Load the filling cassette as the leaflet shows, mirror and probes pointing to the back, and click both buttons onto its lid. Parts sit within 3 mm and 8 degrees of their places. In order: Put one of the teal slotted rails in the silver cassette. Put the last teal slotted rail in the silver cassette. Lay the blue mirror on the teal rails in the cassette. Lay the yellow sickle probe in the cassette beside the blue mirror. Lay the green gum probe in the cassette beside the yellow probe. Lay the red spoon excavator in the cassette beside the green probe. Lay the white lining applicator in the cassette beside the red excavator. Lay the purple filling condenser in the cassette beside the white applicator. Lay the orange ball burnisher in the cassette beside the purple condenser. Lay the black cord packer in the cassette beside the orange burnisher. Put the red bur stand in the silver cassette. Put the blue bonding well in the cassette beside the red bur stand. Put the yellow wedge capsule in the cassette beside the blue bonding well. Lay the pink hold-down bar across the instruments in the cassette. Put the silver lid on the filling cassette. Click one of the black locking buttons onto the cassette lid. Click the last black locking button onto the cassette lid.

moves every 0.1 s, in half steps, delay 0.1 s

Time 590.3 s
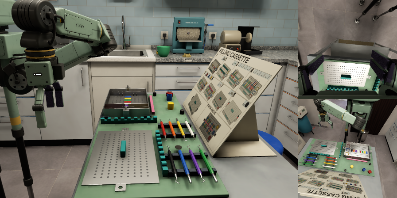C520 R434563385500600500485500599120e454522471

hold
B502497500
B507490500
B514481500
B520473500
B524468500
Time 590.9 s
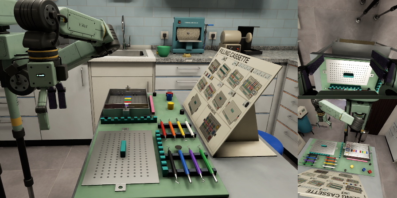C520 R439562380500600500485500599120e458521467

B525467500
B524467500
B520472500
B515480500
B509489500
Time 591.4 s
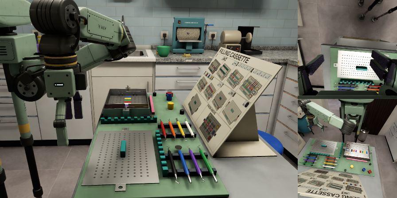C520 R454563365500600500485500599120e473522452

hold
hold
hold
hold
hold
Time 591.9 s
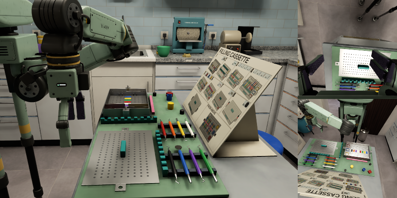C520 R456563364500600500485500599120e475522449

hold
R509496506500492500460
R522494514500482500460
R542494530500466500460
R560498542500452500460
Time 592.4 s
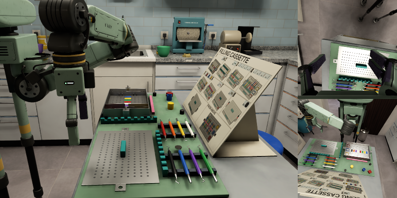C520 R461562367500600500471500596107e475521454

R580500554500434500460
R589500560500424500460
R597498565500420500460e496510561
R598500566500420500460e500520553
R599510568502418499460e493510551
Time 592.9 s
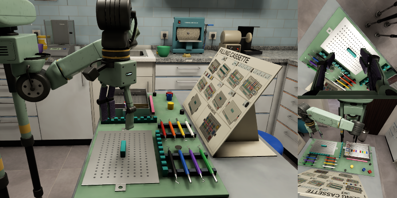C520 R482561382500600499420500561066e473520468

R594518564502422499465
R582532556502432499500
R566544547502444499500
R549540532499460498500
R527526518499478498500
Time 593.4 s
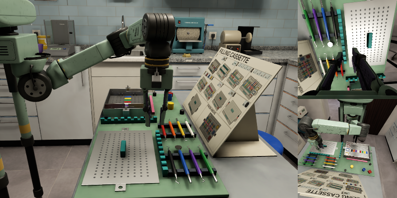C520 R505570397499600500400499500026e472523479

R513512508502490499500
hold
hold
hold
hold
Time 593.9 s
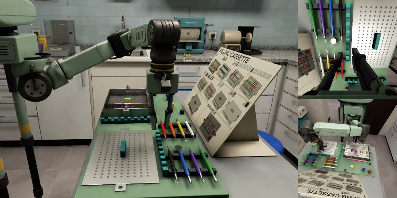C520 R507572399500600500400500493026e472524480

R499528498
R499556496499502498500
R499568496
R501562497
R499540498
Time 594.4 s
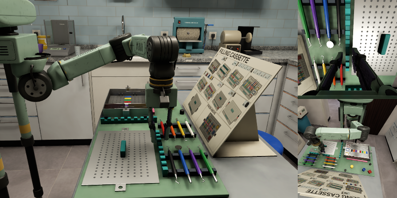C520 R507584398500600500400500494026e473529482

R499518498
hold
hold
R501500502498500501473
hold
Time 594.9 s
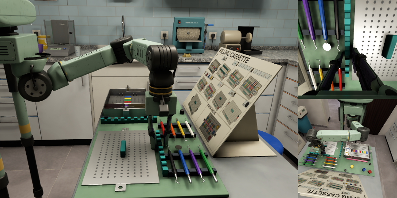C520 R507587398500600500400500494025e474531482

R500500500
hold
hold
hold
hold
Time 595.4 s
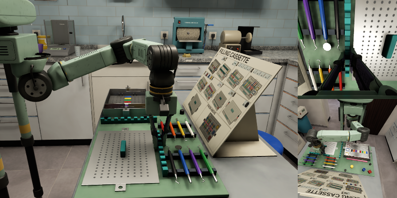C520 R507587398500600499400500494011e474531482

hold
R500486500
R500468500
R498442504
R495426511
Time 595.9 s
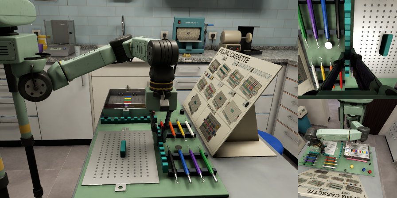C520 R507583398500600499400500494011e473530482

R488434532
R478450556503500501500
R465472584
R457492604
R453500616
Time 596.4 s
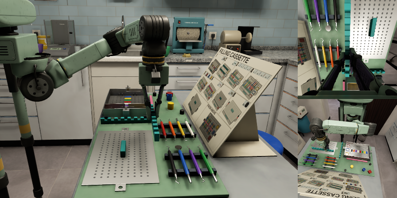C520 R501569413501600500400501494011e466523492

R451502623
R450502621504500502500
R449502624
R451500623
R451500620
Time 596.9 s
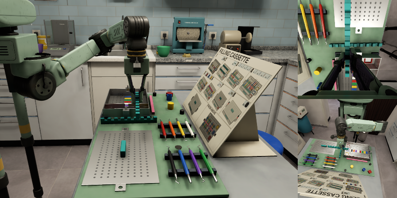C520 R487569446501600501400501494011e444527519

R451500623e377504562
R451502623504498502500e368496551
R450500621e368494537
R451502620e371504527
R454508611e381498513
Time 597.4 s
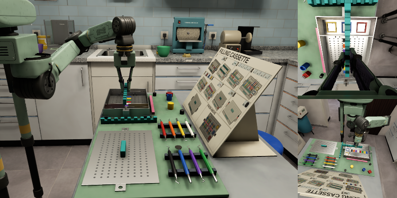C520 R472570483500600502400500493011e404531536

R463514591503500501500e405504506
R473520564e438514506
R486522536
R495514518
hold
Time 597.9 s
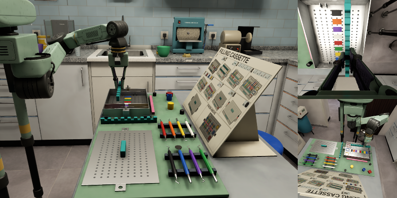C520 R466574498500600503400500493011e389533538

hold
hold
hold
R503504501
R505508504500502500500
R504510502
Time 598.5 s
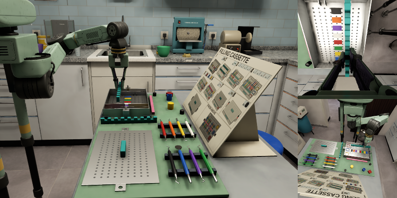C520 R466575498500600504400500493011e388534538

R502510499
R501512497
R501512494
R499512496497500499500
R500514500496500501500
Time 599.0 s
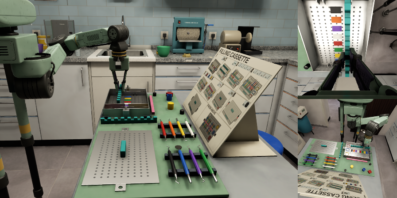C520 R466578498500600504400500494011e389536538

R500520500496500501500e487496499
R501526502494500499500e479486495
R498520501e485492496
R498512501e492498498
R496506501
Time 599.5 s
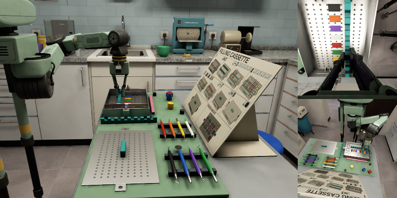C520 R466583498501600500400500494011e386535538

R491506501
R493508500
R497510499
R500514500
R501516502
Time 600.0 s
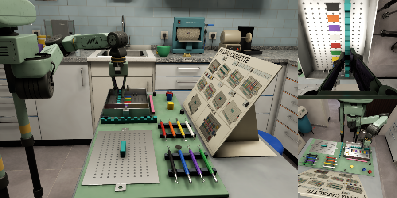C520 R466585498501600500400501494011e385536538

R501512502
hold
hold
R500502500500500500510
R500502500500500500507
hold
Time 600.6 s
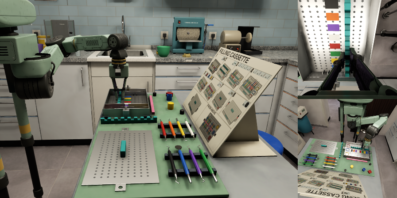C520 R466587498500600499400500494016e385537538

hold
hold
hold
R500486500
R500468500
R500448500
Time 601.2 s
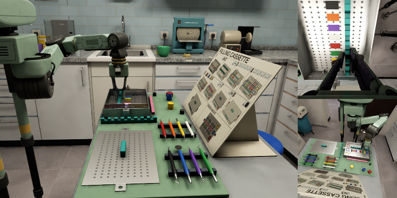C520 R466583498500600500400500494018e385535538

R502436496500498500508
R507446486500488500500
R512468468500476500500
R519488443498456501500
R528496420498438501500e564468488
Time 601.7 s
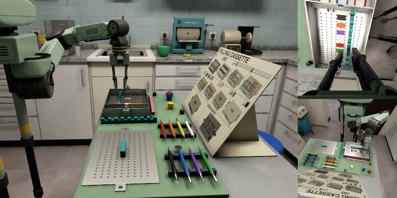C520 R468572493501600499402500480026e388528536

R536500403500424500500e592488493
R539502394500416500500e610498488
R540502388500412500500e622506480
R540500388500412500500e622504470
R539500391499414498500e613496460
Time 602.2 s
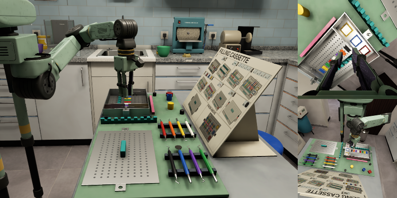C520 R478572465500600500442500419026e414523531

R538504392499414498500e610502452
R532520413497430499500e596522456
R526534432497446499500e571522466
R517536457499464498500e540510477
R507528478499482498500
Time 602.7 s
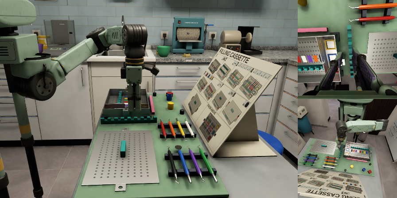C520 R487578441500600500506500400026e443525519

R503516493
R502506499500498500500
hold
hold
hold
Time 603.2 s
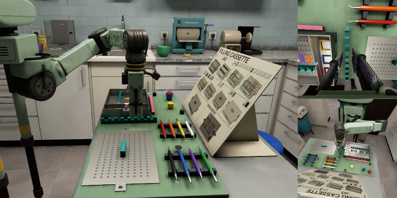C520 R487580440500600500509500400026e444526518

hold
R498526501
R498548501
R498540501
R500518500
R500506500
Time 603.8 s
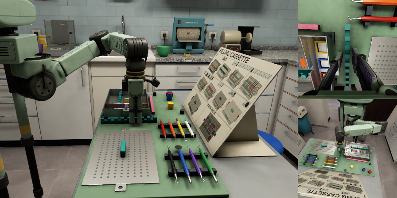C520 R487587440500600500509500400026e444528519

hold
hold
R500500500500500500473
hold
hold
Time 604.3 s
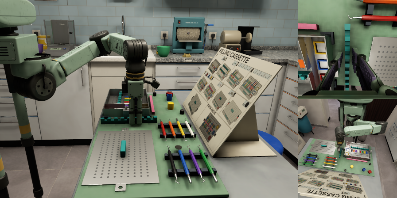C520 R487588440500600500509500400025e444529519

hold
hold
hold
hold
hold
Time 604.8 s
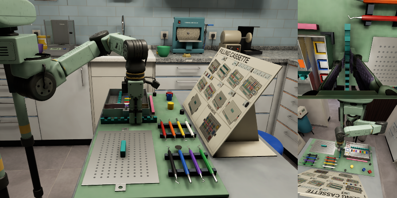C520 R487588440500600500509500400011e444529519

R500486500
R500470500
R500448500
R499434503498502501500
R498438511500510500500
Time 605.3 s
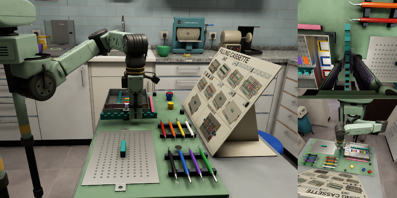C520 R487581440500600500509500400011e443526519

R499456523500522500500
R499476542501542502500
R498492557501558502500
R497500570501570502500e475542534
R495502578502580503500e460530537
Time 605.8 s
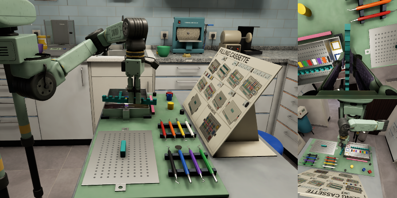C520 R487571450500600500472500404011e437531525

R496500580502584503500e446506532
R496500580504584502500e439492527
R496500580503584501500e441494523
R496500580503582501500e441496521
R497506570503572501500e452504518
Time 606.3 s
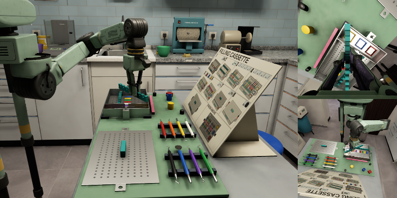C520 R485571470499600502416500446011e424532531

R496512558503560501500e456498513
R498516540503542501500e468500510
R500518524502526499500e483508507
R500512510502512499500
R499504503
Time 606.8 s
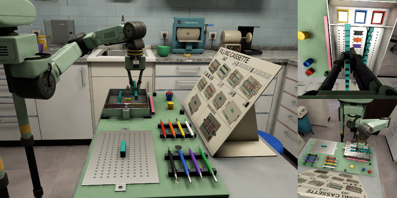C520 R485574484500600504400501492011e414533535

hold
hold
hold
R500510500
R500518500498500501500
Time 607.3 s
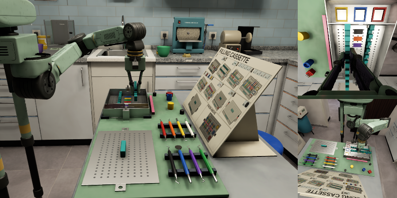C520 R485575485500600504400501494011e414533535

R501516497
R501512494
R499510496
R500512500497500499500
R500518500493500500500
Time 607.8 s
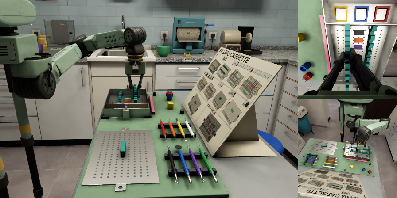C520 R485579484500600504400500494011e414535536

R500524500493500500500
R500520500
R498512501
R496504501
R490506500
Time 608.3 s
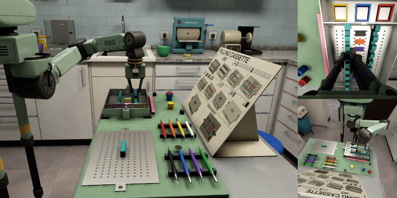C520 R485583484501600500400501494011e413539537

R493508500
R498508501
R498512501
R501516502
R500512500
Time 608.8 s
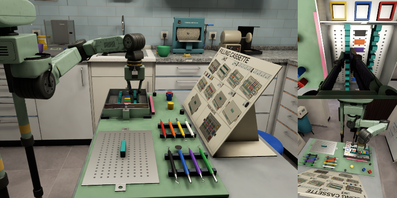C520 R484586484500600500400500494011e412540538

R502504499
hold
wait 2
R500502500500500500510
R500502500500500500507
hold
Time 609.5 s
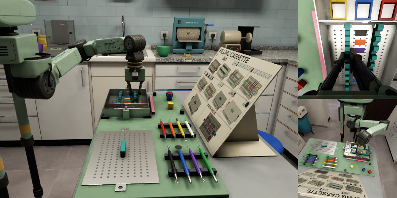C520 R484587484500600500400500494012e413541538

hold
hold
hold
hold
hold
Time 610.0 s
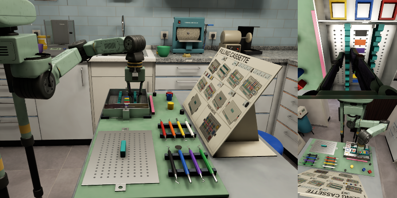C520 R484587484500600500400500494018e413541538

hold
R500484500
R500468500
R500454500
R502448499
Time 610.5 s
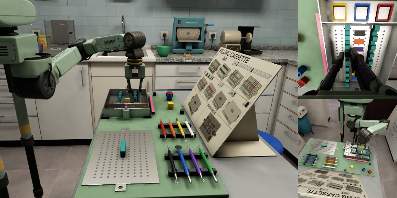C520 R484582484500600500400500494018e413539537

R504462488
R508486473
R519498446
R528500420
R536500396
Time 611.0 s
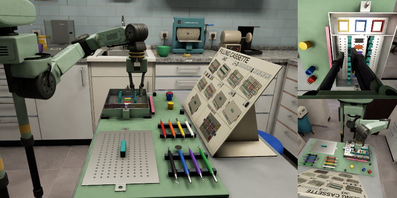C520 R488576473500600500400500494018e422532532

R540500378
R541500375
R541500375
R543500374
R545500370
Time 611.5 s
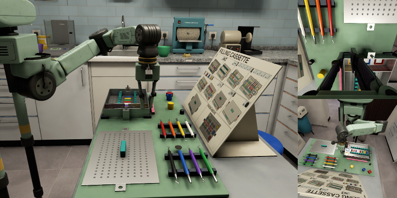C520 R499576443499600500400499494018e444526518

R544500376e590510405
R543498374e587522400
R543502374e572514393
R543500374
R543500374
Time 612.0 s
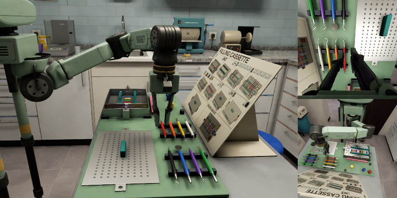C520 R511576408499600500400499494018e468527490

R543502379
R539510391
R534518404
R524524433
R515524461
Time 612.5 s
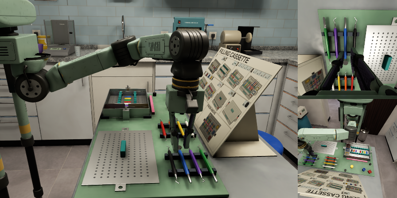C520 R521578378499600500400499494018e479530458

R509516484
hold
hold
hold
hold
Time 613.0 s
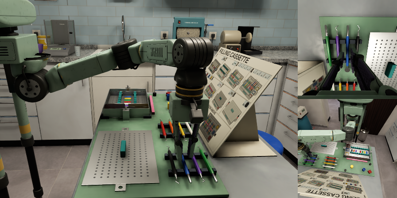C520 R522581375500600500400500494018e480532453

R500518500
R497536499
R497534499
R500516500
hold
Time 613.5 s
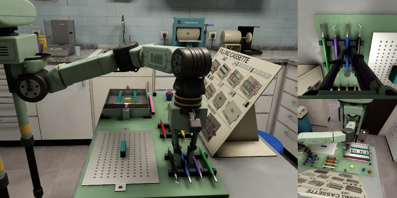C520 R522587374500600500400500494018e480534454

R500500500
R500500500500500500481
hold
hold
hold
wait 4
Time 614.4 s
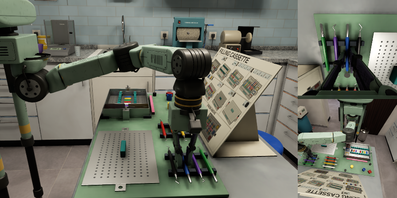C520 R522587374500600500400500494009e480534454

hold
hold
hold
hold
R500484500
R498466501
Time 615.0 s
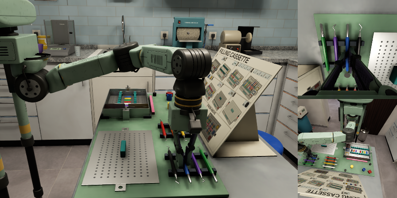C520 R522587375500600500400500494008e480534454

R496446508500502500500
R492436520500508500500
R485450546500516500500
R475470573500524500500
R467488597501532502500
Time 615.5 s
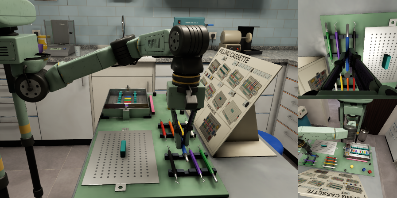C520 R520574380501600500400501500008e478528459

R461498616501538502500
R457502629501542502500
R457502629501542502500
R456502627502542503500
R454502628502542503500
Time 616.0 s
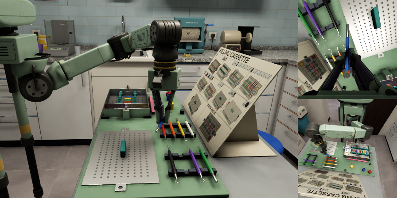C520 R508572414502600499408502539008e466530497

R457500629501542502500
R456500627501542502500e417510598
R455502630502544503500e405502591
R456500627502542503500e395496581
R457502629501542502500e385496573
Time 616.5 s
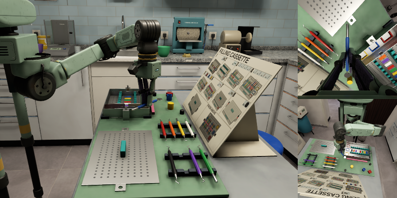C520 R497572446501600500428501569008e447533519

R457500629501542502500e381498564
R455500630501542502500e378494552
R456502627501542502500e382498539
R456502627501542502500e384498528
R456502624501542502500e396512522
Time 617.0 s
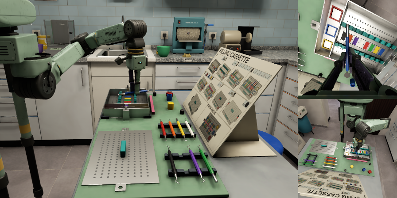C520 R483573484500600499464501593008e409533536

R461506616501538502500e407506513
R468512595501530502500e427506506
R477518569503522501500e451518507
R487522541502514499500e473522506
R495516518
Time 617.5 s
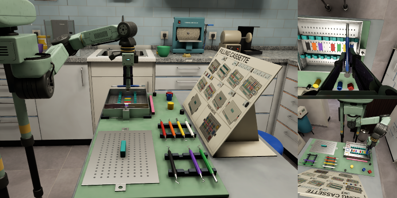C520 R474576509500600500492500600008e391537539

R499506506500502500500
hold
hold
hold
R501504497
R499512498
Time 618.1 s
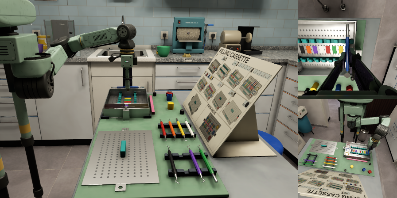C520 R474577511500600500494500600008e391538539

R500522500
R500528500
R500526500
R500520500
R500512500
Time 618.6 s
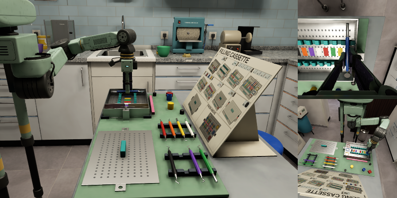C520 R474583511500600500494500600008e390541540

R500508500
hold
hold
hold
R500502500500502500510
R500502500500502500505
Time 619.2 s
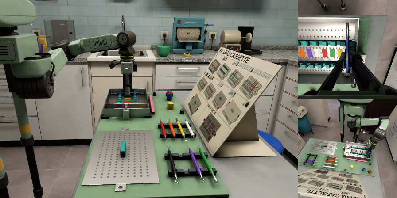C520 R474585511500600500494500600008e390542540

hold
hold
hold
hold
R499486503
R501468504
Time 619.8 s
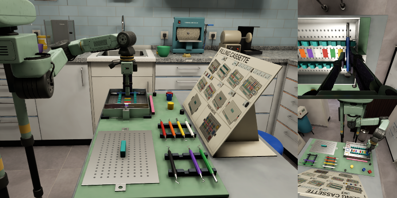C520 R474584510500600499494501600012e390542540

R501448502
R501440497500498500505
R507456488500494500500
R516480474500488500500
R531494450501474502500
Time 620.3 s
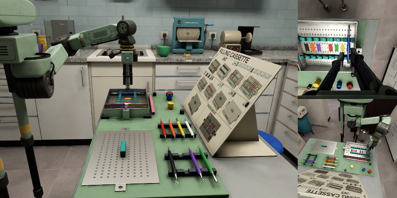C520 R475572509500600500491500600018e392536538

R545500424500460500500e560456481
R557500403500452500500e576446473
R566500390500444500500e596452466
R568500383499440498500e610478466
R568500386499440498500e616502465
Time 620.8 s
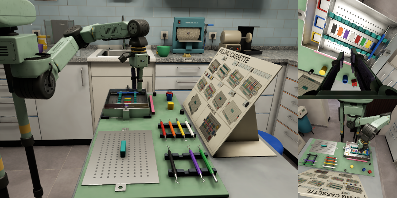C520 R491572481499600500445499584018e417524531

R568500386499442498500e617504455
R568500386499442498500e615510446
R568500386499442498500e606502435
R568500383499440498500e602502423
R568502383499440498500e598506416
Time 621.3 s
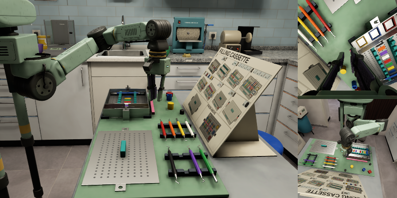C520 R508572453499600500411499546018e443524518

R566510387499444498500e585502411
R560526399501448497500e568500415
R553538411501454497500
R539538440499468498500
R522530465499482498500
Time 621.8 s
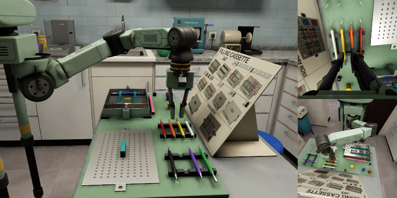C520 R524578425499600501400499500018e465525495

R510516486499492498500
hold
hold
R501500502499500498500
hold
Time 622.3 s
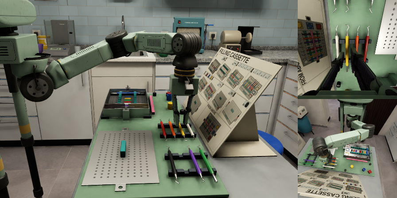C520 R526581423500600500400500494018e468527491

hold
R501520497
R501538497
R500532500
R498514501
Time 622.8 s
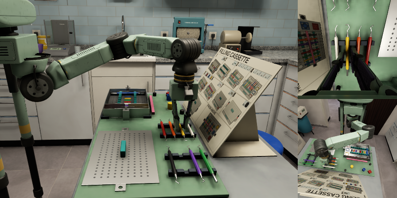C520 R526586422500600500400500494018e468529492

R500504500
hold
hold
R500500500500500500482
hold
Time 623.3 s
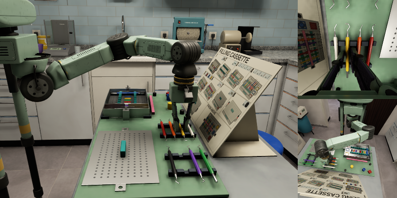C520 R526587422500600500400500494017e469529492

hold
hold
hold
hold
hold
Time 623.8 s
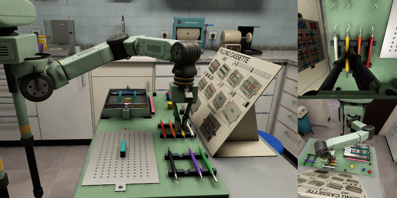C520 R526587422500600500400500494008e469529492

hold
R500484500
R498468501
R495454506500496500500
R490450517500490500500
R477464537500478500500e479498533
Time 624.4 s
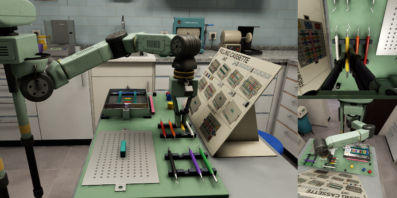C520 R526581423500600500400500493008e467527492

R462484562501466502500e467508559
R446498588501454502500e443498580
R434500603501446502500e424494591
R430500610498440501500e419514594
R431500612499438503500e412516587
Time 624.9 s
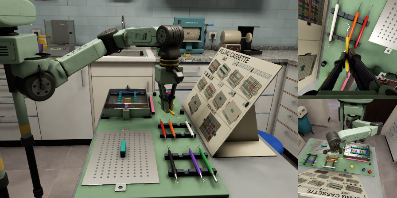C520 R514576442501600500409501458008e454525509

R431502612499438503500
R430500610499440503500
R429500616501438502500
R429500616501438502500
R430502613499438503500
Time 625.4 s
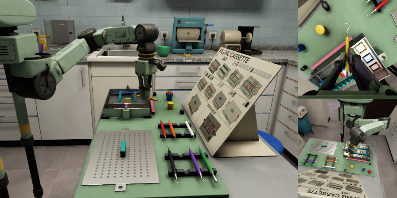C520 R495576472501600500447500415008e425526529

R428502612499438503500
R436500602501444502500
R446500585501454502500
R464504558501468502500
R479508536501480502500
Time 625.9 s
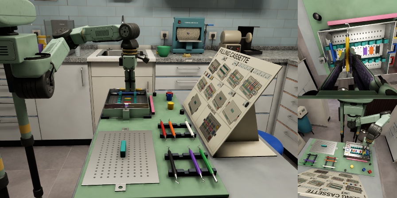C520 R476576501501600499500499400008e392527535

R491508518501490502500
hold
R500500500
hold
hold
R500506500
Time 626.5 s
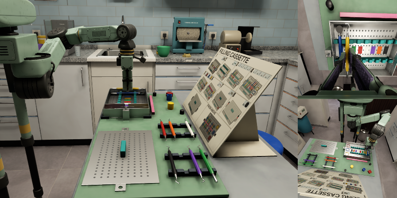C520 R474577505500600500506500400008e390527535

R500514500
R500524500
R500528500
R500524500
R500520500
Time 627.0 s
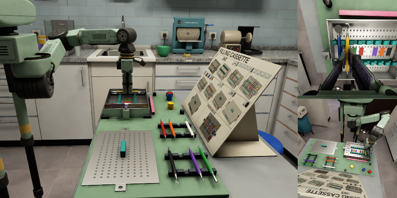C520 R474582505500600500506500400008e390529536

R500514500
R500508500
hold
hold
hold
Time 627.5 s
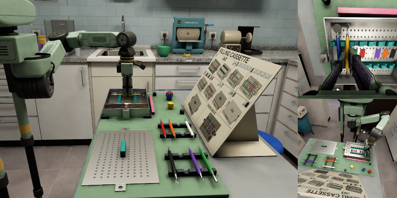C520 R474585505500600500506500400008e390530536

R500502500500500500510
R500502500500500500505
hold
hold
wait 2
R500486500
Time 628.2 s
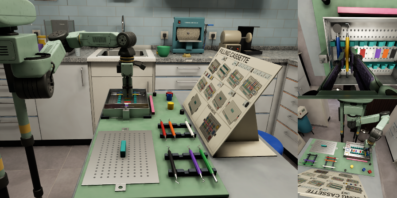C520 R474585505500600500506500400013e390530536

R500470500
R500460500
R501458497500502500505
R509472484500506500500
R517490464500512500500
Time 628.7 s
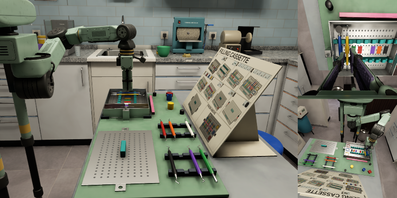C520 R475576504500600500505500400015e390527535

R530498438500522500500
R542500413500530500500
R550502396500536500500
R553500386500540500500e617512483
R555500382500542500500e630528477
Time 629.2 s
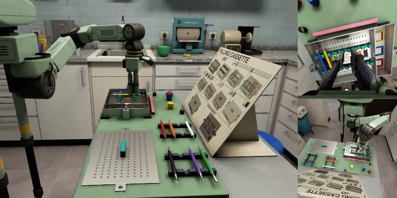C520 R485576483500600500480500402018e407524533

R557502381499540498500e626518461
R555500385499538498500
R555498385499540498500
R558500383500542500500
R558502386500540500500
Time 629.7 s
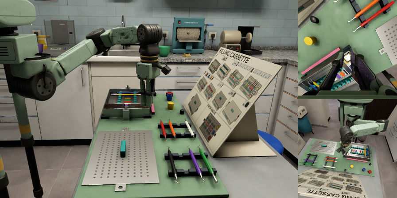C520 R501576450500600500444500417018e440527521

R555500385499540498500
R555500382499540498500
R557500384499540498500
R558500386499540498500
R557500384498542497500
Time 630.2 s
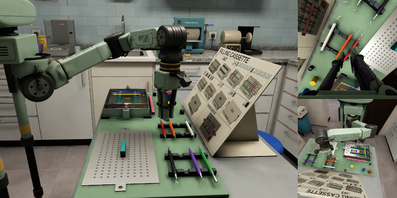C520 R518576415499600501415499448018e469528489

R558502386498540497500
R558500386499540498500
R558502386499540498500e529508372
R552510399499536498500
R543518417499530496500
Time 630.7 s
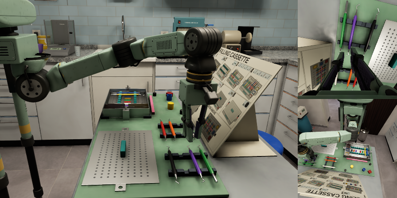C520 R532576384498600500402498483018e480532455

R531524443499520496500
R521524467498512497500
R511514488
hold
R502500503
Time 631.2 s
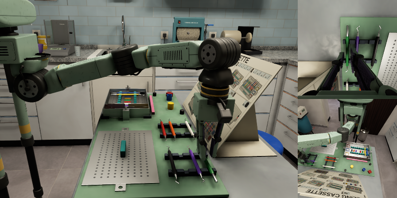C520 R537581375500600500400500494018e480535444

R501500502500500500500
hold
hold
R500520500
R499536498
R500530500
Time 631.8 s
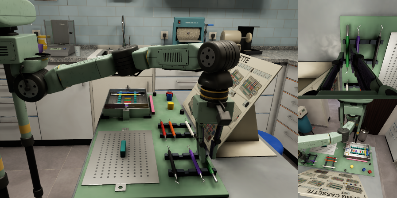C520 R537585375500600500400500494018e481537445

R500516500
hold
hold
R500500500500500500482
hold
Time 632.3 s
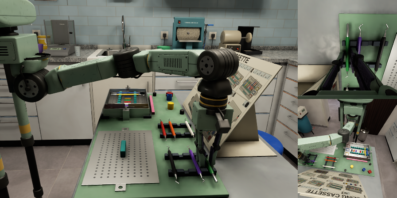C520 R537587375500600500400500494018e481538446

hold
hold
hold
hold
hold
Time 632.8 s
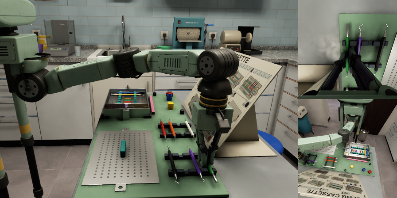C520 R537587375500600500400500494008e481538446

hold
R500486500
R498468501
R496448505500502500500
R491436516500506500500
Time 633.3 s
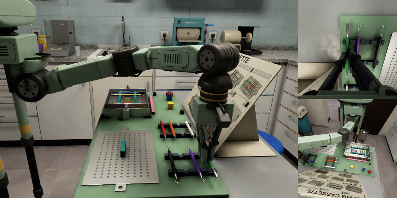C520 R537582376500600500400500494008e481536445

R481448540500514500500
R470470562500522500500
R458488587501532502500
R448496605501538502500
R445500615499540503500
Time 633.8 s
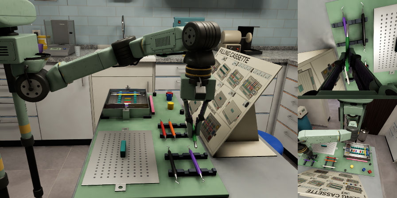C520 R527573395501600500402501518008e477530469

R443500616499542503500
R441500620502544503500
R442500617502544503500
R442502617501544502500
R442502617499542503500
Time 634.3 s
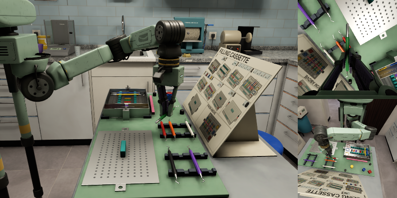C520 R513572423501600500415501552008e467531495

R441500620502544503500e418502597
R442500617502544503500e408496589
R440500618501542502500e396492583
R442502617499542503500e392500576
R442500617499544503500e385496566
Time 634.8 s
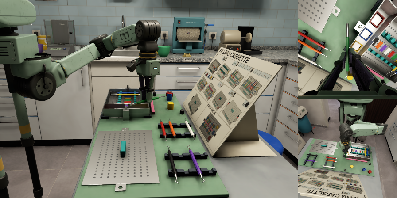C520 R496573456501600500442501582008e443533522

R442500617501544502500e383498555
R441500620501544502500e378496544
R443502616501542502500e379496532
R450508601501536502500e394500522
R456514585501532502500e418518517
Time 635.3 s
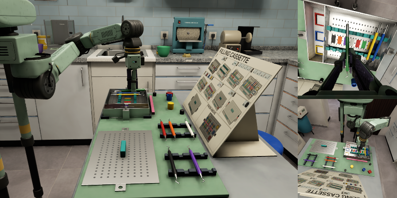C520 R481573487500600500479500598008e411532536

R468520563501522502500
R483522538503514501500
R492514517
hold
hold
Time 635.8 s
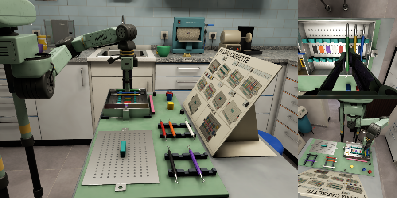C520 R475577499500600501494499600008e397538539

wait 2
R500506500
R500514500
R500524500
R500528500
R500526500
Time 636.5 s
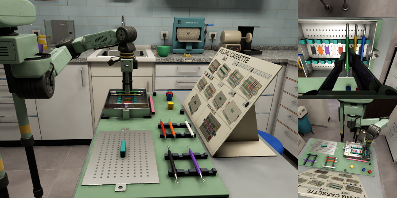C520 R475581499500600501494499600008e397540539

R500520500
R500512500
R500508500
hold
hold
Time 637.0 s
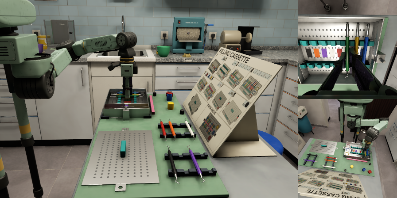C520 R475585499500600501494499600008e396542540

hold
R500502500498500501510
R500502500498500501505
hold
hold
hold
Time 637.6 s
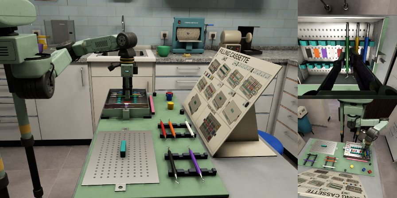C520 R475585499499600500494500600013e397542540

hold
R500486500
R500470500
R500460500
R502458496500498500505
R508472483500490500500
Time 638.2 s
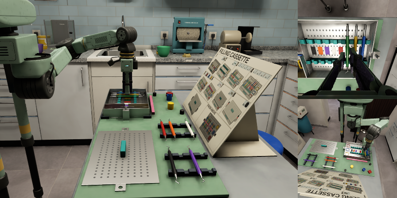C520 R475578499499600500493500600013e397539539

R515488465500480500500
R530500441500466500500
R540502417500452500500e564450476
R547500398500440500500
R553498389500436500500e601468463
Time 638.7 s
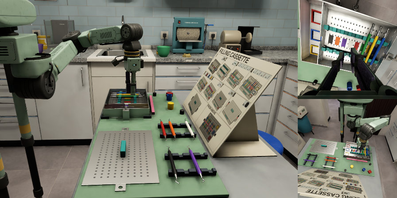C520 R483576480499600500457499590018e412527533

R557500384499432498500e613490460
R555500382499432498500e612494451
R554500384499432498500e613504442
R557500381499432498500e609506433
R557502384499432498500e604508425
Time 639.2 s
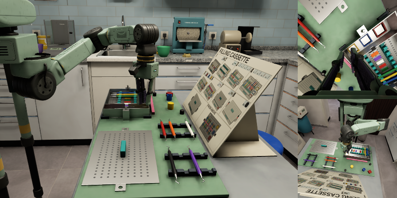C520 R497576452499600500415499553018e437525522

R555502385499432498500e592498415
R548510400499440498500e576506424
R541518414501450497500e566520433
R528524442499466498500e543520456
R519524463499478498500e524512474
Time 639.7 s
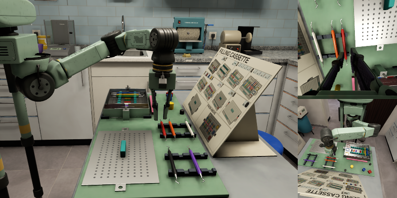C520 R510578425499600501400499501018e461527502

R509514484499488498500
hold
hold
hold
R500500500
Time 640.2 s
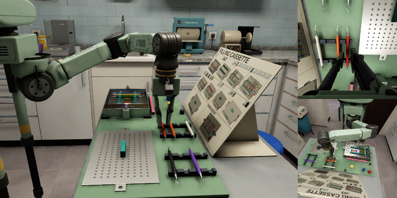C520 R512581421500600500400500493018e464528498

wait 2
R500520500
R497536499
R497532499
R500516500
hold
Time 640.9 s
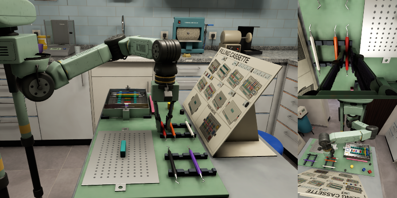C520 R511586421500600500400500494018e465531499

hold
R500500500500500500482
hold
hold
hold
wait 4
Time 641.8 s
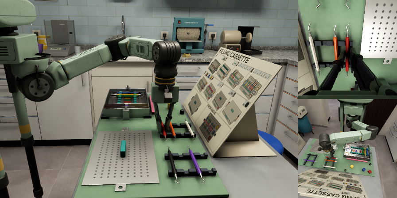C520 R511587421500600500400500494011e465531499

hold
hold
hold
hold
R500486500
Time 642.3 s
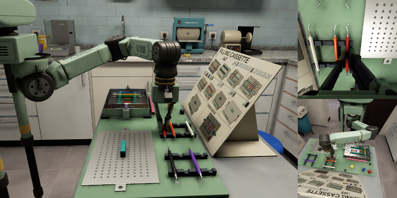C520 R511587421500600500400500494008e465531499

R498468501500502500500
R497448507500504500500
R493438514500510500500
R481450537500524500500
R470470562500538500500
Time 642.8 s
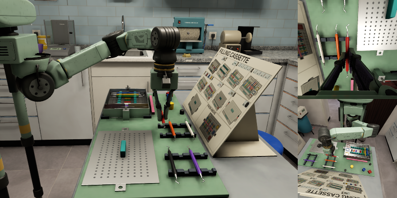C520 R510575424500600500400500500008e463527499

R456486585500552500500
R447496604501564502500
R442500614501572502500e421532587
R443502616501574502500e407518580
R442502617501574502500e391502571
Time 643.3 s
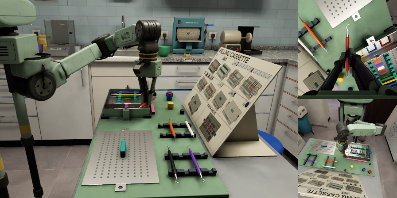C520 R495572453501600499419501559008e441533523

R440502618502574503500e387508565
R439500617502574503500e383506553
R442502614501572502500e376498541
R449506600501564502500e388494528
R456514585501556502500e404500519
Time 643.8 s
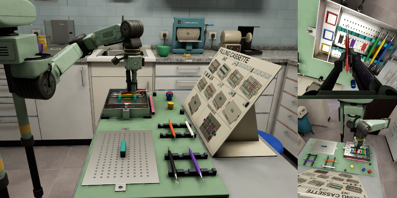C520 R481573481501600500468501595008e415534535

R470520559501538502500
R481522537503522501500
R492514517503510501500
hold
R500500500500500500500
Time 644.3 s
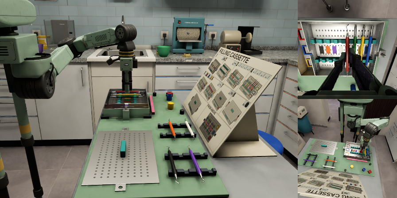C520 R475577493500600500494500600008e400537539

hold
hold
R500506500
R500514500
R500524500
R500528500
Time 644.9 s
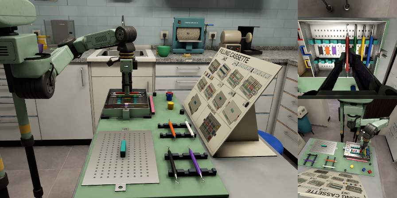C520 R475579493500600500494500600008e400538539

R500524500
R500518500
R500512500
R500508500
hold
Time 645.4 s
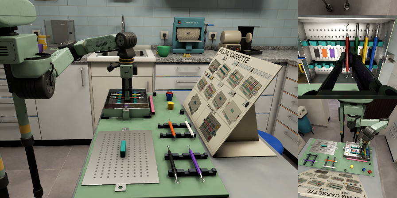C520 R475585493500600500494500600008e400541540

hold
hold
R500502500500502500510
R500502500500502500505
hold
hold
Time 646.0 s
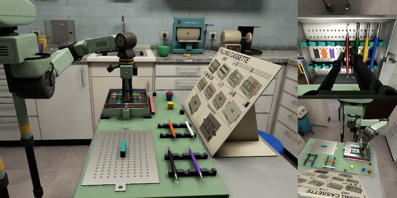C520 R475585493500600500494500600013e400542540

hold
hold
R500484500
R502468499
R501458497500498500500
R502458496500496500505
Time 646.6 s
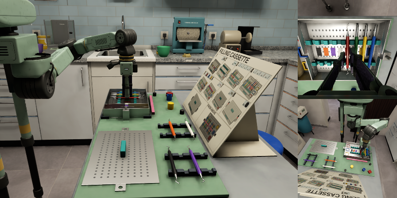C520 R475580493500600500494500600013e400540539

R515474483500490500500
R530492465500478500500
R550500442500462500500e564456476
R565500422498450501500e585446464
R577500407500440500500e601450453
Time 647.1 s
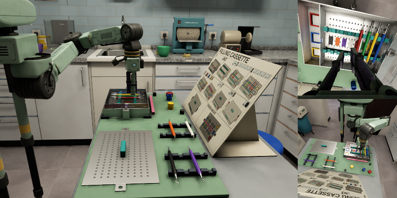C520 R485576480499600500467500594018e414529534

R584500399499436498500e616480450
R588500394499434498500e620490442
R586500398499434498500e616504436
R586500398501432497500e609502426
R586502398501434497500e602506419
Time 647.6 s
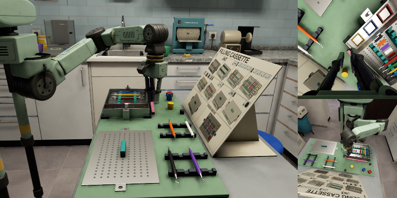C520 R506576456499600500422499563018e440525521

R588500394499434498500e598512409
R586504398499434498500e585508404
R576510409501440497500e566502409
R562518424501452497500
R544524448499466498500
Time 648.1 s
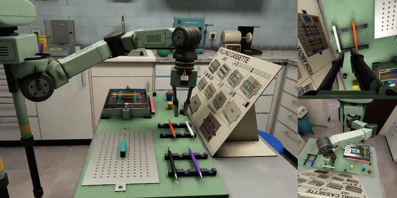C520 R528577429499600501400499508018e465526495

R531526467499478498500
R513516487499490496500
hold
R501500502
R503500501500500500500
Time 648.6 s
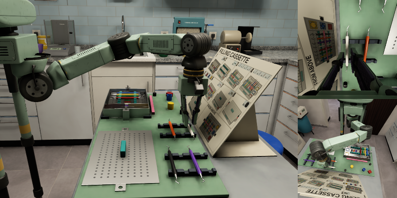C520 R534581423500600500400500494018e471528487

hold
hold
hold
R499518498
R499536498
R500532500
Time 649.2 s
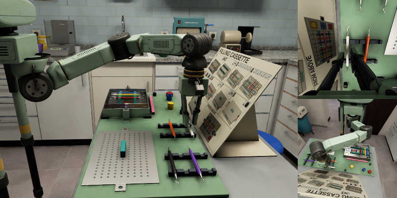C520 R534583423500600500400500494018e471530487

R500516500
R498506501
hold
R500500500
R500498500500500500482
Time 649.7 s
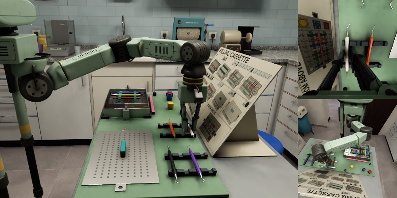C520 R534587423500600500400500494018e471531488

hold
R500500500
hold
hold
hold
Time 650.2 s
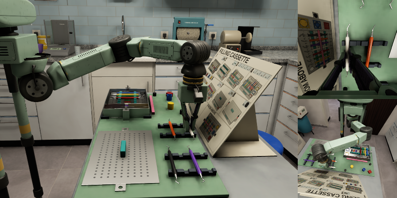C520 R534587423500600500400500494008e471531488

hold
hold
R500486500
R498468501
R491446508500506500500
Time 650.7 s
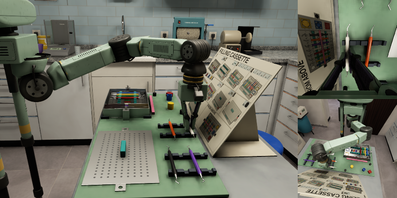C520 R534585423500600500400500494008e471531488

R481434522500516500500
R462448543500530500500
R442472564500544500500
R426488584501558502500
R416496593499566503500
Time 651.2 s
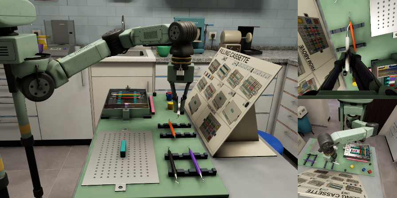C520 R523573434502600500402501521008e463525497

R411500600499570503500
R409502601501570502500
R411502597502568503500
R411502600502570503500e398520574
R409502601499570503500e384512567
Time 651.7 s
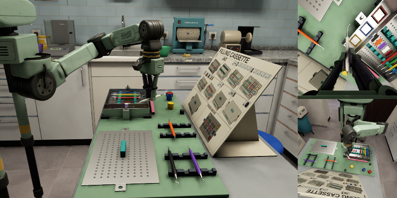C520 R499572461501600500435501576008e441531523

R409500598499568503500e375502554
R418506590501564502500e383506541
R432514575502554503500e398506528
R452520554501538502500e426508516
R470522535501524502500
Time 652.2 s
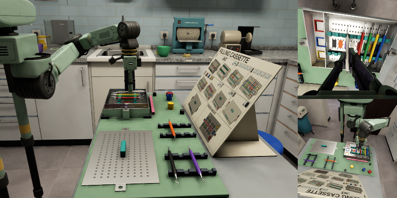C520 R478574484501600500486500599008e409534536

R486516515501512502500
hold
R500500500
hold
hold
R500506500
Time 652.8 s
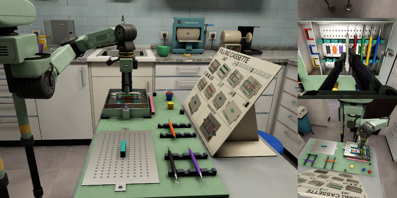C520 R475577487500600500494500600008e404536538

R500514500
R500524500
R500528500
R500526500
R500518500
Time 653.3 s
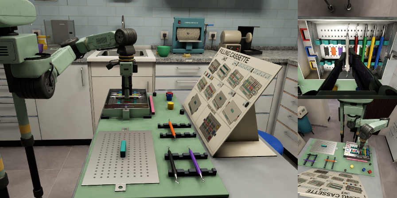C520 R475581487500600500494500600008e404539539

R500512500
R500508500
hold
hold
hold
R500502500500502500510
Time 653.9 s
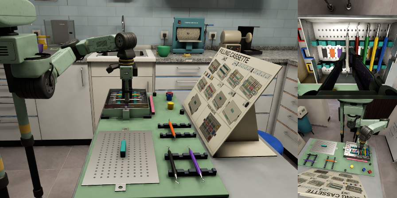C520 R475585487500600500494500600008e403540539

R500502500500502500505
hold
hold
hold
hold
R500484500
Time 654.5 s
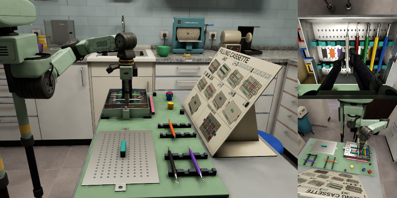C520 R475585487500600500495500600013e403540539

R500468500
R502460499500498500500
R504460495500498500505
R510474479500492500500
R520490455500482500500
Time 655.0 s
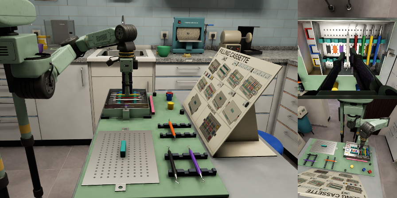C520 R476576486500600500493500600014e404537538

R537500426500470500500e563454472
R548502404500460500500
R553500389500454500500e602458450
R556500380500452500500e617480445
R558500379499452498500e623504438
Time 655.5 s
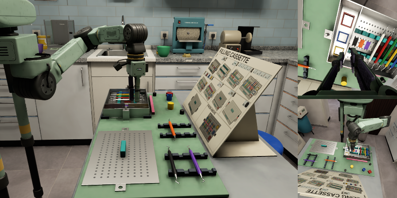C520 R489576458499600501455499589018e431525526

R558500376499450498500e617502427
R559502377499450498500e609508419
R559500377499450498500e601508410
R560502375499450498500e588498399
R561500376499450498500e582508393
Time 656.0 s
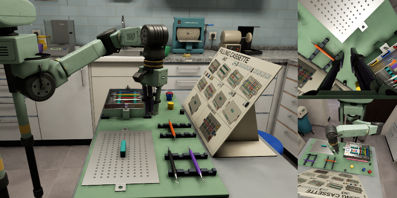C520 R504576428499600501422499563018e456526507

R560500375499450498500e573514387
R559502380499452498500e557504384
R558502379498452497500
R559502377498450497500
R554510391501456497500
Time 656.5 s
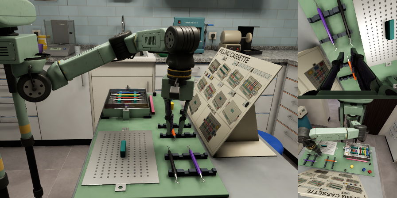C520 R522576391499600500401499516018e476527467

R545518409501462497500
R533524434498472497500
R522526461498484497500
R512518485499492498500
R504508495
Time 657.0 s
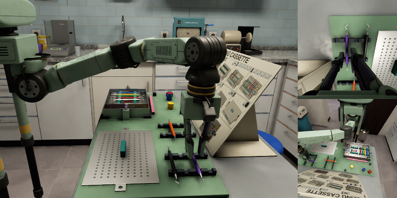C520 R529581375500600500400500494018e479530450

hold
hold
hold
R500518500
R500536500
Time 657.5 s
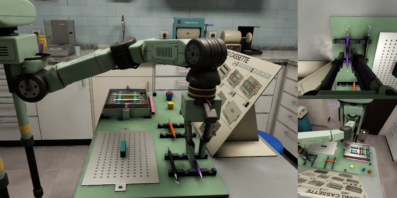C520 R529581375500600500400500494018e479531449

R500532500
R500514500
R498504501
hold
hold
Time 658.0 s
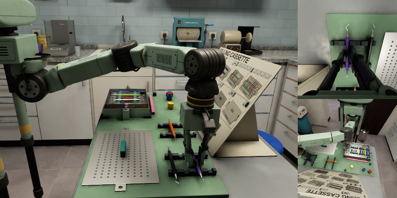C520 R529587375500600500400500494018e480533450

R500500500500500500482
hold
hold
hold
hold
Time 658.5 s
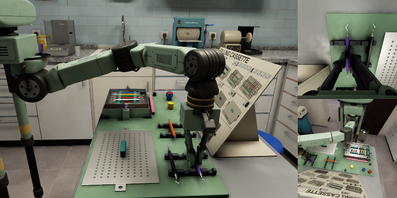C520 R529587375500600500400500494008e480533451

hold
hold
hold
R500484500
R498466501
R494444509500504500500
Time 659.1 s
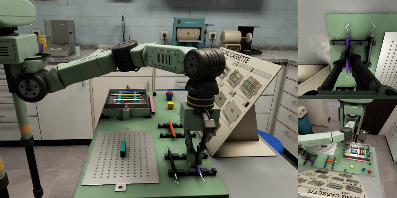C520 R529586375500600500400500494008e480533450

R487434523500512500500
R474448551500522500500
R462472576500532500500
R452490600501542502500
R443498616501550502500
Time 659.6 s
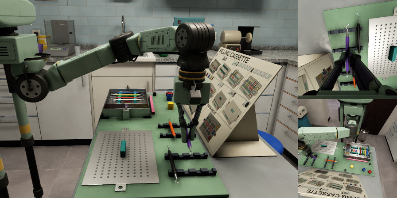C520 R524573385501600500400501509008e476526462

R440500621501552502500
R439500624502552503500
R439500627501552504500
R440502621501552504500
R440502621502552503500
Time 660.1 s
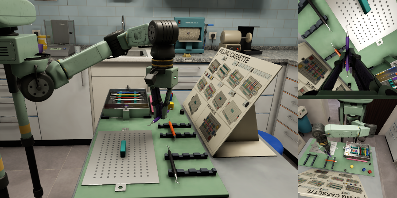C520 R507572418501600499416501555008e464527497

R437502625501552502500
R439500624501552502500e412528594
R439500624501554502500e394512586
R440500621502552503500e379498578
R438502622502552503500e369490563
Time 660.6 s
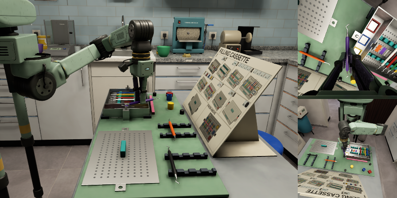C520 R491572451501600499452501588008e440534524

R446506609501546502500e380498548
R454512592501540502500e398508535
R467520569501530502500e423504521
R480524542501518502500e450504512
R492516517
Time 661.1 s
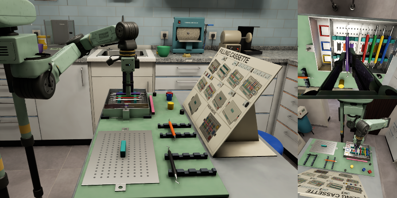C520 R476576479500600500492500600008e408534537

hold
R500500500500500500500
hold
hold
R500506500
R498514501
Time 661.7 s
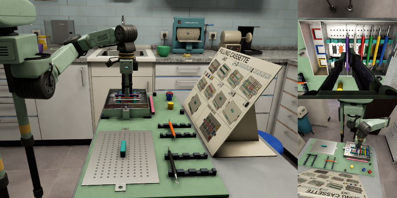C520 R476577481500600500494500600008e408535537

R500522500500502500500
R500528500
R500526500500500500500
R500518500
R500512500
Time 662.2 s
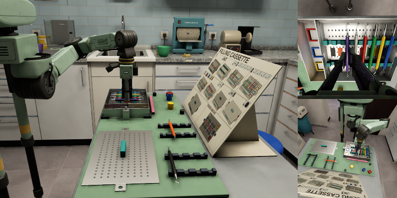C520 R476583481500600500494500600008e408538538

R500508500
hold
hold
hold
R500502500500500500510
R500502500500500500505
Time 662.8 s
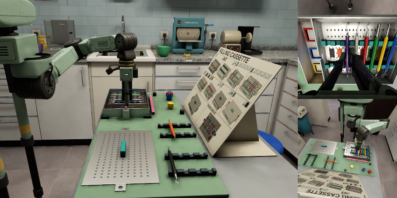C520 R476585481500600500494500600008e408539538

hold
hold
hold
hold
R500484500
R500470500
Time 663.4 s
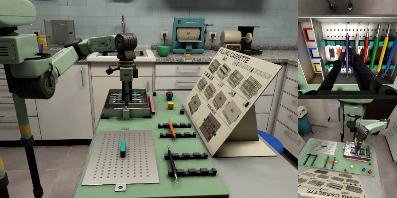C520 R476585481500600500494500600013e408539538

R500460500
R503458498500498500505
R510472483500488500500
R524490467500474500500
R541500443500456500500
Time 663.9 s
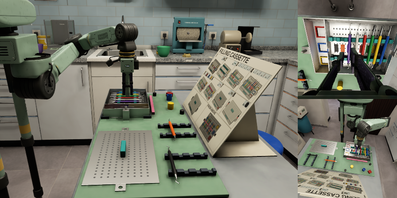C520 R477576478500600500488500599018e409534536

R556502423500442500500
R568500408500430500500e602468450
R574498399500422500500e616490443
R578500394499420498500e615496434
R576502395499420498500e610506427
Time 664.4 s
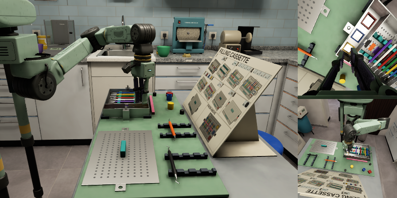C520 R497576452499600500426499568018e440525521

R574500396501420497500e599502421
R574502399501422497500e592510415
R568510408499430498500e577512421
R558520422499440498500e558506429
R541524446501456497500
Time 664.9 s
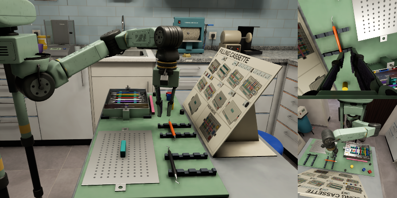C520 R514577428499600500401499511018e460526502

R522524468501474497500
R512516485498488497500
hold
hold
hold
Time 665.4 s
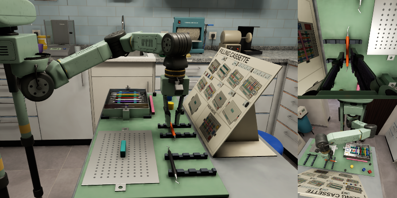C520 R519581422500600500400500494018e466527495

hold
R500520500
R498536501
R498530501
R500516500
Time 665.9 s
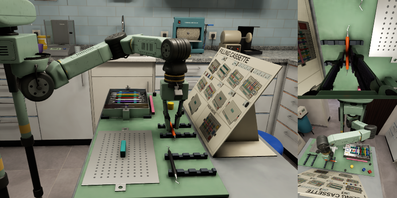C520 R519586422500600500400500494018e466529495

hold
hold
R500500500500500500482
hold
hold
hold
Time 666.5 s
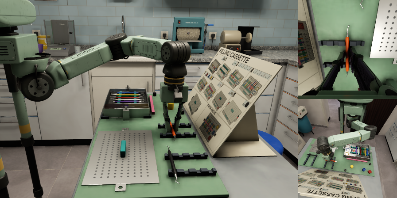C520 R519587422500600500400500494013e467530496

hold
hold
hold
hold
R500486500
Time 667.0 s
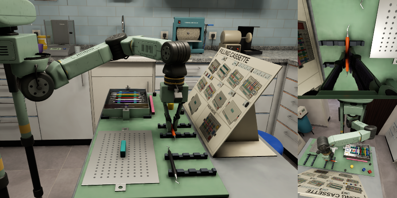C520 R519587422500600500400500494008e467530496

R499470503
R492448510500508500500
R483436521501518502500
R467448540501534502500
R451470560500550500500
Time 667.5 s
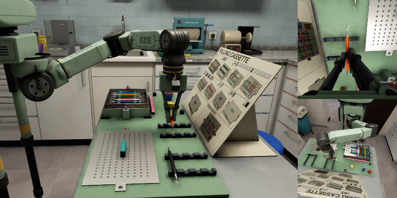C520 R517577424500600500400500501009e464526497

R437488582500568500500
R426498594501580502500
R419502601501586502500
R417500602499586503500e410532585
R419500601501586504500e395510574
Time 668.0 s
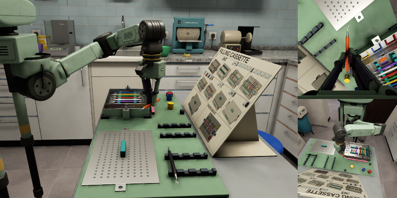C520 R499573446502600500421502561008e447531518

R421502597502584503500e389504564
R430508586501574502500e394508550
R441516574501564502500e405510538
R457522554501546502500e426504523
R474520530501526502500e452492511
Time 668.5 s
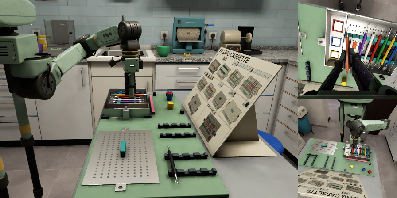C520 R478575472501600499485501599008e415535535

R487514513501512502500e475490502
hold
hold
R502498499500500500500
hold
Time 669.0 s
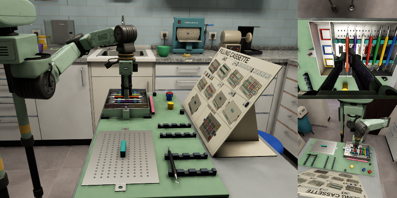C520 R476577475500600500494500600008e412533536

R500500500
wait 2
R500506500
R500514500
R500522500500502500500
R500528500
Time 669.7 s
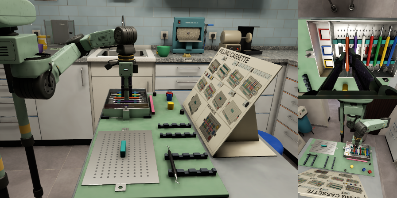C520 R476580475500600500494500600008e412535536

R500526500
R500520500
R500512500
R500508500
hold
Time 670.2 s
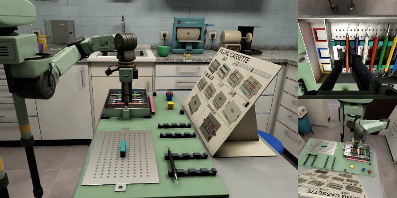C520 R476585475500600500494500600008e412537537

hold
hold
R500502500500500500510
R500502500500500500505
hold
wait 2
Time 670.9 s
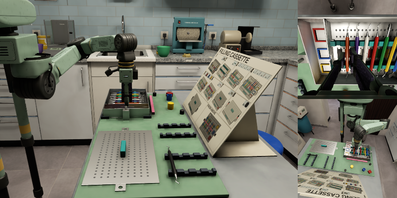C520 R476585475500600500494500600013e412537537

hold
R500484500
R500468500
R502450499500498500500
R503440493500496500505
R509456474500488500500
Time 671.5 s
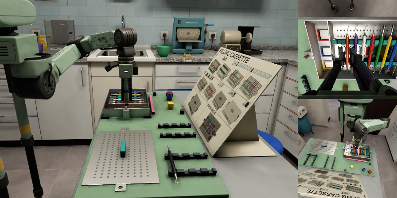C520 R476576474500600500493500600013e412533535

R518482452500480500500e536458475
R530494424500466500500e559450462
R538498399500454500500e593468451
R543500386500450500500e612486443
R546502379500446500500e618496432
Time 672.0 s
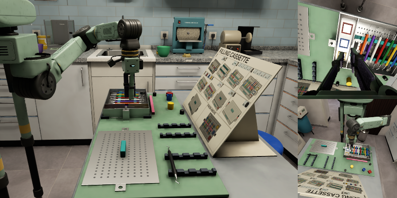C520 R482572458500600500468500595018e426524528

R547500374499444498500e617506423
R548500375499444498500e608510414
R548500375499444498500e597504405
R547500374499444498500e587506397
R547500374499444498500e578508391
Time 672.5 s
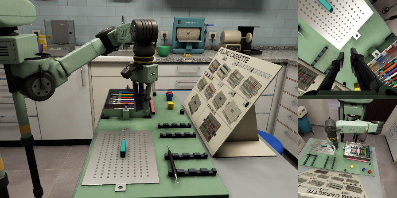C520 R496572424499600501425499566018e457524505

R548502375499444498500e561498386
R550504374499442498500e547490381
R546508379499444498500
R542524387498450497500
R537540405499458496500
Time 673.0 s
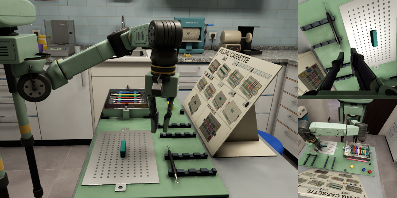C520 R508573390499600501402498519018e474523472

R528540435499470498500
R517530462499482498500
R509518484
R502506496499498498500
hold
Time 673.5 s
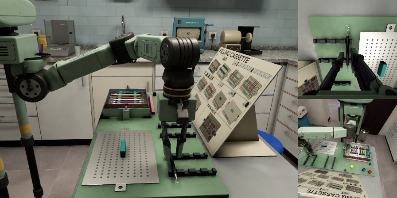C520 R515581374500600501400500494018e478527456

hold
hold
R500520500
R497536499
R498530501
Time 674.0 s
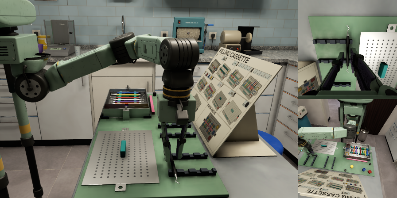C520 R515584374500600500400500494018e478528457

R498516501
hold
hold
R502500499500500500482
hold
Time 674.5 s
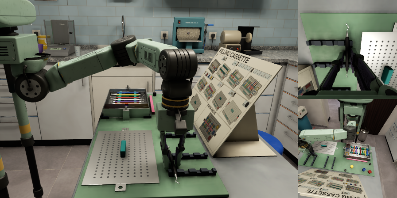C520 R514587374500600500400500494018e479529457

R500500500
hold
hold
hold
hold
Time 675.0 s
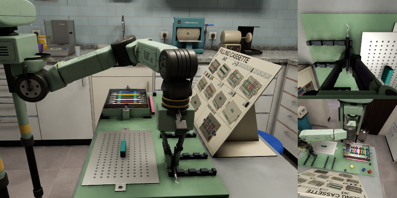C520 R514587374500600500400500494008e479529457

hold
R500484500
R499466503
R495446513500506500500
R489436530500514500500
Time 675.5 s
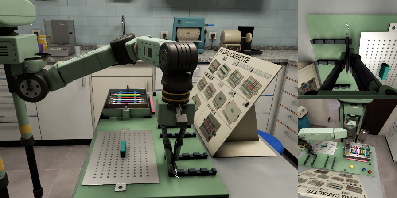C520 R514580375500600500400500496008e477526457

R478448553500526500500e489490556
R467470580500538500500e493514582
R460488605501548502500e485520607
R456496620501556502500
R453500624501558502500
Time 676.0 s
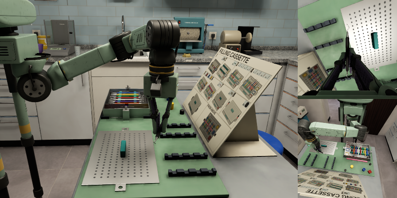C520 R505572398501600499406501533008e472527482

R450502626502560503500e446512616
R452502625502560503500e441516608
R450500626502560503500
R451500623502558503500e424526602
R450502626503560501500e401502596
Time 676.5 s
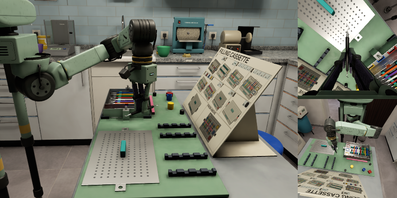C520 R492572429501600499434501575008e459532507

R450502626501560502500e382488590
R451502623501558502500e383502580
R456508610501552502500e390508563
R463516598501546502500e396502546
R475522566501532502500e424496527
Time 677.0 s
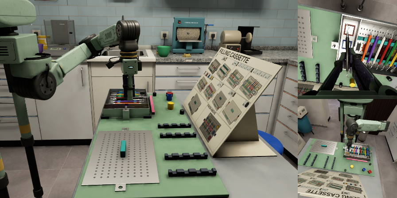C520 R479574463501600499484501599008e423534533

R485524539503520501500e455502516
R494514519503510501500
R497504507
hold
hold
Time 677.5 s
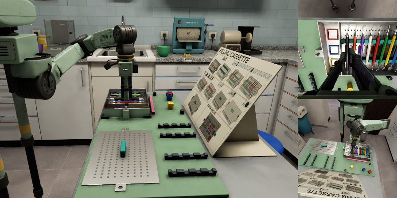C520 R476577469500600500494500600008e417534535

hold
R500506500
R500514500
R500524500
R500528500
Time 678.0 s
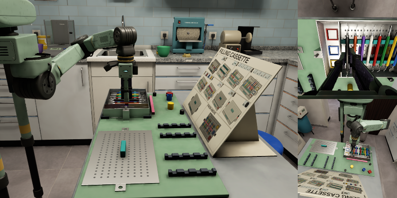C520 R476579469500600500494500600008e417535535

R500526500
R500518500
R500512500
R500508500
hold
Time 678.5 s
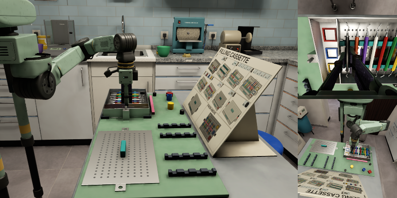C520 R476585469500600501494500600008e418538536

hold
hold
R500502500500500500510
R500502500500500500505
hold
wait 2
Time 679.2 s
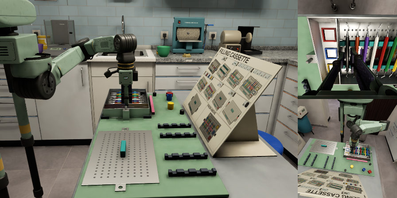C520 R476585469500600500494500600016e417538536

hold
hold
hold
hold
R500486500
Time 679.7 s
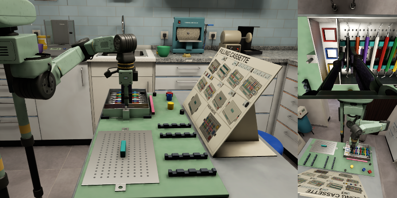C520 R476585469500600500494500600013e418538536

R500472500
R500460500
R504458502500500500525
R512472511500496500500
R524488525498492501500
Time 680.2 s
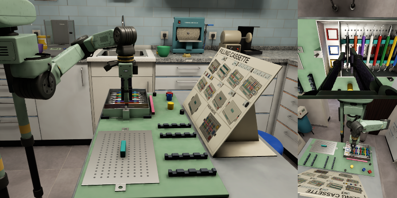C520 R477576469501600501493500600014e418535535

R545498545498484501500
R563500561500478500500
R577500574502474499500
R583500584502472499500e517494493
R588502587502470499500
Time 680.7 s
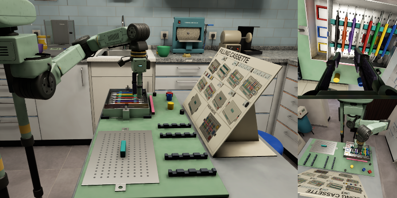C520 R490576482500600500477500597038e419536534

R588500587502468499500
R588500587502468499500
R588500587502470499500
R580502579502472496500
R567504566502476496500
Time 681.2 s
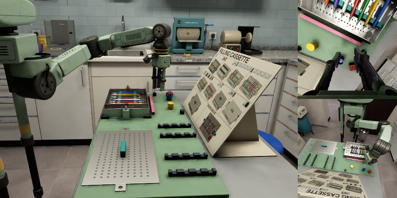C520 R516576508499600499448500586038e433535529

R546508546503484498500
R528512527503490498500
R513508513
hold
hold
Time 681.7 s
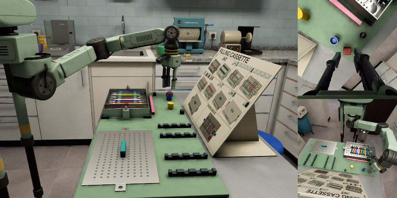C520 R525578517500600500439500579038e437536527

R502502499500500500500
hold
R500500500
hold
hold
R500516500
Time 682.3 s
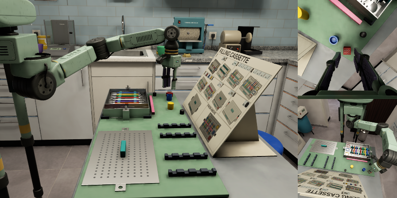C520 R525578517500600500439500579038e438536527

R502532499500502500500
R502540499
R499536498500502500500
R500524500
R500512500
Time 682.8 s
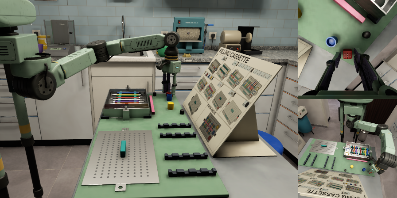C520 R525585517500600500440500580038e437540528

R500504500
hold
R500500500500500500476
hold
hold
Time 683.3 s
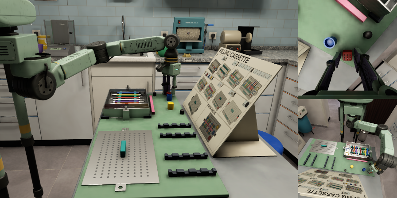C520 R525587517500600500440500580036e437541528

hold
hold
hold
hold
hold
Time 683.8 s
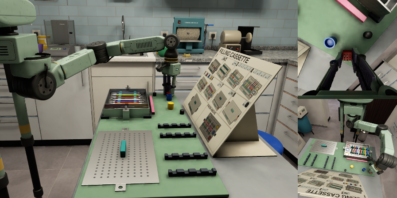C520 R525587517500600500440500580025e437541528

R500484500
R499466498
R494446495500498500500
R487440487500494500500
R467454469500484500500
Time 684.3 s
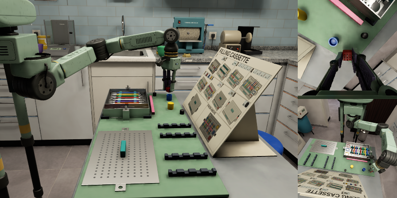C520 R525578516500600500440500580025e437538527

R445478448500474500500
R426494427498466501500
R410498411498458501500
R403500404498456501500
R400500403497456502500e442468508
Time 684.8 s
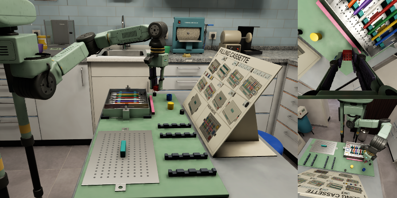C520 R504574495501600501416500555025e422530532

R400500403497454502500e450464500
R400500403497454502500e460470498
R400500403497454502500e478494503
R403500404497456502500e488496501
R412502413498458504500e502500499
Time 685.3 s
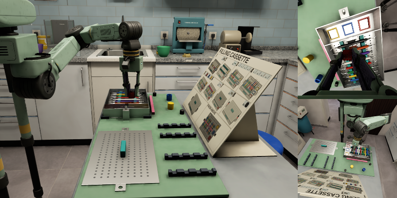C520 R479574471501600501402501519025e413524532

R423502426499464503500e508498497
R444504446498474501500e514506500
R468506466497484502500e519518504
R486506483e515518504
Re507510503
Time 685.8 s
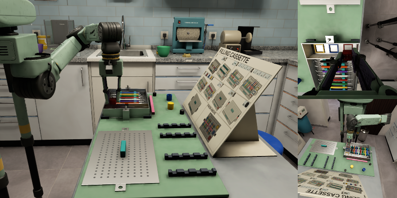C520 R464575456500600500400500494025e415525532

R499500498500500500500
hold
R500500500
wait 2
R500514500
R500530500
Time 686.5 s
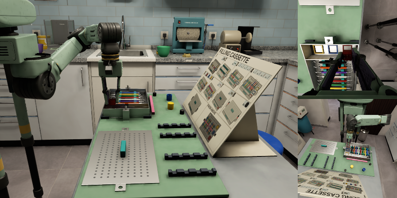C520 R464575456500600500400500494025e416526532

R500540500
R500540500
R500530500
R500518500
R500512500
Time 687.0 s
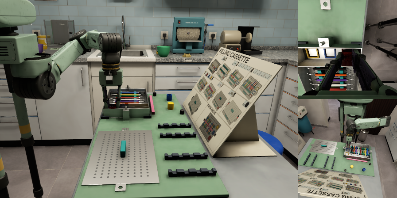C520 R464584456500600500400500494025e417529533

R500508500
hold
hold
hold
R500502500500500500510
R500502500500500500506
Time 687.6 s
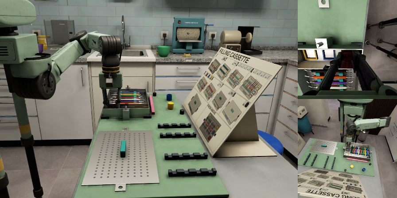C520 R464586456500600500400500494025e417530533

hold
hold
hold
hold
R500486500
R500468500
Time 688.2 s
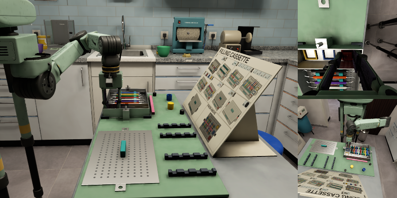C520 R463586456500600500400500494031e417530533

R500454500
R501452502500500500506
R515466512
R530488523
R555500542
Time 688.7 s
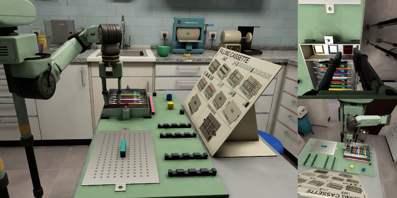C520 R465576457500600500400500494035e416527532

R578500561
R593500572
R604500579
R610502583
R607502582
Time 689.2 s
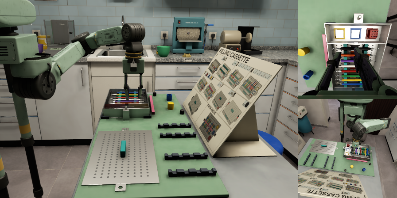C520 R489575476499600499400499494037e422533533

R609500586
R608500584
R596502573
R582504563
R559510544
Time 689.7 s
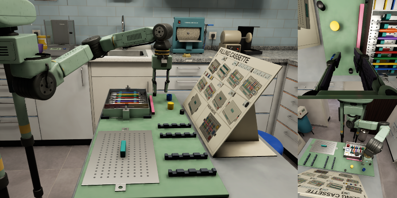C520 R517576498499600499400499494037e436536527

R535516527
R518512512
hold
hold
hold
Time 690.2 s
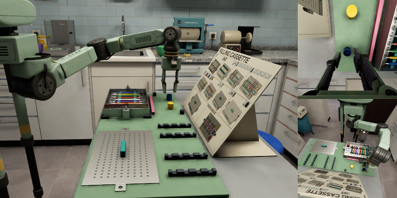C520 R524578503500600500400500494037e439537526

hold
R500526500
R500550500
R501540502
R500516500
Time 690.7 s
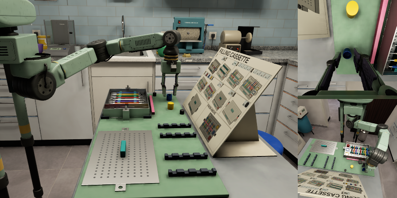C520 R524585503500600500400500494037e438540527

R499506498
R500502500
hold
R500500500500500500477
hold
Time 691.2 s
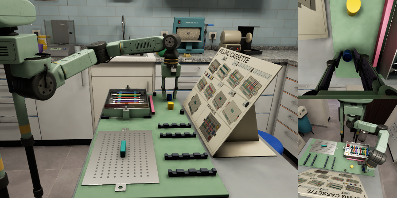C520 R524586503500600500400500494037e438541528

R500500500
hold
hold
hold
hold
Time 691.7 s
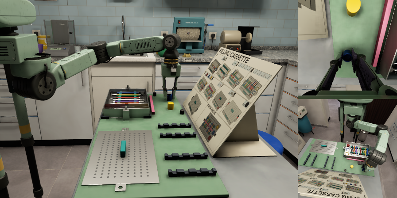C520 R524586503500600500400500494024e438541528

hold
R500486500
R500468500
R495450496
R489442488
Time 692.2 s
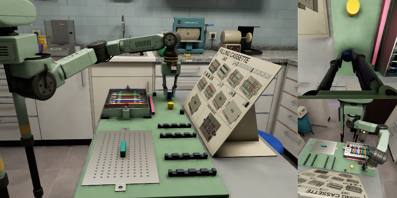C520 R524583503500600500400500494024e438539527

R473454475
R455476455
R433490434
R418498418
R409500412
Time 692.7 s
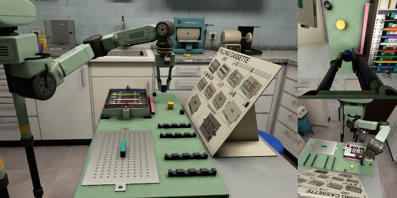C520 R512573491501600501400501494024e431533529

R407500409
R407500409
R408500408
R418500418
R431502434e494480495
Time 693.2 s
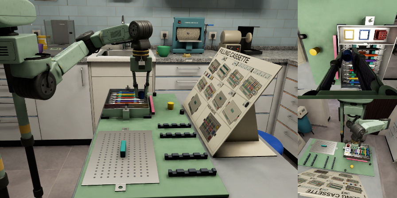C520 R487573466501600501400501494024e425528530

R451504453
R470508470
R487506485
hold
hold
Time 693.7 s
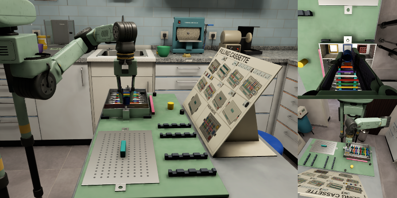C520 R477574457500600500400500494024e425526529

hold
hold
R500516500
R499532498
R499540498
R500540500
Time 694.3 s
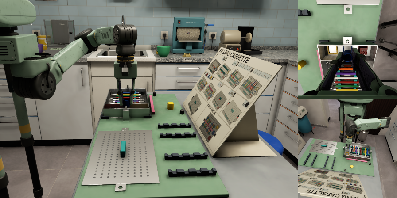C520 R477578457500600500400500494024e425528530

R500528500
R500516500
R500512500
R500510500
hold
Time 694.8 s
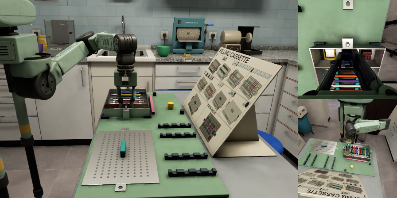C520 R477585457500600500400500494024e425531531

hold
hold
R500500500500500500510
R500500500500500500507
hold
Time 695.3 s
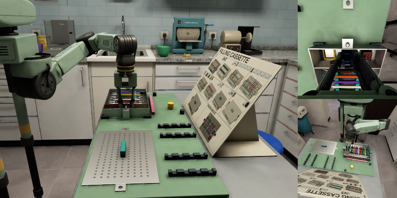C520 R477585457500600500400500494027e425531531

hold
hold
hold
R500484500
R500468500
R500458500
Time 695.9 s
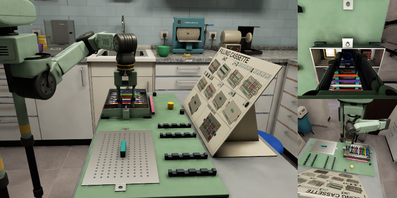C520 R477582457500600500400500494031e425529530

R504458502500500500507
R523472509
R543490517
R574500530
R598500537
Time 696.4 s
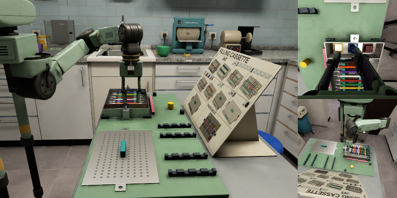C520 R487576461500600500400500494038e428528529

R615500545
R620502549
R614502546
R599504539
R572510528
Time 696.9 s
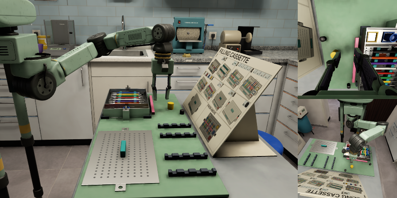C520 R517576473499600499400499494038e443532522

R543516517
R520512508
hold
hold
hold
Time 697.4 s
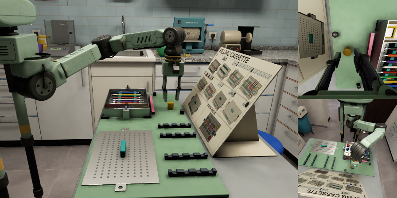C520 R523578475500600500400500494038e446533520

hold
R500526500
R499550498
R501542497
R500520500
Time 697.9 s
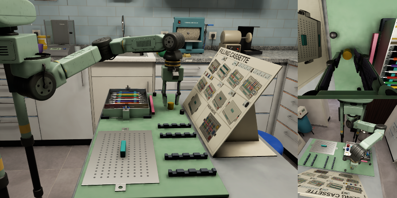C520 R523585475500600500400500494038e446536521

hold
hold
R500500500500500500477
hold
hold
hold
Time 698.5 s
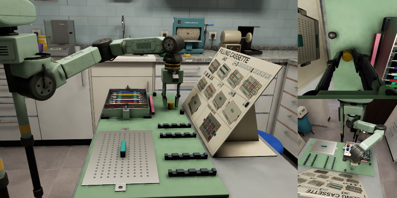C520 R523586475500600500400500493034e446537521

hold
hold
hold
hold
R500486500
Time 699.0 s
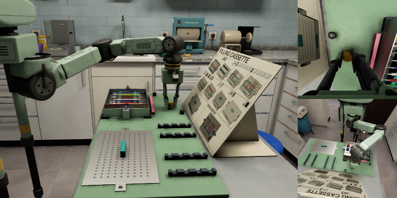C520 R523586475500600500400500493024e446537521

R500470500
R496450498
R488440493
R468454481
R444476471
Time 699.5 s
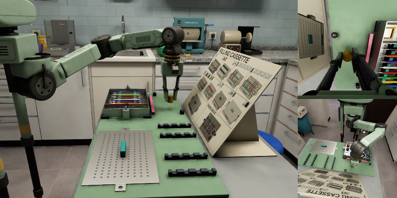C520 R522576474500600500400500494024e445532520

R420490457
R403498450
R405500449
R415500454
R440504468
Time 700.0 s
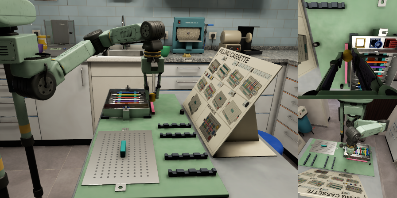C520 R498573462501600501400501494024e434527525

R465508480
R483506490
hold
hold
hold
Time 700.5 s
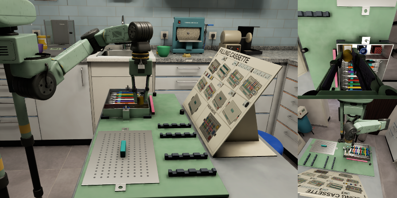C520 R491574458500600500400500493024e433527526

hold
R500516500
R498532501
R500540500
R500540500
R500530500
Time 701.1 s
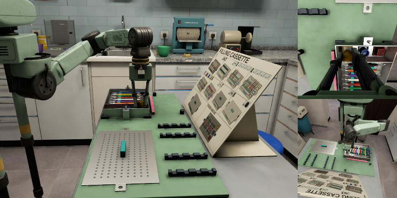C520 R491581458500600500400500493024e434531527

R500518500
R500510500
R500508500
hold
R500502500
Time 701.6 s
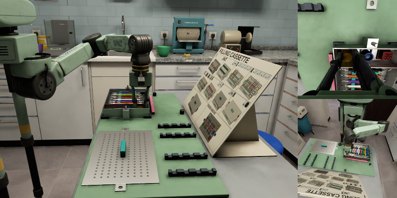C520 R491585458500600500400500493024e434532527

hold
hold
R500500500500500500510
R500500500500500500507
hold
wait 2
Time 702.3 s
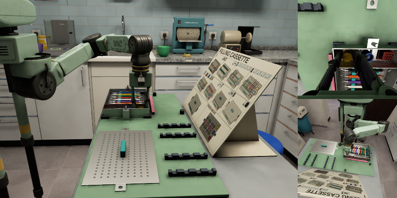C520 R491585458500600500400500493031e434532527

hold
R500486500
R500470500
R500458500
R502456503500500500486
R508470516
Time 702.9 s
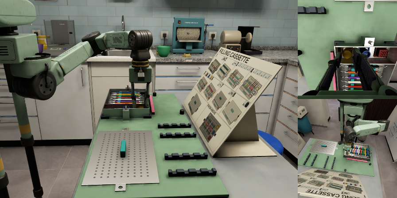C520 R491579458500600500400500493032e433530527

R516490535
R530500562500502500500
R540500584
R542500590
R540502587
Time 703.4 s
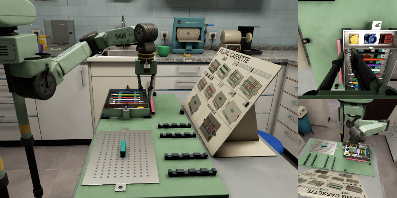C520 R498575473500600500400500494018e429532530

R529508565502502499500
R518512536
R508508516
hold
hold
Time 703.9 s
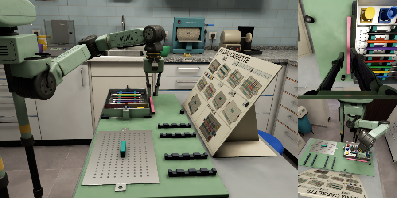C520 R504577486500600500400500495018e428534531

hold
hold
R504508499500500517500
R507518500498500533500e551494472
R506526498498500536500e552486467
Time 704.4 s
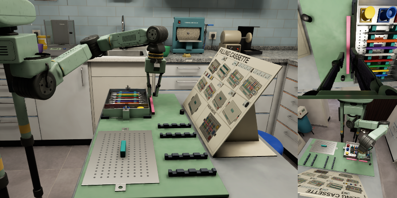C520 R505579486488599499401488496018e433534528

R500530500499500534500e546486468
R496528501500500522500e526494482
R494526499
R497520499
R498514501
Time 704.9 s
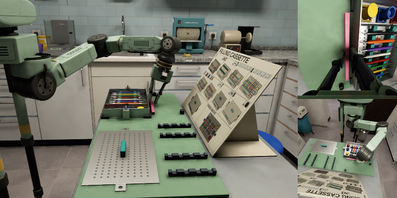C520 R504586485472596499404472496017e440533524

R500510500
R500504500
hold
hold
R500500500502500484500
R503502501502500467500
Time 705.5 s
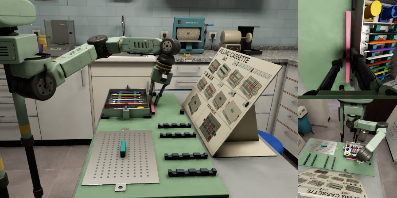C520 R504587485472596499404472495017e439534525

R504502502501500463500
R504502502501500466500
R503502501501500480500
R502500499500500493500
hold
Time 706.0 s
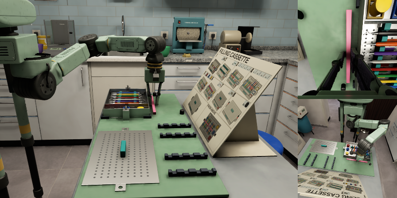C520 R505588486500600501400500495018e427533531

R500502500498500501482
hold
R500500500
hold
hold
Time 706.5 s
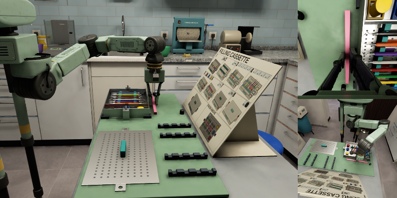C520 R505588485500600500400500495012e427534531

hold
hold
hold
R500488500
R500472500
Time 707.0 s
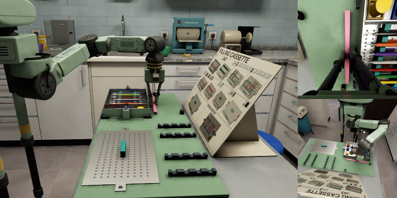C520 R505588485500600500400500495011e427534531

R500450500
R498434501
R491438501
R479454502
R457476508
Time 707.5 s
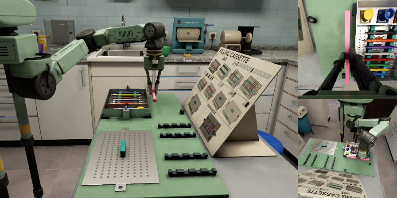C520 R503573486500600500400500495011e426528529

R435490511500498500500
R412498514
R402500513
R414506512499498503500
R436512509
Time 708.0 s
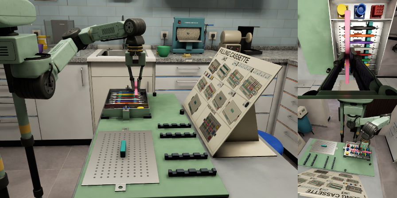C520 R483571489501600500400501494011e408527534

R463518506
R484518501
R496512501
hold
hold
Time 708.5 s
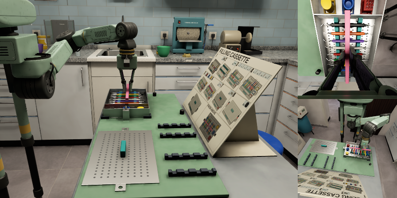C520 R476575490500600500400500494011e400530536

R500500500
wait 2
R500508500
R500516500
R500516500
R500512500
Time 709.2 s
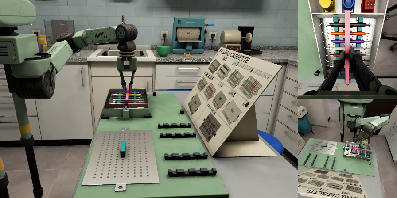C520 R476577490500600500400500494011e400531536

R496506501
R493504500
R494506499
R497506499
R500512500
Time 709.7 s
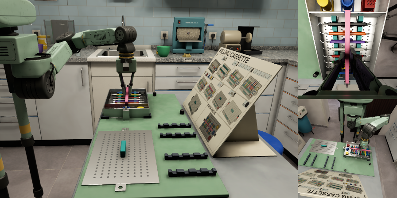C520 R475579490500600500400500494011e399532537

R502516499
R502512499
hold
hold
R500500500500500500510
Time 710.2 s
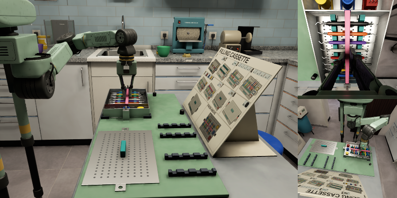C520 R475581490500600500400500494011e400533537

R500500500500500500507
hold
hold
hold
hold
R500484500
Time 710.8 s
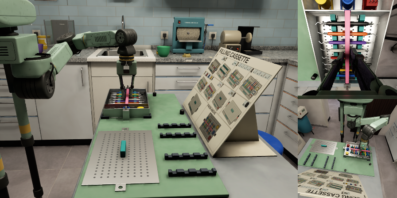C520 R475581490500600500400500494018e399533537

R501468497500500500510
R500460490
R501458480e509470489
R503474454e523470487
R504490425e542470484
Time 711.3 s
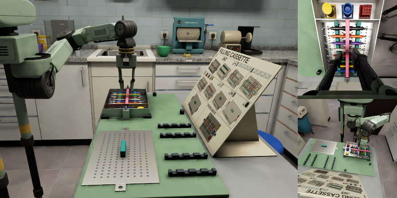C520 R475572486500600500400500493028e401528536

R507500393e571480480
R508500373e598492474
R507500367e609494465
R507500367e617498455
R507500365e627512445
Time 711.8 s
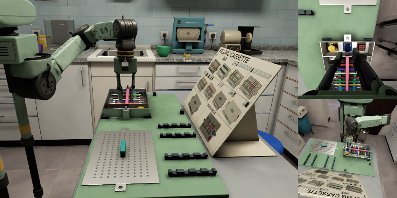C520 R477572455500600501400500494028e422523529

R507502365e620504428
R509500363e616504414
R509500363e608504402
R509502363e604516393
R508504369e587514390
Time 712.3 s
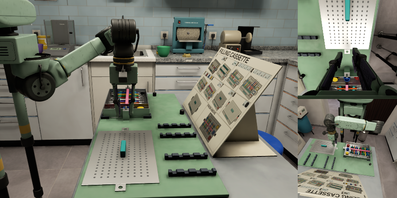C520 R480572418499600501400499494028e455523507

R506516377e568506393
R507528401
R506532431
R503528459
R502516482
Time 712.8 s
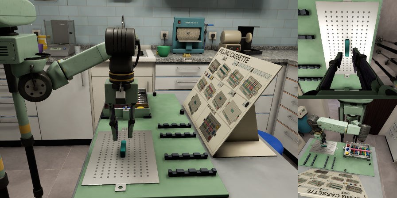C520 R481578391499600501400499494028e472525481

hold
hold
R500500500
hold
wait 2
R500528500
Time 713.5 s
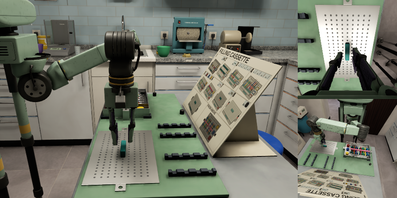C520 R481579389500600500400500494028e473526479

R500552500
R500542500
R500516500
R500504500
hold
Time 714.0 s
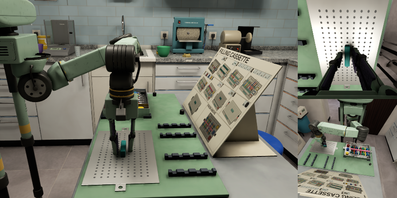C520 R481587389500600500400500494028e474529479

hold
R500500500500500500478
hold
hold
hold
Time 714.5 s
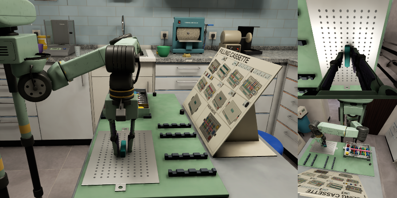C520 R481587390500600500400500494022e474529480

hold
hold
hold
hold
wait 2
R500484500
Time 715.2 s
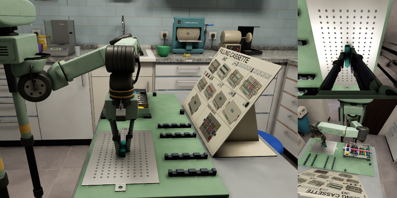C520 R481587389500600500400500494014e474529480

R500468500
R501442504
R498426516
R497434538
R497456563
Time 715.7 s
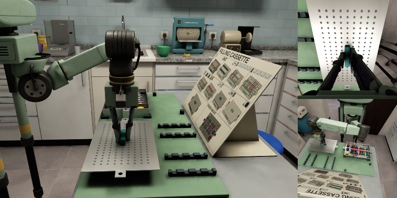C520 R481576391500600500400500494014e472525480

R495478593
R494492613
R493498625
R492498631
R494498630
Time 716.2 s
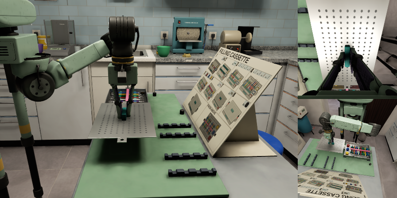C520 R480570417500600499400500494014e459527504

R493498628e411522590
R493498628e394506582
R493498633e377492572
R492498631e382500558
R493498625e387494543
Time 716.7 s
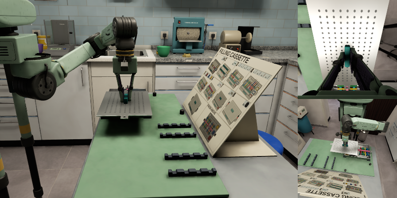C520 R477570453500600499400500494014e432532528

R494498615e402500533
R494498598e419496519
R496500565e440484507
R500502539e467486501
R501502519e486494500
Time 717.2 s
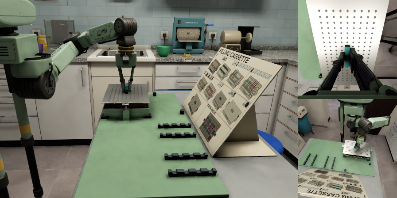C520 R475571482500600500400500494014e406531536

hold
hold
hold
hold
R500504500
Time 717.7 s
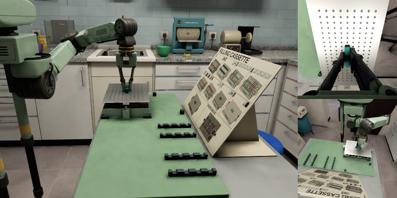C520 R476571483500600500400500494014e405531536

R500510500
R500512500
R500510500
R500512500
R500514500
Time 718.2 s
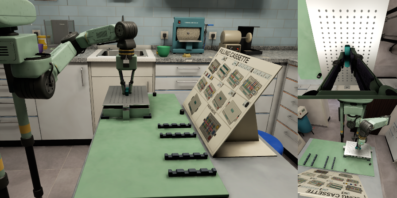C520 R476574483500600500400500494014e405532536

R500512500
R499508498
hold
hold
hold
R500502500500500500510
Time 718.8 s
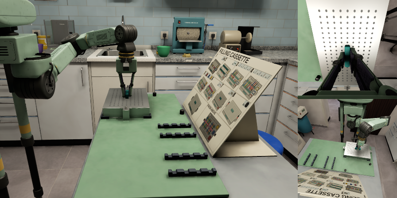C520 R476577483500600500400500494014e405533537

R500502500500500500507
hold
hold
hold
hold
R498486501
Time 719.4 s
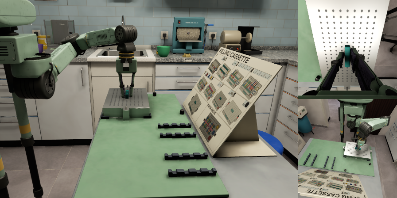C520 R476577483500600500400500494021e405534537

R498472501
R501464502
R504466502500500500509
R513478515
R526490531
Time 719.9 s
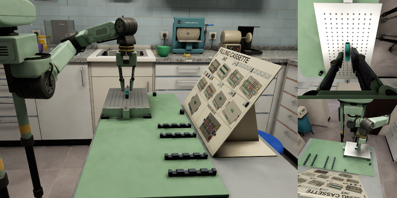C520 R476570484500600500400500494025e405531536

R547498551
R562500569
R572502581
R579504591
R576510586
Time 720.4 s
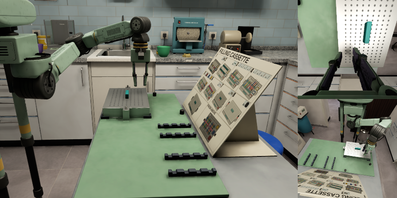C520 R491569501499600499400499494030e411533536

R571522580e534508494
R554538562e522494493
R538548545e509496496
R520540523e503506501
R508528509
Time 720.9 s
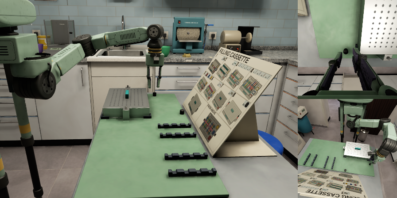C520 R506578518499600499400499494030e419534534

R502514503
hold
hold
hold
hold
R500524500
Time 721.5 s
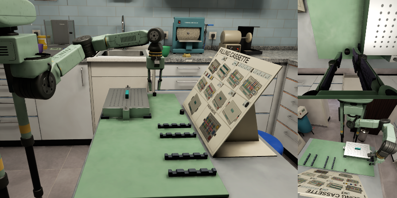C520 R507581519500600500400500494030e419535535

R502544499
R502538499
R500518500
hold
hold
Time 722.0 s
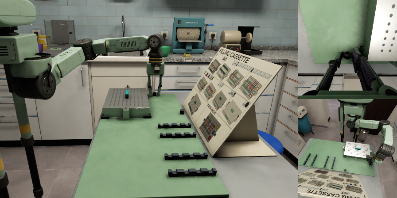C520 R507588519500600500400500494030e419539536

R500500500500500500478
hold
hold
hold
hold
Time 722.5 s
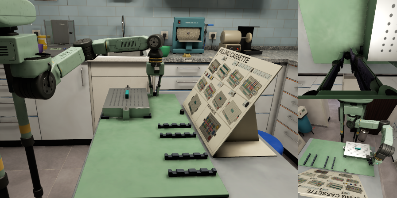C520 R507588519500600500400500494016e419539536

hold
hold
hold
R500486500
R499470498
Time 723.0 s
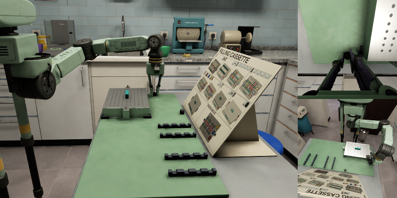C520 R507587519500600500400500494015e419538535

R496448498
R488434501
R468440503
R445456501
R416476501
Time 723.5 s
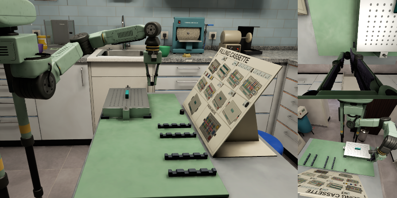C520 R500572519500600500400500494015e413531535

R397492502
R397500502
R412502499
R437502499
R462504501
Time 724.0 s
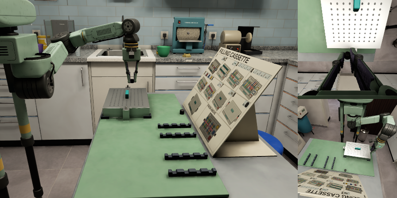C520 R477571519501600501400501494015e393532537

R483504500
hold
R500500500
hold
hold
R500508500
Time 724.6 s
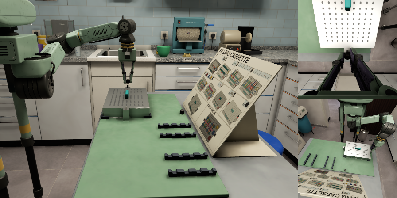C520 R473572519500600500400500494015e388533537

R500514500
R500514500
R500512500
R500512500
R500512500
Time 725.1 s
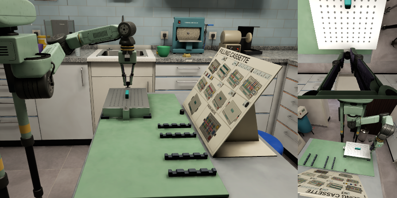C520 R473575519500600500400500494015e388535538

hold
hold
hold
R500506500
R500512500
R500514500
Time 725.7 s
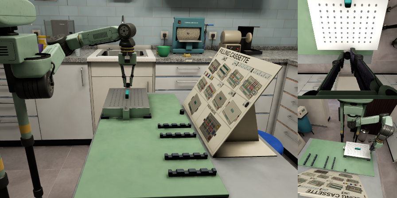C520 R473576519500600500400500494015e388535538

R500512500
R500514500
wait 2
R500504500
R500496500
hold
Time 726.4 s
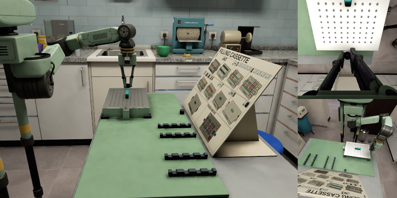C520 R473577519500600500400500493015e387536538

hold
hold
R500496500500500500510
R500496500500500500508
hold
hold
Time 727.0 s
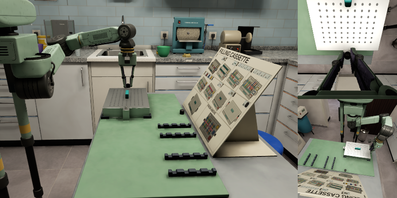C520 R473577519500600500400500493023e387535538

R500500500
hold
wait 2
R500486500
R502472499500500500506
R504470495
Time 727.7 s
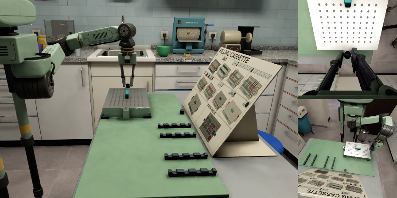C520 R473575519500600500400500493023e388535538

R511478488
R529488471
R549496455
R570500433
R586502417
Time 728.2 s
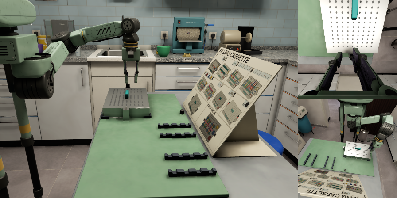C520 R480570513500600500400500493029e396531537

R593502410
R594500407
R596500406
R593500410
R597504408
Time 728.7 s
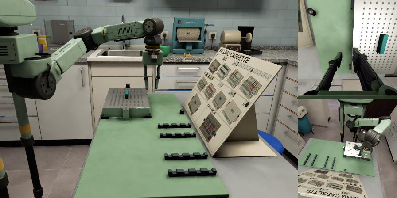C520 R505570489499600500400499493029e426526529

R593514410
R585532418
R571546430
R551544453
R530530473
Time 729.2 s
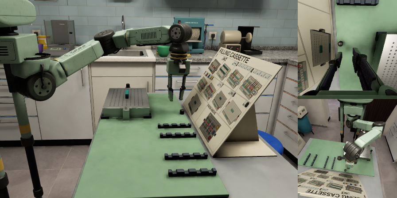C520 R529576466499600500400499493029e453528512

R515516487
hold
hold
hold
hold
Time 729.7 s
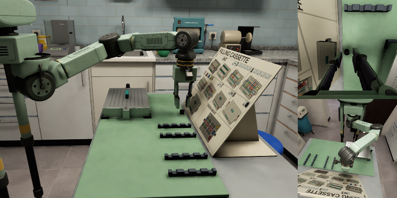C520 R533581462500600500400500493029e457530509

R501524502
R503546501
R503540501
R502518499
hold
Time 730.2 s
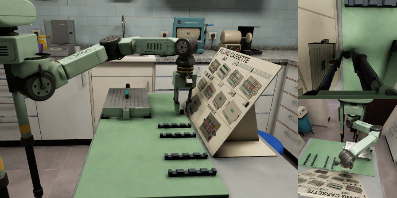C520 R533587462500600500400500493029e457533510

hold
R501500502500500500479
hold
hold
hold
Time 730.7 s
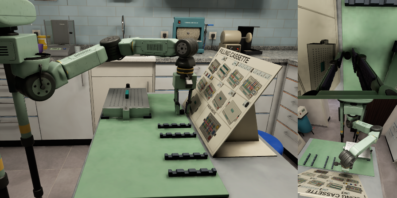C520 R533588462500600500400500494024e457534510

hold
hold
hold
hold
R499484498
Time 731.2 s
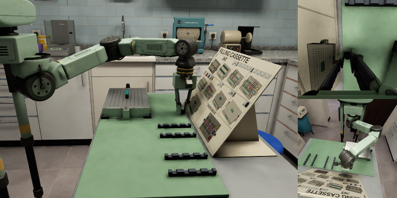C520 R533588462500600500400500494016e457534510

R497464499
R492440498
R482428495
R455440487
R426464480e455466523
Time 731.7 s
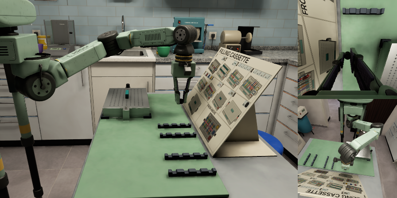C520 R530574461500600500400500493016e456528509

R395484474e443472537
R377496468e449506547
R367500465e451516548
R367502465
R379500468
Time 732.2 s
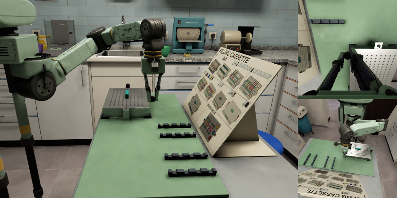C520 R496571452501600500400501494016e439524521

R397500473
R426502480
R453504488
R478504493
hold
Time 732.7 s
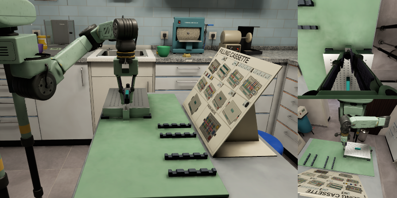C520 R478572447500600500400500494016e432523524

hold
hold
hold
R500508500
R498514501
R500514500
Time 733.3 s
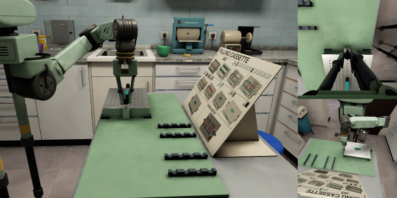C520 R478572447500600500400500494016e432523524

R500512500
R500512500
R500512500
R500508500
hold
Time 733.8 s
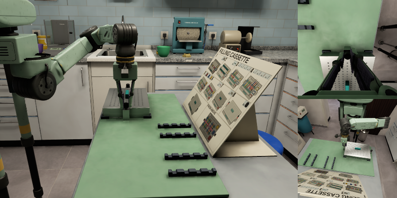C520 R478576447500600500400500494016e433524525

hold
R500504500
R500510500
R500514500
R500514500
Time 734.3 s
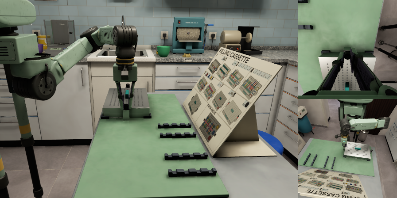C520 R478577447500600500400500493016e433525525

R500514500
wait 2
R500506500
R500498500
R500496500
hold
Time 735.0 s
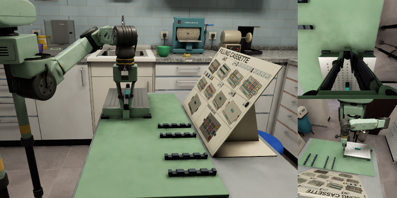C520 R478577447500600500400500494016e433525525

R500496500500500500500
hold
hold
R500496500500500500510
R500496500500500500508
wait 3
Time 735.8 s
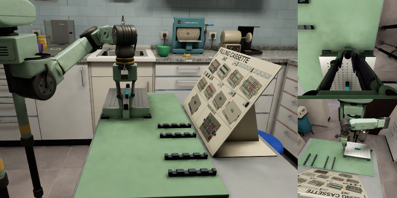C520 R478577447500600500400500494024e432525525

hold
R500488500
R500474500500500500536
R497456499
R493440500
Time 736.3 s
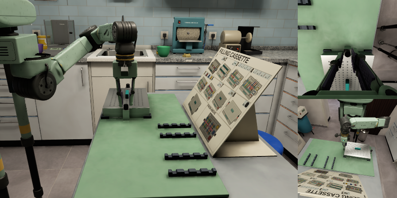C520 R478571447500600500400500494028e432523524

R482428502
R472424502
R462430501
R458444502
R462462501
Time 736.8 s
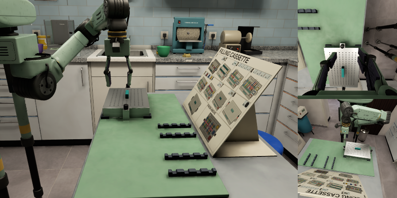C520 R470552448501600500400501494060e426516523

R470478501
R484492501
R496498501
hold
hold
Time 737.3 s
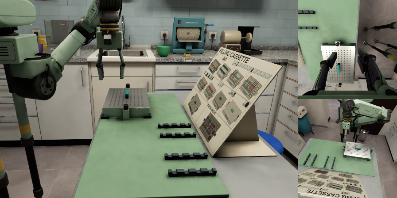C520 R466549448500600500400500494060e424515524

hold
hold
hold
hold
hold
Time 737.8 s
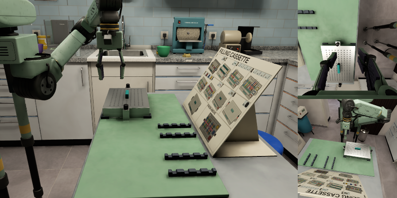C520 R466549448500600500400500494060e424515523

done
